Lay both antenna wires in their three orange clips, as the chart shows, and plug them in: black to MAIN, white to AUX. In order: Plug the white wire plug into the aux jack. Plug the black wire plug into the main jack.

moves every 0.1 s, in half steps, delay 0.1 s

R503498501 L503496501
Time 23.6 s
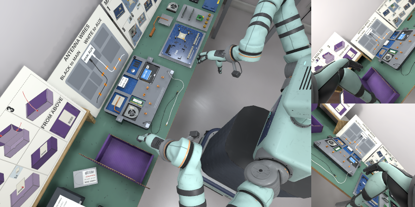C569 R564706372500600500413500549081t513490603i518589604m503590605e624662425 L506696288500600500587500451080t513510603i518411604m503411605e543679209

R504492500 L504490500e500494500
R504478500501500502500e510472494 L506478499501500502500e506476499
R506462499e516450489 L507462496e508460498
R508450498e518440488 L507448496e507450501
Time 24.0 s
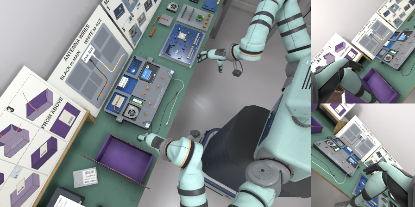C569 R564703372500600501413499549081t513490603i518589604m503590605e625660424 L506693288500600500587500451080t513510603i518411604m503411605e544677208

R506442499e520438487 L506442499e505448504
R503448501e516448489 L503448501e501456506
R499458503e511458491 L499458503e498464505
R498462501e510458492 L499462503e502464503
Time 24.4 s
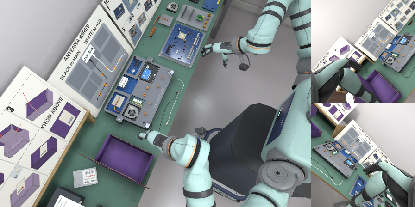C569 R565692372500600501413499549081t513490603i518589604m503590605e629646421 L507681287500600500587501451080t513510603i518411604m503411605e546665208

R500462500e510458492 L501462502e504462503
R504464500e510460492 L504462500e502464503
R504462500e510460492 L504462500e502464503
R503464501e508462493 L503464501e502464503
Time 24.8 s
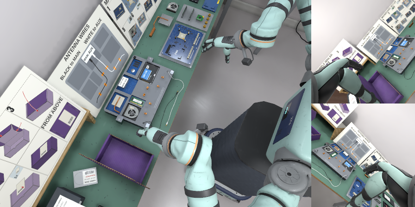C569 R564684372500600501413499549081t513490603i518589604m503590605e632637419 L507673288500600500587500451080t513510603i518411604m503411605e546657209

R501468502e506462494 L499466503e500466504
R499474503e506462494 L499472503e503464501
R499486503e503474496 L501486502e503472501
R503496501499500498500e499492498 L503496501500500500500
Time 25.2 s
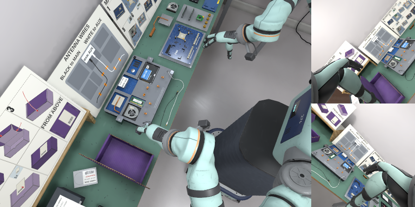C569 R564678372500600501413499549081t513490603i518589604m503590605e633628417 L506667288500600500587500451080t513510603i518411604m503411605e547648209

R503498501
hold
hold
hold
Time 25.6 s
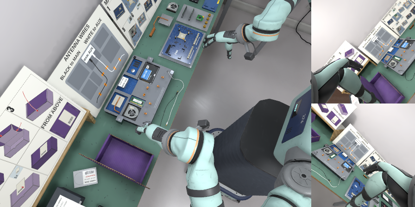C569 R564678372501600500413501549081t513490603i518589604m503590605e633627417 L506668288500600500587500451080t513510603i518411604m503411605e547647209

B503499502
B513495507
B525490514
B536486521
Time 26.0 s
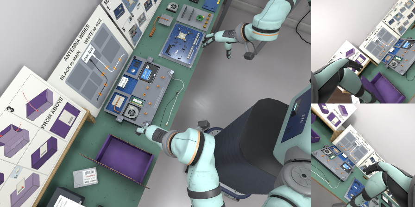C569 R561677372500600501412500547081t513490603i518589604m503590605e631626419 L505667287499600501588501453080t513510603i518411604m503411605e547647210

B545482526
B552480530
L497498504 B556479532
B557479532
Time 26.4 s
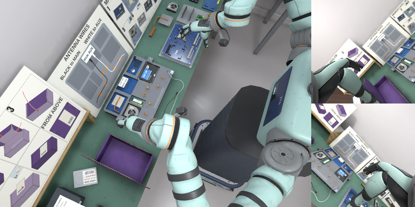C569 R540678384501600500408501540081t513490603i518589604m503590605e608627433 L491668295500600500592500460080t513510603i518411604m503411605e540648218

L506494493500500500500 B555479532
L507494495 B551481529
B543483525
B533487519
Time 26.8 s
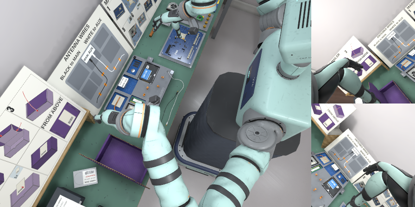C569 R515678392501600500405501531081t513490603i518589604m503590605e579626448 L475668299500600500595500469080t513510603i518411604m503411605e532647227

B522491512
R510492493501500502500 B510496505
hold
hold
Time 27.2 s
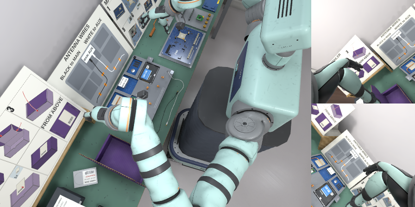C569 R507678395500600500404500528081t513490603i518589604m503590605e566626454 L470668301500600500596500472080t513510603i518411604m503411605e528647231

hold
hold
hold
hold
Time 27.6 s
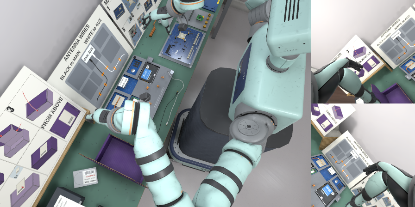C569 R508678394500600500404500528081t513490603i518589604m503590605e566626454 L470668299500600500596500472080t513510603i518411604m503411605e528647232

hold
hold
hold
hold
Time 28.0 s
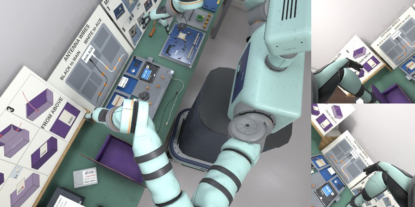C569 R508678394500600500404500528081t513490603i518589604m503590605e566626454 L470668300500600500596500472080t513510603i518411604m503411605e528647232

Li499500500m500504500
Li498500500m500524497
Li496500500m501545480
Li496500500m501545466
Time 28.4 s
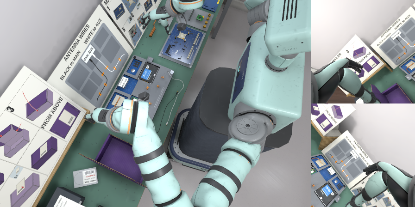C569 R508678394500600500404500528081t513490603i518589604m503590605e566626454 L470668300500600500596500472080t513510603i516411604m504425604e528647232

Lm501528462
Lm500509477
Lm501503489
Lm501501496
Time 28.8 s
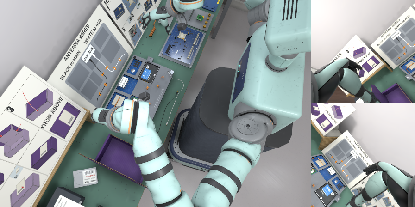C569 R508678394500600500404500528081t513490603i518589604m503590605e566626454 L470668300500600500596500472061t513511603i513412604m505462566e528647232

hold
Ri499500500m500496500
Ri498500500m500476497
Ri496500500m501455480
Ri496500500m501454466
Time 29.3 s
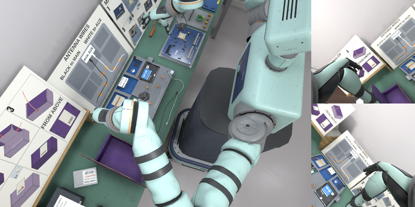C569 R508678394500600500404500528081t513490603i517589604m503583605e566626454 L470668300500600500596500472060t513511603i513412604m506463563e528647232

Rm501471462
hold
hold
Rm500500496
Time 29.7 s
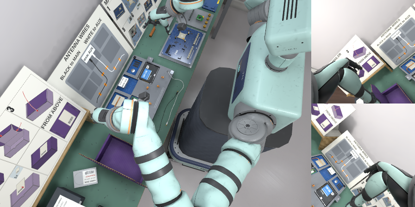C569 R508678394500600500404500528060t513490603i513588604m505537566e566626454 L470668300500600500596500472060t513511603i513412604m506463563e528647232

Rm500500498
R504498499498500501500
R504502493491502498500
R507508481482504495500e496506501
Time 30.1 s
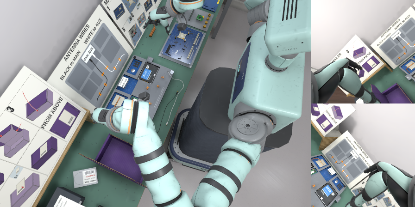C569 R508678394500600499404501529060t513489603i513588604m505537562e566627454 L470668300500600500596500472060t513511603i513412604m506463563e528647232

R508512471473508493500e496506501
R511514459464512490500e494510502
R516514447452516487500e493516504
R519510438442520482500e494520508
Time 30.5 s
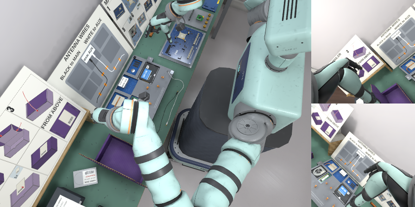C569 R510682385506597475407514534060t513489603i513588604m505537562e565628454 L470668300500600500596500472060t513511603i513412604m506463563e528647232

R523506429432526474500e494522508
R523496422423534466500e492528509
R522482418415542458500e493530511
R518468420409548447500e493532511
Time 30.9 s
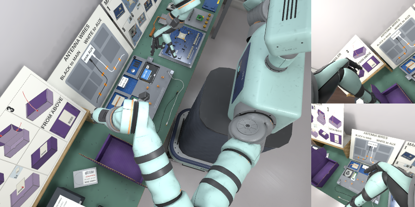C569 R514681367513568428423552536060t513489603i513588604m505537562e563632455 L470668300500600500596500472060t513511603i513412604m506463563e528647232

R511454426404554435500e493534511
R498442438398560424500e493540512
R483430457395564412500e496542514
R470430476391564399500e495546510
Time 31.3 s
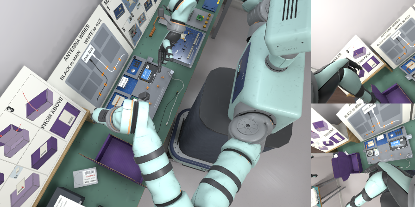C569 R514669351490500400474597502060t513489603i513588604m505537562e561639457 L470668300500600500596500472060t513511603i513412604m506463563e528647232

R460438491387562387500
R454456507385560378500
R451482525385558371500
R445514541386558369500e492560507
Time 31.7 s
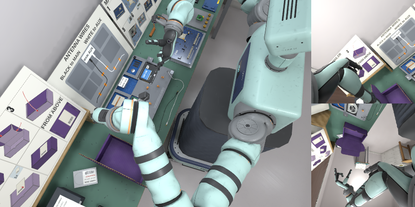C569 R502657351427465441534557425060t513489603i513588604m505537562e560647458 L470668300500600500596500472060t513511603i513412604m506463563e528647232

R447548555391560372500e493558504
R457576565397564376500e494558502
R474602566405566382500e496556501
R495616566416570391500e498552499
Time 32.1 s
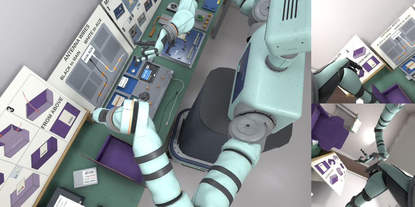C569 R490672365405528490497460409060t513489603i513588604m505537562e558659459 L470668300500600500596500472060t513511603i513412604m506463563e528647232

R519622563429572400500e499548498
R538622558440572409500e502548499
R553612551453570420500e501542496
R564600546465566431500e501536496
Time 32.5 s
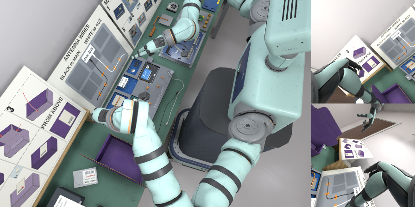C569 R496700378447585501423452458060t513489603i513588604m505537562e559670459 L470668300500600500596500472060t513511603i513412604m506463563e528647232

R568584540476560440500e501532496
R567568535485552450500e501530496
R563554529492544459500e501526496
R557542523496536466500e501522496
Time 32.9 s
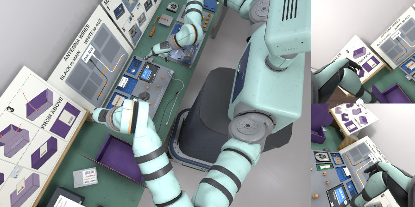C569 R511719386486599499401486503060t513489603i513588604m505537562e560678459 L470668300500600500596500472060t513511603i513412604m506463563e528647232

R549532519498528473500e503520495
R537522514500520479500e501514498
R528512510502514485500e499508496
R516506506502508491500
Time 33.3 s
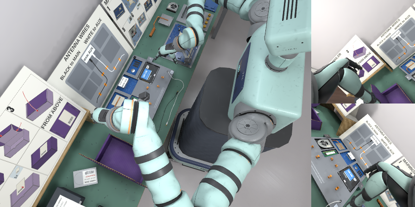C569 R521726390504600498402505522060t513489603i513588604m505537562e561682459 L470668300500600500596500472060t513511603i513412604m506463563e528647232

R507500502
hold
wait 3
R504496501
hold
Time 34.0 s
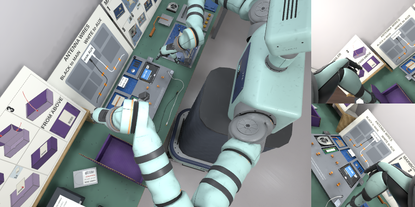C569 R522726391507600499403507524060t513489603i513588604m505537562e561683458 L470668300500600500596500472060t513511603i513412604m506463563e528647232

hold
R504498501t500502501i500498501 L508508506t500498501i500502501
R506500500t500505501i500496501 L515522514t500493501i500507499
R510502499 L524540524500502500500t500490498i500512494
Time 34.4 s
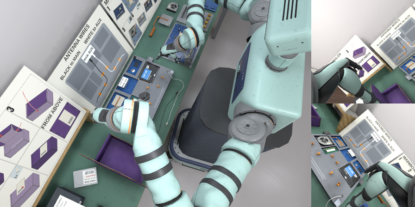C569 R522726391507600499403507524060t513490603i513587604m505537562e561682459 L471669300500600500596500472060t513510603i513413604m506463563e528648231

R512506497t500505501i500496501 L530556531500504500500t500488494i500512490
R512508497t500516503i500485502m500500498 L535566535500504500500i500511488
R512506497t500501500i499500500m501500500 L536570537500504500500i500510491
R512506497t500507501i500492501m500500499 L536572537t497502492i501510496
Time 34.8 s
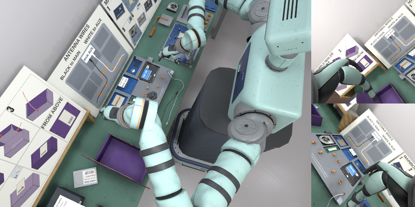C569 R524728390507600499403507524048t513497605i513580606m505537562e561684458 L476681306500600500595500470035t516493603i513428596m506463563e527651231

R512508497t500493498i500508498m500500501 L536572537500504500500i501509499
R512510497 L536570537t499501488i501511500
R512510497 L536572537500504500500t499494492i500505500
R512510499499500498500 L537574535t500489495i500505500
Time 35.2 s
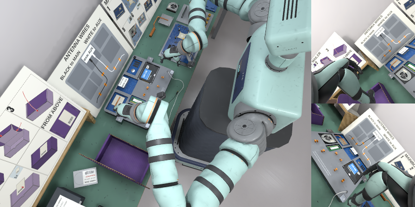C569 R526730389507600499403507524048t513498605i513581606m505537562e561686458 L484697315500600500595500468029t513494596i514441592m506463563e522658234

R512510497i500501500 L539574532500504500500t501490497i501504500
R513510496 L539574532502504499500t501491499
R513510496 L541574532502504499500t501490500i500502500
R513512496 L546574530500504500500t501493500
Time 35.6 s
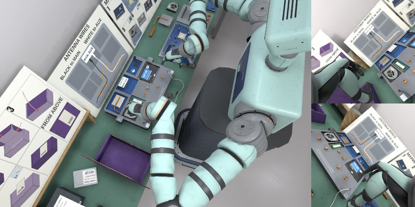C569 R528733388508600498403508524052t513496604i513584605m505537562e561688457 L491715322500600500594500465015t514483591i515446592m506463563e518670239

R513514496 L547576526t500498498i501506497m500500499
R513514496 L552578522500504500500t500502499i500501500
R515514495 L558576518t500498500i500499500
R515514494 L562574513500504500500
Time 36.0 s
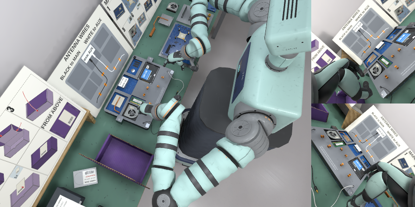C569 R531737388508600498403508524052t513495604i513584605m505537562e562691457 L502732328500600500593500462008t514477590i515450590m506463562e516685244

R517514493 L566574505500504500500t500497500i500500499
R515512494 L568570497t501493497i502508497m500500499
R513510494499500498500 L566560491500502500500t501499500i500500501m500500501
R510506497 L553542490
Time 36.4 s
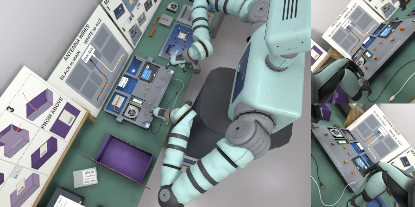C569 R534740386508600498403508524052t513495604i513584605m505537562e563694456 L516749329500600500592500460005t514474590i515449590m506463562e523701246

R506504498 L535526492500502500500
R504500499 L517512495i499498500
hold
hold
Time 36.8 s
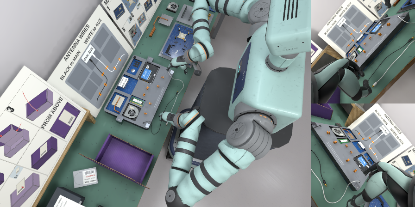C569 R535742386509600498403509524052t513495604i513584605m505537562e563695455 L524756327500600500591500459005t515474590i515448592m506463563e528707245

hold
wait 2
L502494501
hold
L502496499
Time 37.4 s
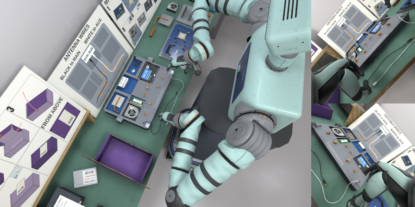C569 R535742386509600498403509524052t513495604i513584605m505537562e563695455 L524756328500600500591500459006t515474591i515447591m506463563e528707245

hold
hold
L502510499
L501522498
L501532498e502504501
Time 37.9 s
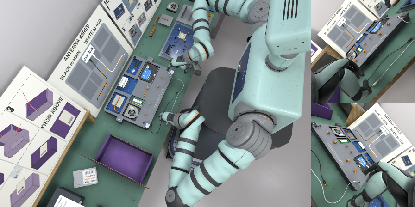C569 R535742386509600498403509524052t513495604i513584605m505537562e563695455 L524757327500600500591500459006t515474591i515447591m506463563e528707245

L501540498e503506503
L500536500500498500500e505510503
L500528500e505508503
L502518499
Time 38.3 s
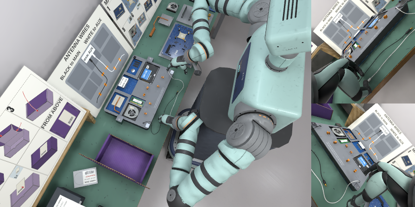C569 R535742386509600498403509524052t513495604i513584605m505537562e563695455 L523765327500600500592500460006t515474591i515447591m506463563e529709245

L504508501
L502502499
hold
L500498500
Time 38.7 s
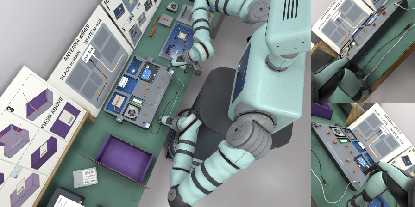C569 R535742386509600498403509524052t513495604i513584605m505537562e563695455 L524768327500600500592500460006t515474591i515447591m506463563e530710246

hold
Lt499497500i500502501
Lt500495500i501504501
Li501505500
Lt500496500i501505500
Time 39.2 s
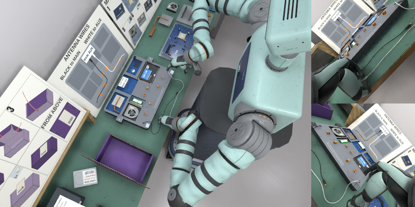C569 R535742386509600498403509524052t513495604i513584605m505537562e563695455 L523768327500600500592500460003t515472591i515449592m506463563e530710246

Li500505500
Lt500498500i500505500
Lt500501500i500501500
Lt500498498i500503498m500500499
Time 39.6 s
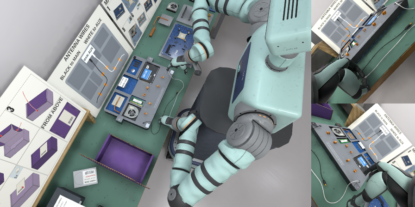C569 R535742386509600498403509524052t513495604i513584605m505537562e563695455 L523768327500600500592500460000t515468591i516454592m506463563e530710246

Lt501495497i501504497m500500498
Li501504498m500500497
Li501504498
Lt500495498i501505498
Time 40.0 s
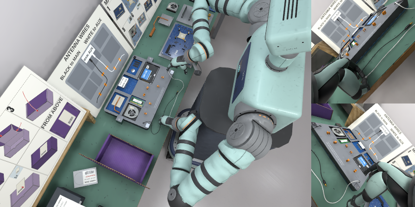C569 R535742386509600498403509524052t513495604i513584605m505537562e563695455 L523768327500600500592500460000t515468590i516455591m506463561e530710246

Li501506497m500500499
Lt500494497m500500499
hold
Lt501492496i501507496m500500499
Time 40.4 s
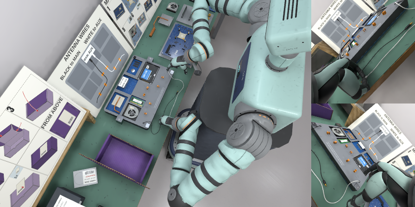C569 R535742386509600498403509524052t513495604i513584605m505537562e563695455 L523768327500600500592500460000t515468590i516455592m506463559e530710246

L502496501
L496486501t501491496i501508495m500500499
L486470502
L470444503t501491495i501510494m500500499
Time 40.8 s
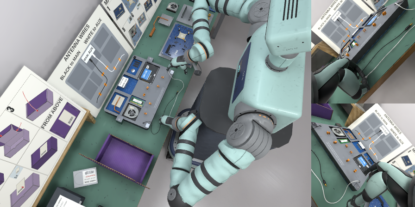C569 R535742386509600498403509524052t513495604i513584605m505537562e563695455 L523767327500600500592500460000t515467590i517455592m506463558e530710246

L454424501t502490494i499510493m500500499e463448494
L442418494e459430489
L436420488e466424483
R505492496 L436424481e479422477
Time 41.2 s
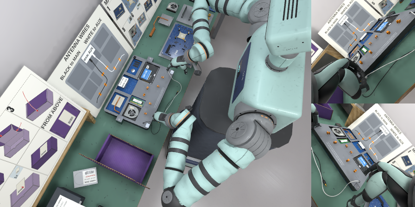C569 R535742386509600498403509524052t513495604i513584605m505537562e563695455 L513753327500600500592500460000t514467590i516455592m506463557e523699244

R509490495 L439428476e488422474
R508502493 L442432471e498424471
R508518493 L447440468e507432473
R505528496 L457450469e513442473
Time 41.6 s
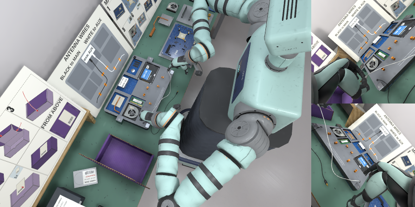C569 R536741385509600498403509524052t513495604i513584605m505537562e563696455 L499738322500600500592500460000t514467590i516456592m506463557e520682238

R504534499 L468462470
R504530501 L480476475
R502522501 L491486482
R502510501 L498494492
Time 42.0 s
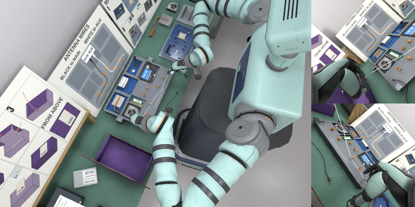C569 R536749384509600498403509524052t513495604i513584605m505537562e565700454 L491729315500600500592500460000t514467590i516455592m506463557e523671233

R502502499
hold
hold
hold
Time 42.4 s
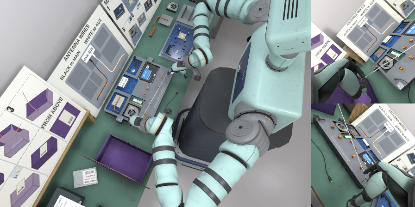C569 R536750384509600498403509524052t513495604i513584605m505537562e566701454 L491729314500600500592500460000t515467590i516456592m506463557e524670232

hold
hold
R502504501
R502510501 L501498498
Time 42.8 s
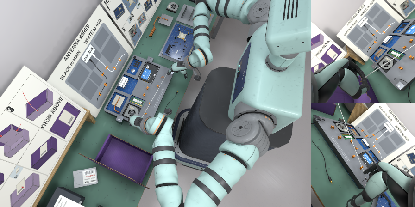C569 R536750384509600498403509524052t513495604i513584605m505537562e566701454 L491729314500600500592500460000t515467590i516456592m506463557e524671232

R500512500 L499498498
R496512501 L498500499
R491506505 L495508497
R487500506 L491522497500498500500
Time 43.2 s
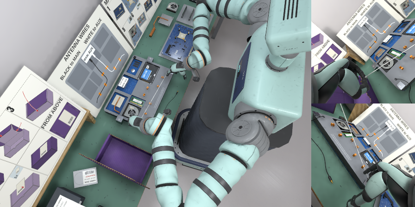C569 R535754385509600498403509524052t513495604i513584605m505537562e567702454 L490730314500600500592500460000t515467590i516456592m506463557e524671232

R489500505 L489548491
R493504504 L490574486501498502500
R496504501 L492584486
R498504501 L496580487t502490495i502511493m500500499
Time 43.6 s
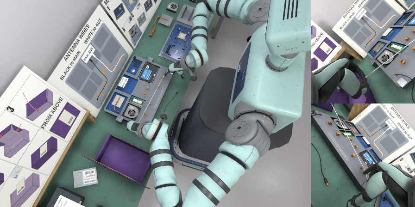C569 R533755386509600498403509524052t513495604i513583605m505537562e567702454 L487743312500600500592500461000t515467590i516456592m506463557e525677232

R497502503 L498556492500498500500t502489494i503512492
R497498503 L499530498
R497498503i500502500 L501512502501498502500t502488493i503513491
R496498501 L502502501501496502500
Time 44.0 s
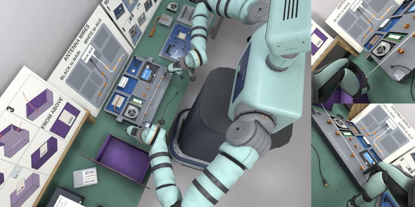C569 R532755386509600498403509524051t513495604i513582606m505537562e567702454 L486754311500600500593500462000t515467590i516456591m506463556e526685233

L512496497
R500496500i501503499 L519498492500498500500
Ri501504499 L519504492500498500500
Ri501505498 L517510493500498500500
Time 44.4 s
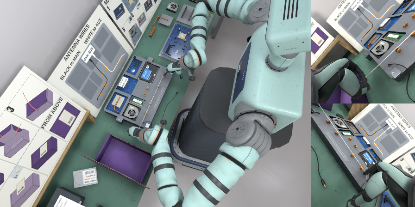C569 R532755386509600498403509524050t513495604i512581606m505537562e567701454 L489754310500600500593500464000t515467590i516456591m506463556e527686233

L511520495500498500500e501508502
R502498499i501506498 L504526499500498500500
R506498498i501507497 L501520498500498500500
R509496495i501507497 L503510495
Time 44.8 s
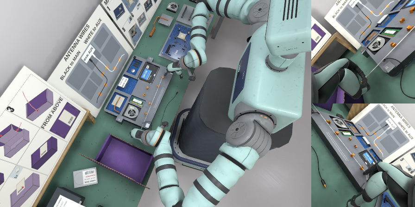C569 R532755386509600498403509524051t513495604i512581606m505537562e567702454 L490759309500600500594500466000t516467590i516456591m506463556e528688233

R511496495i501507496 L505502494500498500500
R511498495 L505498494
R510498497i501506496 L503498497
R506498498
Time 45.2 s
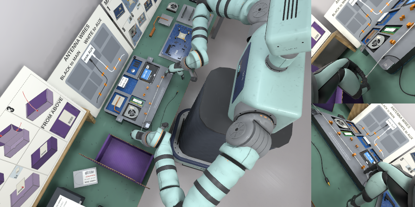C569 R534755385509600498403509524053t513495604i513585604m505537562e567703454 L491760308500600500594500467000t516467590i516456591m506463556e529689233

Ri500503499 L502498499
Ri500501500
Ri500500501
Ri500500502
R502496499i500499502
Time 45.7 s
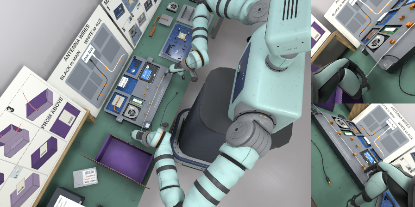C569 R534755385509600498403509524054t513495604i513587603m505537562e567703454 L491761308500600500594500467000t516467590i516456591m506463556e529689233

R502490499i500498501
R501482496501500502500i500498501
R494472481500498508500
R484468461502498514500i500499500
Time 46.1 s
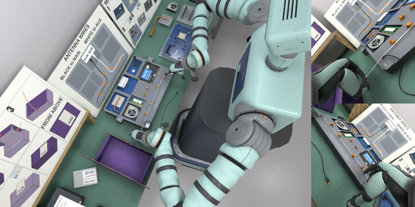C569 R534753384507600498403507524053t513495604i513585605m505537562e567703454 L491761308500600500594500467000t516467590i516456591m506463556e529689232

R471480438506498521500i500498500e457524438
R462498420506498527500e455534417
R459516416506496527500e465536417
R464528427505496526500e474528424
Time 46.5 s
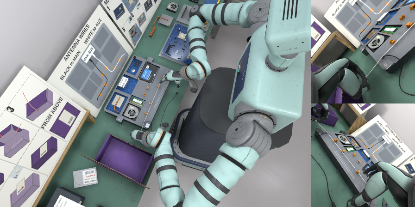C569 R526751370491600502403490522052t513495604i513583605m505537562e559708441 L491761308500600500594500467000t516467590i516456591m506463556e529689233

R481534456503498518500e484514453 L502496499
R492534481501498510500
R499524496 L502498501
R504510501 L506500505
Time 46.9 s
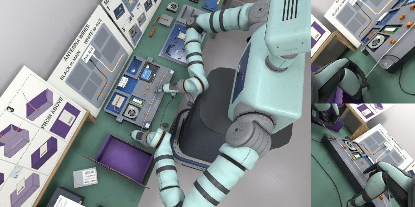C569 R521758361480598505404479520052t513495604i513583605m505537562e555712429 L491761308500600500594500467000t516467590i516456591m506463556e529689233

R513504500498500501500 L512498507t500488493i503513490m500500499
R521500500 L519492507500502500500
R525500501 L523468508500512500500
R523500501 L522438510500522500500
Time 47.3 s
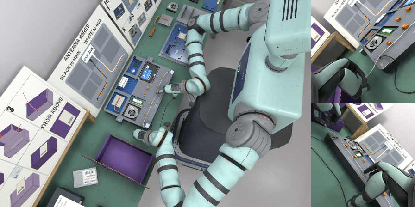C569 R524759361479598504404479520053t513495604i513585605m505537562e557714429 L494760309500600500594500465000t515467590i516456591m506463556e529690233

R517500501i499497501 L510416520500530500500
Ri499496501 L494406529500534500500
L475410543500536500500
Ri500495502 L463420557500536500500
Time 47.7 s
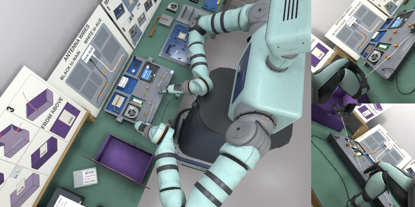C569 R526759361479598504404479520053t513495604i512586604m505537562e559716430 L494742314499600500583501445000t515467590i516456591m506463555e527678231

Ri500495502 L451436569501536504500
Ri500494502 L445452575502538508500
L445468581505536511500
L448480584504534513500e454510562
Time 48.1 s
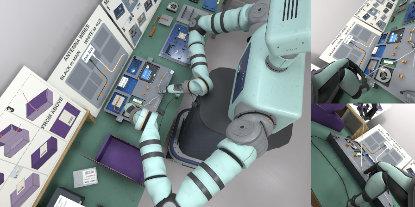C569 R526759361479598504404478520052t513495604i512584605m505537562e559716429 L482730329496600501564504423000t514467590i516456591m506463555e518673239

Ri500495501 L452488585505534515500
L461494587503534518500
Ri501494501 L470500588504532520500
L475504591504532520500
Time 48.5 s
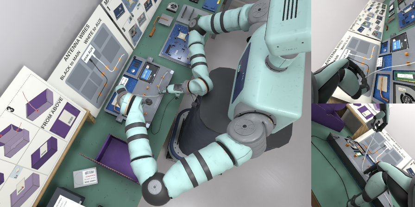C569 R526759361479598504404478520052t513495604i512584605m505537562e559716429 L472728348485599506541512410000t514467590i516456591m506463555e509675253

L482508593502532520500
L488510595500532521500
R504500501 L495516595498532521500
L499524596497532520500t503488494
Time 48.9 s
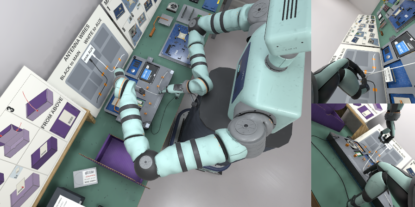C569 R526759361479598504404478520052t513495604i513584605m505537562e559716429 L467731369474596512516516403000t514467590i516456591m506463555e503680270

L497540588494532516500
Ri500494501 L493554575494532514500
L488568551495524510500
L487576527495514506500
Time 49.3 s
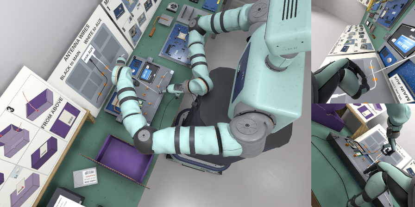C569 R526759362479598504404478520052t513495604i513584605m505537562e559716429 L465741387467593515490512401000t514467590i516456591m506463555e501684290

L491568511
L492552502501502502500
L493532490
L491514478
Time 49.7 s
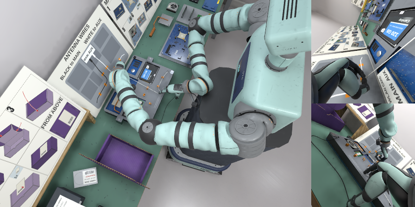C569 R526759361479598504404478520052t513495604i513584605m505537562e559716429 L463755389466593515485511402000t514467590i516456591m506463555e505694299

L487504462
L485500456
R501498498499500496500i500493502 L497498484500498500500
R499498498498500494500 L512496519502496499500
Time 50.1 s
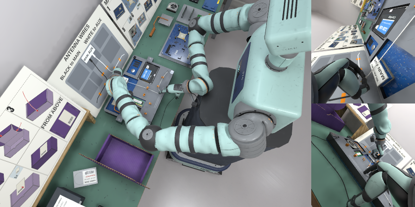C569 R526759361479598504404479520052t513495604i513584605m505537562e559716429 L460757382466593515485511402000t514467590i516456591m506463555e506696294

R492496500500500492500 L526496553502494499500e500492542
R482496501500500492500e479478500 L534498573502492499500
R473496502497500490500i501496501 L538498580502492499500
R470498505497500490500i501499500 L538498579502492499500
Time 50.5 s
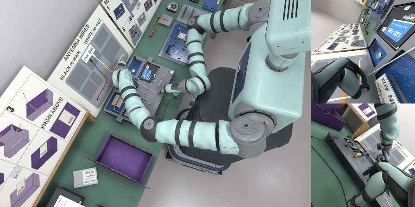C569 R523758361484599503404483520049t513495604i512578607m505537562e557714429 L465757395466593515490512401000t514467590i516456591m506463555e506695302

R472500510499500490500i502502500 L529496564504492499500
R477500513i501503499 L521496542503492497500
R486500508499500496500i501503499 L506496500500490492500
Ri501503499 L493496461497486484500
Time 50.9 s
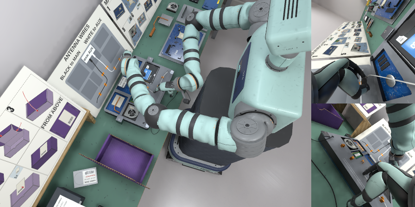C569 R518758363488599503403488520050t513495604i513579606m505537562e554709431 L471757406467593514497514401000t514467590i516456592m506463555e509695313

R498500501i500504499 L491494442495486474500
Ri500504499 L498496438491490469500
R500500500499500498500i500504499 L506498442487498470500
L511498447486508473500
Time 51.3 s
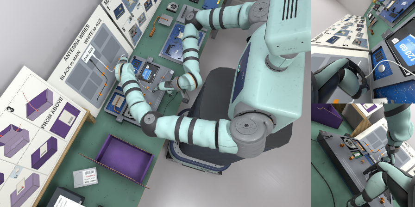C569 R518758363489599502403489520051t513495604i513582605m505537562e554709432 L470757394484599507508508401000t514467590i516456592m506463555e506693306

Ri500503500 L518498455487522479500
Ri500503500 L524498462489532484500
L527500465490536488500
L530500466491536492500
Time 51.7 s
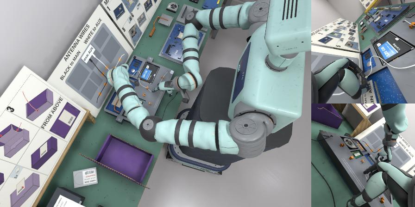C569 R518758364489599502403489520052t513495604i513584605m505537562e554709432 L474757385499600499491499400000t514467590i516456591m506463555e506694302

L530504468494536495500
L529506471497534497500
Ri500501499 L525506478497528497500
L517506487498520499500
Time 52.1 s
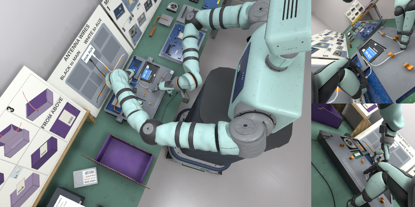C569 R518758364489599502403489520052t513495604i512584605m505537562e554709432 L480759378501600495466496406000t514467590i516456591m506463555e506695299

L509504495
Ri501500500 L506500498499502498500
hold
hold
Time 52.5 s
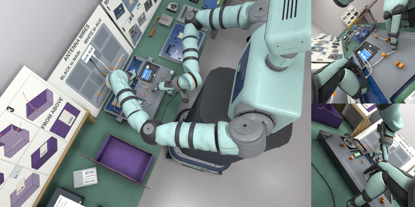C569 R518758364489599502403489520052t513495604i512584605m505537562e554709432 L482760377502600494460495409000t514467590i516456591m506463555e506696300

R502492499t500502499i501497499 L498498501500498500500
R502484499t500506496i500489491 L496498501501494502500
R503476497t500511490i500486486e492490500 L494498502501492504500e496492501
R509468495t500512487i500489488e492490500 L492498502501490502500
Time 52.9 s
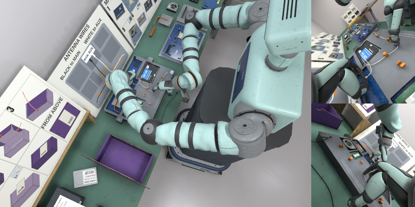C569 R518756364490599502403489520043t513500603i513575601m505537562e554708432 L481760377501600494462495407000t514467590i516456591m506463555e506696300

R515464494t500510490i501490494 L495498504501492502500
R517466493t500510494i501490499 L499498502501496502500t504488495i503513489
R515476495t500510498i501488500 L499496502
R510484497t501511499i501489500 L497496503
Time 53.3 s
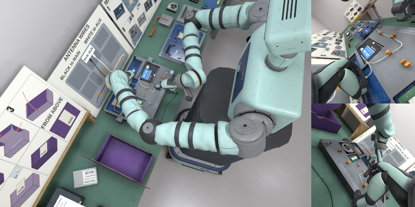C569 R520749362490599502403489520023t513513591i514562592m505537562e553708432 L479760378500600495467495406000t515467590i516456592m506463555e506695300

Rt502509500i501495500 L496498501
Rt501506500i500496500 L496498501
Rt501505500i500498500 L496496501
Rt499498499i501493498 L498496501
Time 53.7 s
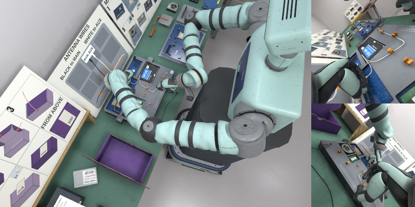C569 R521748362490599502403489520009t515524591i514554592m505537562e553708431 L478760378500600495467495406000t515467590i516456591m506463555e506695301

Ri500499500
Rt500501500 L500498500
Rt501508497i501495497m500500499
Rt501501500i500501500m500500501
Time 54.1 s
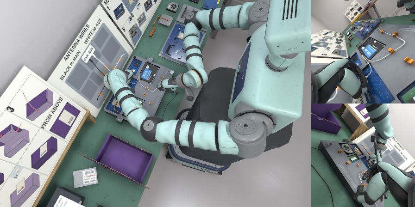C569 R521748362490599502403489520008t514523591i515552592m505537562e553708431 L478760378500600495467495406000t515467590i516456591m506463555e506695302

R504496501t500500499i500499499m500500501
R518496505499506498500t500499501i499504501m500500501 L498498501
R533500511499514496500t500500501 L496498501
R544502514498520494500i500502501e534542494 L495498504
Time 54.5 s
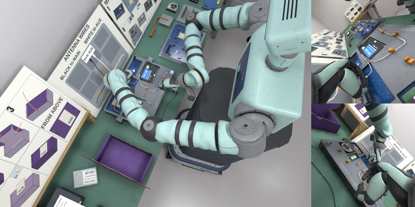C569 R524748363491600502403491524006t515526590i515552591m505536563e554710431 L477760379500600495467495406000t516467590i516456591m506463555e506695302

R549506517498524492500e559564489 L493498504
R549514519498524492500e586584481 L491498505
R545522518498524494500e598584473 L491498505
R531530514498522494500e584562473 L490498503
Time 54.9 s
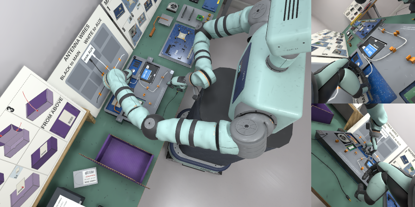C569 R534751366497600500408497540006t515526591i515553592m505536563e567723429 L477760379500600495467495406000t518467590i516456591m506463555e507695304

R519532507498518494500e556538479 L490498503t499488494
R507520504501510498500e528518488
R501506502502504499500e509506495
Re502500499
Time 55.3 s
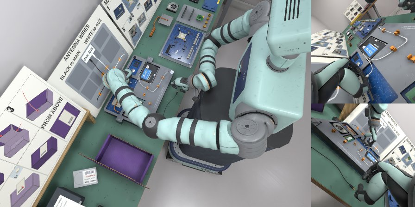C569 R538756368500600500413500550006t515526591i515553592m505536563e580733425 L476760379500600495466495406000t518467590i516456591m506463555e507695305

Lt499486492i503512492
hold
L494498500t499485491i503513491
L496498499
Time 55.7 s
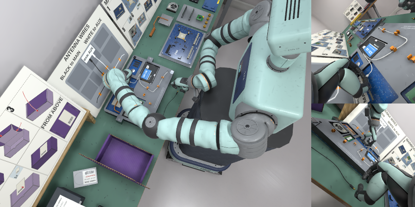C569 R538756368500600500413500550006t515526591i515553592m505536563e580733424 L476760379500600495466495406000t518467590i516456591m506463555e507695305

L497498497
hold
L495498497
L493498498
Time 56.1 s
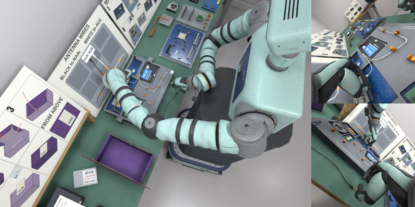C569 R538756368500600500413500550006t515526591i515553592m505536563e580733424 L476760379500600495466495406000t518467590i516456591m506463555e507695304

L491498498
R500498500 L489498499
L487498500
L485498500
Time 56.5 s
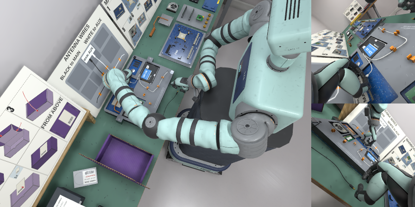C569 R538756368500600500413500550006t515526591i515553592m505536563e580733424 L476760379500600495466495406000t518467590i516456591m506463555e507695305

hold
hold
hold
hold
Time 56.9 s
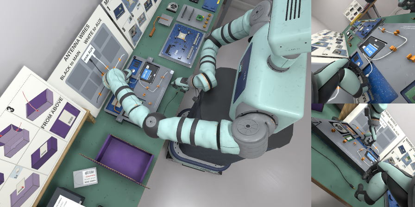C569 R538756368500600500413499550006t515526591i515553592m505536563e580733424 L476760379500600495466495406000t518467590i516456592m506463555e507695305

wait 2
L489498499t499492496i501508496
L492498500t500500501i500501500
L496498501t500501500i499499500
L504498499500500500500t499502499i497499499
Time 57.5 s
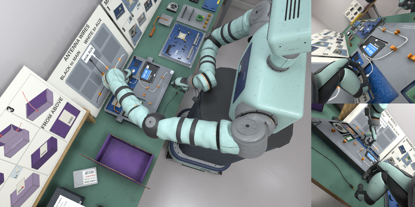C569 R538756368500600500413500550006t515526591i515553592m505536563e580733425 L476760379500600495467495406000t519467591i519456592m506463555e507695305

L503498497t499502499i499498499
L502498499t499503500i499497500
L504496499499502498500t498506501i499493500m500500503
L505496496499504496500t497505500i498492500m500500505
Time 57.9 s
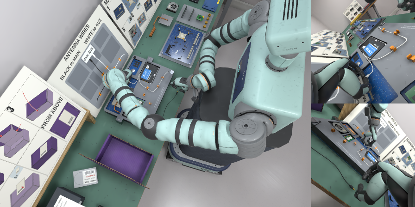C569 R538756368500600500413500550006t515526591i515553592m505536563e581733424 L476760379499600495466495406000t518470590i516454591m506463555e507695304

L507496496499506496500t497502500i498492500
L510496497499506496500m499500504
L510496497497506497500i500499500
Li500502500
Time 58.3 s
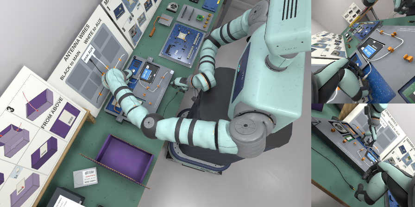C569 R538756368500600500413500550006t515526591i515553592m505536563e581733424 L477760379502600494462495407007t515474591i515445591m506463560e507695305

L503498497m500500501
Li500502500
hold
Li500501500
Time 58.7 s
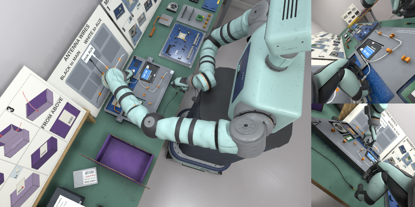C569 R538756368500600500413500550006t515526591i515553592m505536563e581733424 L478760378503600493461495408005t515473591i515447591m505463562e507695305

hold
hold
hold
hold
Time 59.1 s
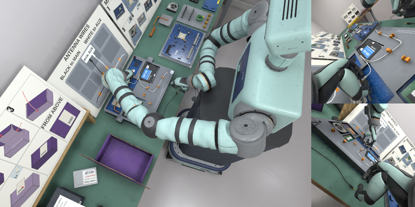C569 R538756368500600500413500550006t515526591i515553592m505536563e581733424 L478760378503600493461495408005t515473591i515447591m505463562e507695305

Lt500501500
Lt500496500i501505500
hold
hold
Lt499497500i500505500
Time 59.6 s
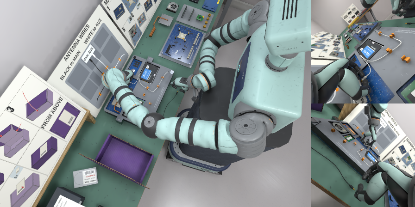C569 R538756368500600500413500550006t515526591i515553592m505536563e581733424 L478760378503600493461495408001t515471591i515451592m505463562e507695305

Li500505500
Lt500497500i500503500
Lt501497497i501504497
Lt502489493i503511492m500500498
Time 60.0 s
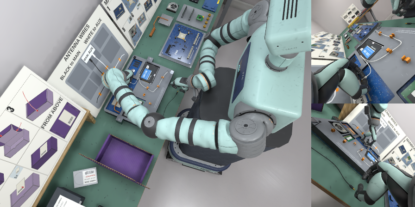C569 R538756368500600500413500550006t515526591i515553592m505536563e581733424 L478760378503600493461495408000t514469591i515454592m505463562e507695305

Lt503482487i504517486m500500497
Lt503482488i504517487
L503496497t503481488i504518487m500500497
hold
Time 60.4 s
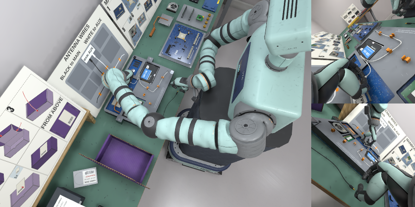C569 R538756368500600500413500550006t515526591i515553592m505536563e581733424 L478760378503600493461495408000t515467589i516455591m505463560e507695305

L503496497i504518486m500500497
Lt503482487
hold
Li504519485m500500498
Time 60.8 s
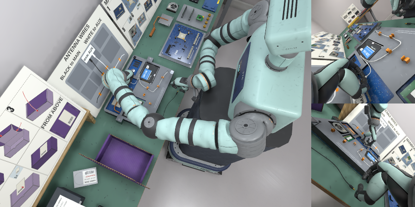C569 R538756368500600500413500550006t515526591i515553592m505536563e581733424 L478760378503600493461495408000t515466590i516455591m505463556e507695305

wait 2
L503496497m500499498
L505496496
L507498496
L509498495
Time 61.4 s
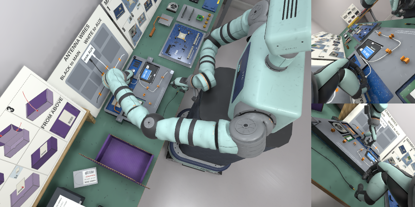C569 R538756368500600500413500550006t515526591i515553592m505536563e581733424 L478760378503600493461495408000t515467590i516455591m505462553e507695304

L511496495
L510496497
hold
hold
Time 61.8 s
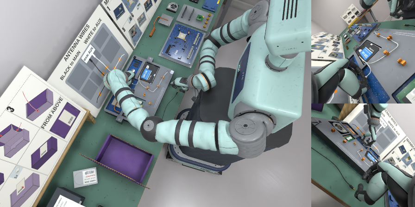C569 R538756368500600500413500550006t515526591i515553592m505536563e581733424 L480760377503600493461495408000t515466590i516456591m505462553e506695302

hold
hold
hold
hold
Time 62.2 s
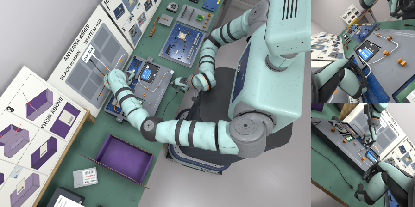C569 R538756368500600500413500550006t515526591i515553592m505536563e581733424 L480760377503600493461495408000t515466590i516456591m505462553e506695302

hold
hold
hold
hold
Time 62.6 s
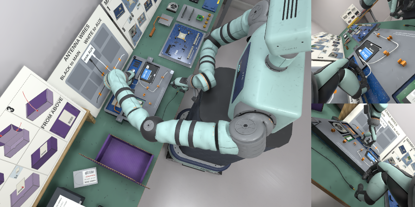C569 R538756368500600500413500550006t515526591i515553592m505536563e581733424 L480760377503600493461495408000t515466590i516456591m505462553e506695302

L500498500501498502500
L498498501501496504500
L499498502503496503500
L497496503
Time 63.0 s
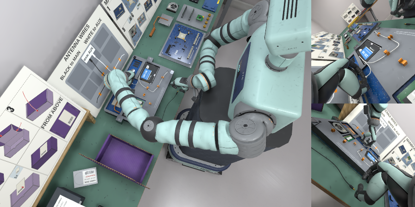C569 R538756368500600500413500550006t515526591i515553592m505536563e581733424 L479760377501600493462494407000t515466590i516456591m505462553e506695302

L495496504
L497496503
L498496501
L498496501
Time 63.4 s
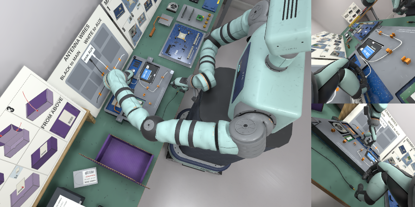C569 R538756368500600500413500550006t515526591i515553592m505536563e581733424 L478760378501600495463495407000t515466590i516456591m505462553e507696303

L500498500
hold
hold
L500498500
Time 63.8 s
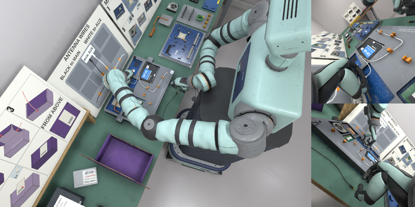C569 R538756368500600500413500550006t515526591i515553592m505536563e581733424 L478760378501600495463495407000t515466590i516456591m505462553e507696303

L498498501
L494498502
L492498502
L490498503
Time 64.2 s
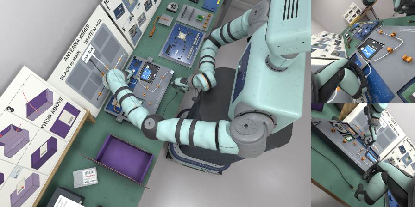C569 R538756368500600500413500550006t515526591i515553592m505536563e581733424 L477760378501600495463495407000t516467590i516456591m505462553e507696304

L490498503
L488498503
hold
L492498502
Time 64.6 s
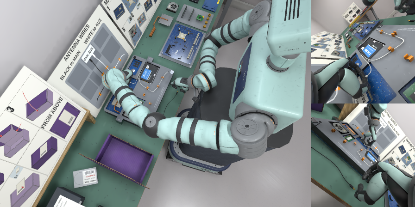C569 R538756368500600500413500550006t515526591i515553592m505536563e580733424 L477760379501600495463495407000t517467590i516456591m505462553e507695306

hold
hold
R498516501e493494511 L500498500t500490494i502510493
R499532502e489490518 L505498496t499500500i500501500
R499540502e492490517 L507498496t500501500i500499500
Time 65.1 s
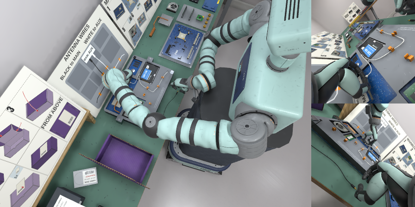C569 R538759368500600501413500550006t515526591i515553592m505536563e580732425 L477760379501600495463495407000t517467590i516456591m505462553e507695306

R501540502e498494513 L507498496t500502500i500498500
R502530499e500498508 L507498496t501502500i500498500
R504522499e502500506 L505494496t501503500i500498500
R504512499e505502503 L503484497t499507501i499493500m500501503
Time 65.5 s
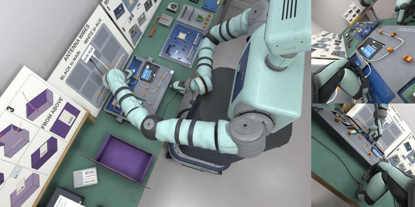C569 R537767368500600500413500550006t515526591i515553592m505536563e579731428 L478760378501600495463495407000t517470590i516453592m505462553e507696303

R501504498e508504500 L504472499t498505501i499493500m500501506
Re504502499 L502456499t498502500i499495500m500501506
R502498499 L502448499t498500500m500500505
L502464499m500500504
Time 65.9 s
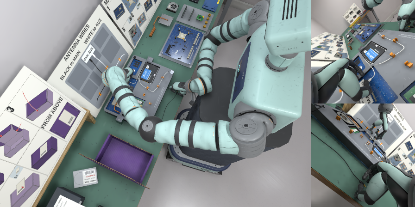C569 R537768368500600500413500550006t515526590i515553591m505536563e581732427 L478753378501600495463495407006t516474590i515447592m505464559e505693301

Ri499500500 L502486499
hold
Ri499500501
Rt500503500i500498501 L503496497498498501500t500503500i500497500
Rt500505500i500496501 L507488489498492501500t499509501i499492500
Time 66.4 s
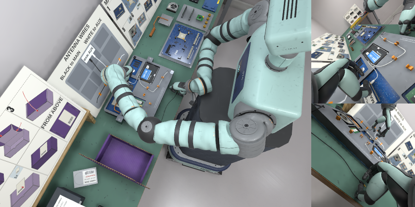C569 R537768368500600500413500550006t515526590i515553591m505536563e581732427 L478750378501600495463495407006t515474591i515447592m505464562e504691300

Ri501495500 L513482481500484500500t498513501i498487500
Rt500503500i501495500 L522480468500474500500t498516503i498484503
Rt500502500i501495500 L529478456500468500500t499516508i499482510e490474424
Rt500502500i500495500 L531480449500466500500t500516512i500484513
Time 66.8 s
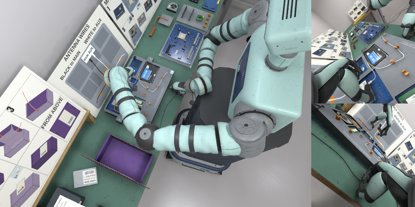C569 R537768368500600500413500550000t515530591i516548591m505536563e581732427 L480748374501600494475494403024t513486592i513434593m505463562e502689291

Rt500503500i500496500 L533484449498466501500t502513510
Rt500502498i500497498 L533486451498466499500t500507505
Rt501503498m500500498 L533486451499466498500i500499501
Rt501505497i501495497 L533486451499464498500t499502500
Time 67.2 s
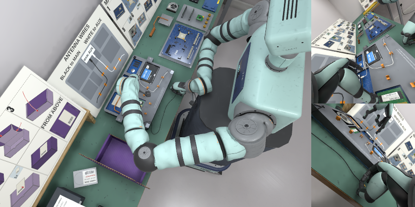C569 R537768368500600500413500550000t515531591i516545592m505536563e581732427 L487744363502600493501493400050t514503604i513418605m505463562e502682274

R502496499m500500498 L533488451498464499500t499502500
R501484502500498500500t500506498i501494498m500500498e510506497 L531490451498466499500
R500468506t500506497i501494497m500500498 L531490451498466501500
R497444520500496500500t500507497i501493496m500500498 L533490451498464501500
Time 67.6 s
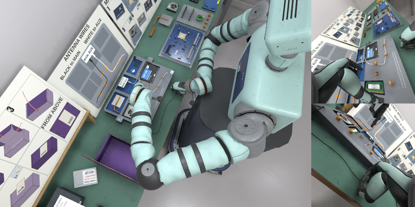C569 R537767368500600500413500549000t515532590i516545591m505536560e582733427 L494742352504600494528493404052t513505604i513417606m505463562e505678262

R493422533t501508496i502492495 L533492451498464499500
R489418547501496502500e515500514 L533494451498464499500
R485422561501494502500e505492526 L533496451498466501500
R481426570502494499500t501509495i502491494m500500499e503488532 L531498451498466501500
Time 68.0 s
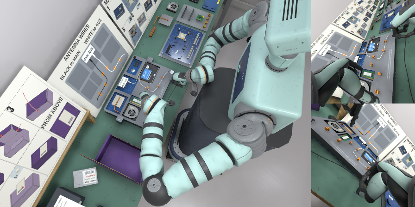C569 R536753375500600499412500547000t515532590i516544592m505536558e586734428 L501741341505600494553492416052t512505604i513417606m505463562e510677251

R480432575502494499500e503482537 L532502453498464501500
R481436577501494502500t501510494i502490493m500500499e498472549 L532506453498464501500
R481442578501494502500e497466559 L531514456498466499500
R487454569t501511494i502489492m500500499e499464554 L523526466498474499500
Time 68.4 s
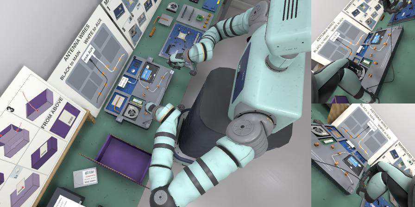C569 R531738391500600499409500542000t515532590i516544592m505537558e587730438 L507742330506600495574492433052t512505604i513417606m505463562e515679244

R496466556502498499500 L515534481498482501500
R503478539t502512494i502488492 L508532491500490500500
R506488521 L503524497
Rt502513493i502487491m500501499 L502510499
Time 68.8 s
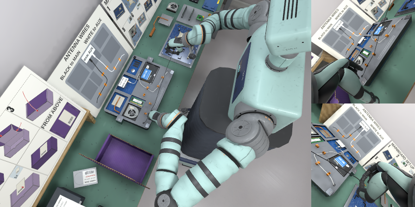C569 R529730404500600500408500540000t514533590i516544592m505537557e588723448 L511749325507600495583492445052t512505604i513417606m505463562e518684241

R502496501t502514492i503486490
L502498501
Rt502514491i503485489m500500499 L502498501
hold
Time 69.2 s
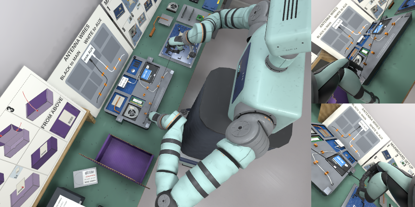C569 R530730404500600500408500540000t514533590i516544592m505537556e588723448 L510750325507600496583491445052t512505604i513417606m505463562e518685242

Rt503515490i504484488m500500499
R502498501 L502500499
R503498503t503517490i504483487m500500499 L502508499
R503498503 L501512502
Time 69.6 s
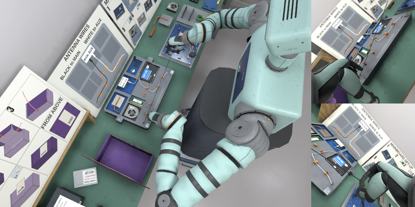C569 R530730405500600500408500540000t515533590i516544592m505537555e588723448 L510751324507600496583491445052t512505604i513417606m505463562e519685242

R503498503t503518489i504483486m500500499 L499512504
R500504506 L495508506
R497514509t503518487i504482484 L489502505
R498534515500502500500 L487500506
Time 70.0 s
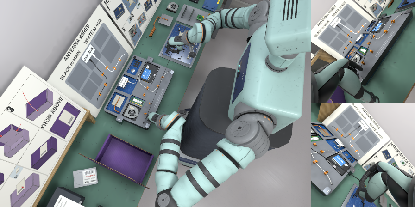C569 R529731405500600500408500540000t515533590i516544592m505537554e589723449 L510754325507600495583491445052t512505604i513417606m505463562e519688242

R504560520t503519486i504481483m500500499 L492502507
R506578519 L495502506
R506582515 L497502503
R505568511501502502500 L497502503i500498499
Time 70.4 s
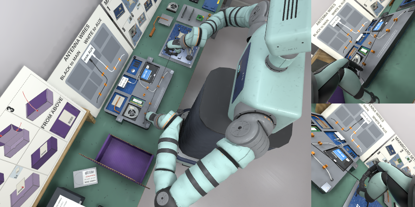C569 R529743409501600500409500541000t515533590i516544592m505537553e598722452 L507755326507600495583491445052t512505604i513418606m505463562e518688243

R502542508 L497500503
R501520502498502501500 L496498501
R500506500498502501500 L497498503i500496499
R506500498e501498502 L497498503i500495499
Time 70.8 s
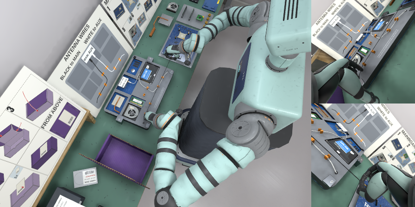C569 R529754410500600500409500543000t515533590i516544592m505537553e602722453 L506755326507600496583491445051t512505604i513419606m505463562e518688244

R515498495500502500500e504502501
R519502494500504500500 Li501494498
R519508494 Li501493498
R515516495500502500500
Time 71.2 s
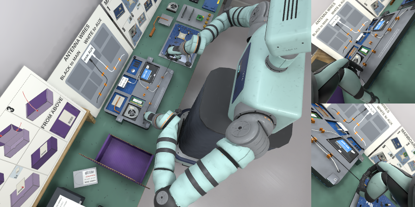C569 R531754409500600500410500544000t515533590i516544592m505537553e603723452 L506755326507600495583491445051t512505604i512419606m505463562e518688244

R508524500
R505524503498502501500 L504498501i501492498
R507516502 L506498500
R507508504500502500500 L510496499
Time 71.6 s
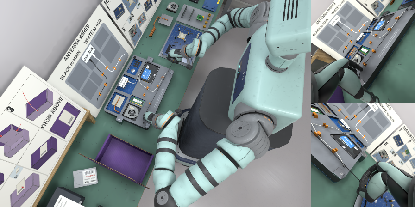C569 R533759408500600500411500545000t514533590i516544592m505537553e605724452 L506756326507600495583491445052t512505604i512418605m505463562e518688244

R507502504 L512496499
R507498502 L512496499i501494499
hold
L504496501i501497499
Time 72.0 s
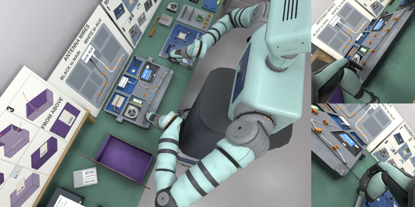C569 R534761408500600500411500546000t514533590i516544592m505537553e607724452 L508755326507600495583491445054t512505604i513414604m505463562e518689243

Li501498499
Rt504519488i505481483
Li500498500
Li500499500
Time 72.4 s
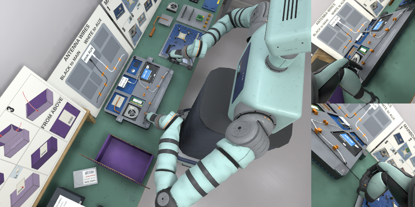C569 R534761408500600500411500546000t514533590i516544592m505537553e607724452 L508755325507600495583491445053t512505604i513414604m505463562e518689243

L502498501
L502494501i501500500
L504486501
L509476510501500504500
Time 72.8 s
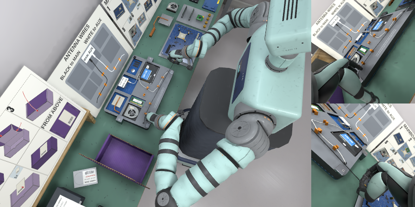C569 R534761408500600500411500546000t514533590i516544592m505537553e607724452 L508755325507600495583491445053t512505604i513415605m505463562e519689243

L515468529505500509500i500499500
L522472554509502516500i499501500
L530488579514504521500e490562557
L533508590518504524500e498580571
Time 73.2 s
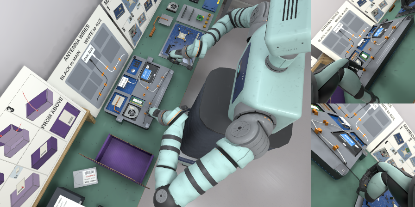C569 R534761408500600500411500546000t514533590i516544592m505537553e607724452 L511750332501600499583499444053t512505604i513414605m505463562e517692247

R502498501 L532524587516504525500i500501500e510584570
L525532564512502519500e518568553
L516536533507502510500e516540527
L508530512504502505500e511520509
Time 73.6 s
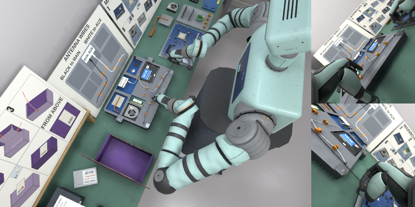C569 R534761409500600500411500546000t514533590i516544592m505537553e607724452 L516755350485598510580518443052t512505604i513417605m505463562e518708261

R501498498 L502516501e504508501
R502500493 L507508496e503502497
R504500486 L512502490
R509482481500494500500 L514500485
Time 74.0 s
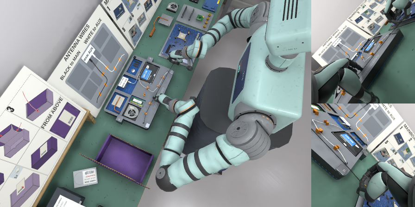C569 R534761408500600500411500546000t514533590i516544592m505537553e607725451 L517759351483598512579521443053t512505604i513416605m505463562e520711262

R512454478500484500500e490494507 L516500483
R502430479500476500500e474484518 L514500485i500503501
R485414484500468500500 L510500491
R463410488500464500500 Li500504501
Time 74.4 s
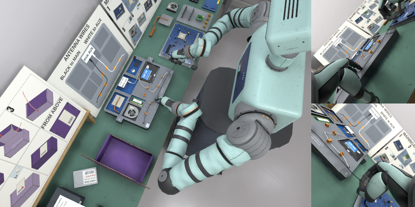C569 R536752404500600500407500537000t514533590i516544592m505537553e604724452 L520759348482598512579521443054t512505604i513414604m505463562e522711259

R445416489500464500500 Li500505502
R430430489501464502500 Li500506502
R418446491502464506500
R409460489505464509500 L501500498i500506501
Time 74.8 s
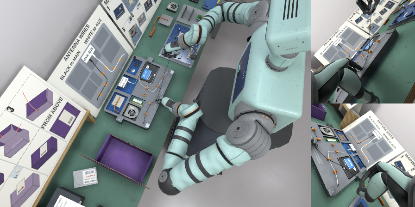C569 R524735401499600501400499510000t514533590i516544592m505537553e589716456 L520759348482598512579521443053t512505604i512414605m505463562e522712259

R406474486505464511500 Li501506501
R407486482506466515500
R412494476509466516500
R416498469511466516500 Li500507502
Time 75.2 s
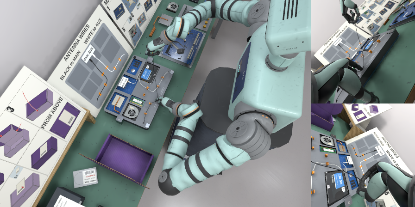C569 R503729398492600504402493482000t514533590i516544592m505537553e576710454 L520759348482598512579521443053t512505604i513415605m505463562e522712259

R418502464511468516500
R422506456511468516500
R426510449513468515500
R427514444515468514500 Li500508501
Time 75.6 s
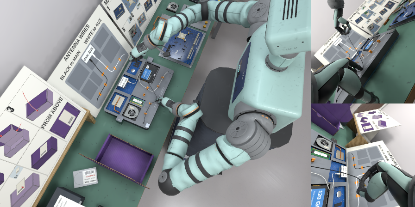C569 R484730391480598509411486457000t514533590i516544592m505537553e565708447 L520759348482598512579521443053t512505604i513415605m505463562e522712259

R428518440516468512500
R433530443515466510500
R437546448515466508500
R448562465512472505500
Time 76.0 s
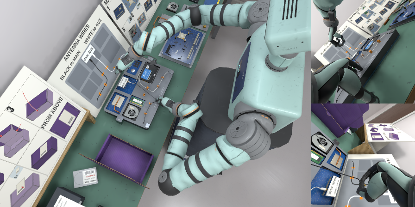C569 R468735378470594514426486435000t514533590i516544592m505537553e553704436 L520759348482598512579522443052t512505604i513417605m505463562e522712259

R464572485507480502500 Li501507502
R479572500504488501500
R489562505502494501500
R497544509
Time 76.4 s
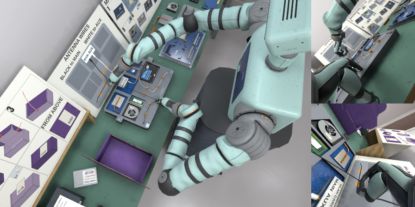C569 R458750373466593515437490423000t515533590i516544592m505537553e548704426 L520759347482598512579522443053t513505604i513416605m505463562e522712259

R505526517
R515510529
R523502541
R517500530500502500500
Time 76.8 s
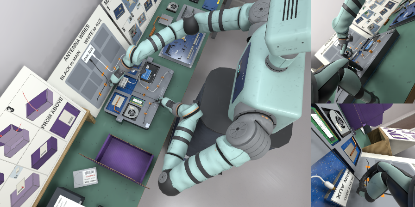C569 R459756377466593515438489422000t515533590i516544592m505537553e549706427 L520759347482598512579522443052t513505604i513416605m505463562e522712259

R503500503498504501500 L501500504497500497500
R487498470498504501500 L496498507496500493500
R475496443498506501500 L491498513495500491500
R468496428498508501500 L484498517495500491500
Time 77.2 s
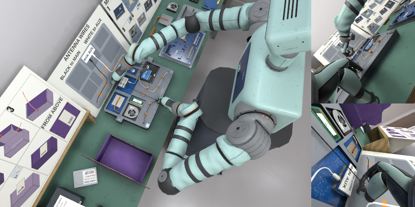C569 R459757378465593515437488424000t515533590i516544592m505537553e550707427 L520759348484598511580520443051t513505604i512419606m505463562e521711259

R465496425496508501500t504518488i505481482 L478498519493500492500
R470498434497508503500 L474500518493500492500i502499500
R476498447499508502500 L473500514494500493500i502497499e477480515
R490496474495510497500 L479502508496500495500i501496499
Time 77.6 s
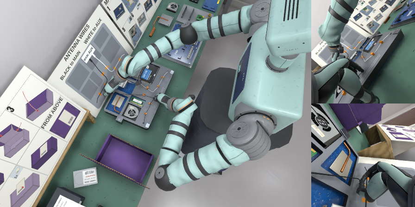C569 R452757362466593515432486428000t515533590i516544592m505537553e544705410 L516758351489599508581514443049t513505604i513423607m505463562e518709263

R512492513491512492500 L490502503497500497500i501495499
R530494539487514485500 L499502502i500495499
R538496545485514477500 Li500495499
R543496539485508471500 Li500495499
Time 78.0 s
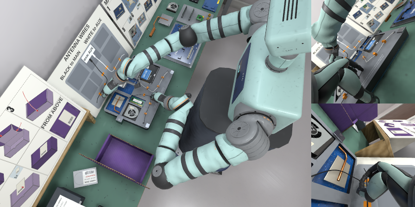C569 R454757363473596512425487435000t515533590i516544592m505537553e545706410 L513758352491599507581512442051t513505604i514420606m505463562e516707264

R544498531487498469500 Li500495499
R546498520493488471500 Li500495499
R543498512500478473500
R543500510505472476500 Li501496499
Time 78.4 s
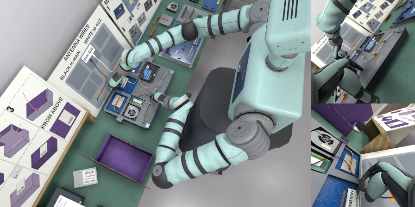C569 R463757369494600504424498435000t515533590i516544592m505537553e547707418 L513758352491599506581511443052t512505604i513417605m505463562e516707264

R543502506509468481500
R544502502509468483500
R543504498509470483500
R537506497507474488500
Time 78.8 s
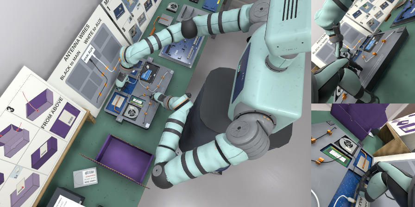C569 R473758370508599510440513421000t515533590i516543591m505537553e546705419 L513758352491599506581511443052t512505604i512416605m505463562e516707264

R527508498502478493500
R515506500501486496500
hold
R502498501 Li502497500
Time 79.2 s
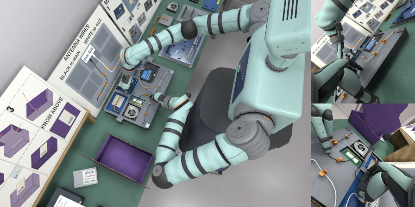C569 R479760370512598515455519413000t515533590i516543591m505537553e546705419 L513758352491599506581511443052t512505604i512416605m505463562e516707264

R502498501499500498500
Li502498500
R502496501
L499496502
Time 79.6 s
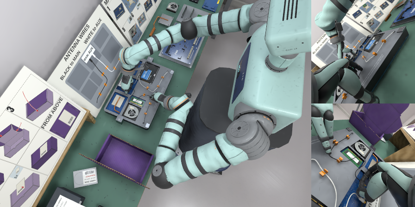C569 R479760370513598515455519413000t515533590i516544591m505537553e546705418 L513758352491599506581511443052t512505604i512416605m505463562e516707264

R501498504 L501490502
R497498505501500502500 L503480503
R495496504 L506470500i500501500
R497496503 L512466497i499502500
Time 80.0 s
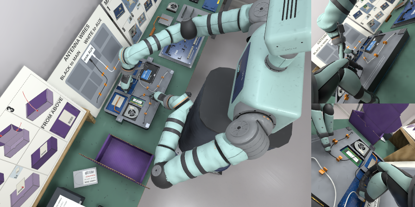C569 R478760371513598515455519413000t515533590i516544591m505537553e546705418 L513755352491599506581511443053t512505604i514414605m505463562e516707264

R499496502 L517464493
R499496502 L517470493
R497496503 L512480497i499500500e494490500
R497498503 L506488500e492492502
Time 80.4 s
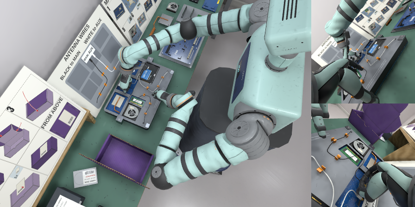C569 R477760371513598515455519413000t515533590i516544591m505537553e545704417 L516749351491599506581511442052t512505604i513417605m505463562e516706264

R497498503
R497496503
R497496503
R499496502
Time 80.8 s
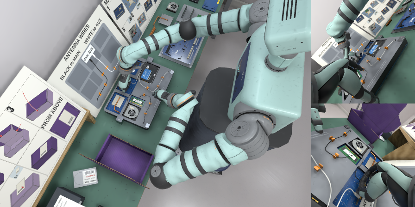C569 R476760372513598515455519413000t515533590i516544591m505537553e544703417 L516748351491599506581511442052t512505604i513416605m505463562e515705264

hold
hold
hold
hold
R499498502 L494488481499498498500
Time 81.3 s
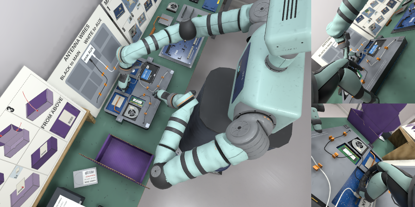C569 R475760372512598515455519413000t515533590i516544592m505537553e544703416 L516748351491599506581511442052t512505604i512416605m505463562e515705264

R497498505 L487478462496494495500
R495498506 L481474451496492495500
R492498507 L477472444496492493500
R490498507 L476470440496490493500e503442445
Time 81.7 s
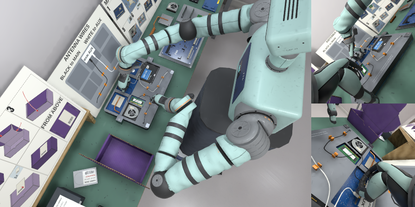C569 R475760372512598515455519413000t516533590i516544591m505537553e544703415 L513744342494600504584507446052t512505604i512417605m505463562e515700257

R490496507 L477470442496490493500
R492496509 L483474449496492495500e517458451
R492496509 L491480455496494495500e540508453
L496488472497496497500e537530470
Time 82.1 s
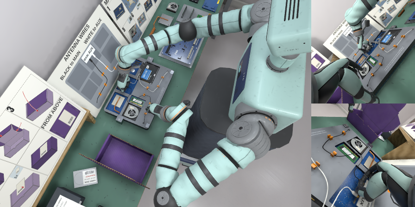C569 R474760372512598515456519412000t518533590i516543591m505537553e543702414 L509738329499600501587502451052t512505604i512417605m505463562e517689245

Rt500520486i504482485 Le516518491
L499498502498500501500
hold
Rt500516490i503486489
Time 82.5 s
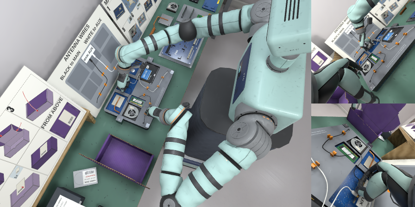C569 R474760372512598515456519412000t518533590i516543591m505537553e543702414 L509738327500600500588500452052t512505604i512417605m505463562e522692241

R499496504t500506497i501494497
R505498503t500499500i500501500
R508498500t500498500
R509498502t500498500i500502500
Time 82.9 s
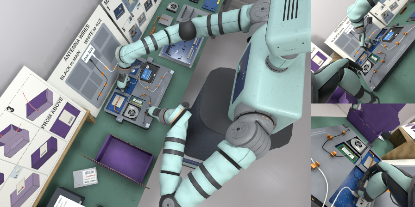C569 R474760372512598515455519413000t518532591i516545592m505537553e543702415 L508738327500600500588500452052t512505604i512417605m505463562e522692241

Rt500498500i499502500
R506496500t500494501i499507500m500500501
R506488500t498494500i498508499m500499505
R504478501t497496500m500498506
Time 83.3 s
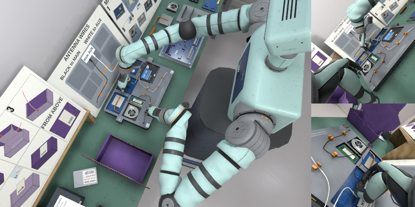C569 R475760372512598515455519413003t518528591i515549592m505537553e544703416 L509738327500600500588500452052t512505604i512417605m505463562e522692241

R502458501t498500500i500502500m500499506
R505436503499502502500t498501500m500500505
R517420508497514505500e503480553
R535414513495526506500
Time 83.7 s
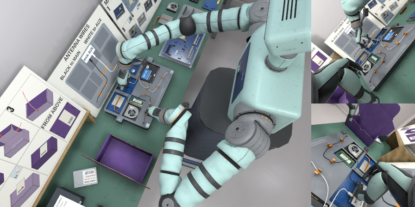C569 R475749372511598514453518414006t515526591i515553592m505536561e544701420 L508738327500600500588500452052t512505604i512417605m505463562e522692241

R558422518495534506500
R576436524493534506500
R580452524493532506500
R573466522495528506500
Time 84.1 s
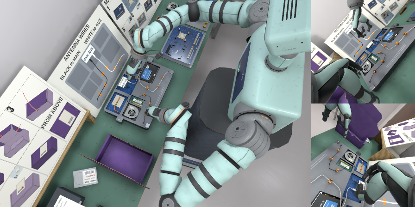C569 R488734376508599508432511427006t514526591i515553592m505536562e550699438 L509738327500600500588500452052t512505604i512417605m505463562e522692241

R546482514498516501500
hold
R502498501499500498500
hold
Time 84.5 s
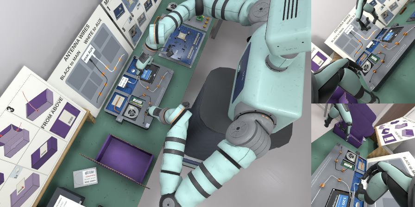C569 R496731378507600506425510434006t514526591i515553592m505536562e556698446 L509738327500600500588500452052t512505604i512417605m505463562e522692241

hold
hold
hold
hold
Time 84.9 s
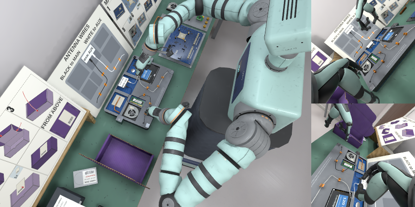C569 R496731378507600506425510434006t514526591i515553592m505536562e557698447 L509738327500600500588500452052t512505604i512417605m505463562e522692241

hold
hold
hold
hold
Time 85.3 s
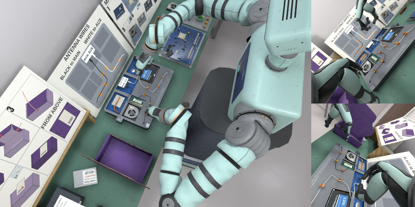C569 R496731378507600506425510434006t514526591i515553592m505536562e557698447 L509738327500600500588500452052t512505604i512417605m505463562e522692241

done
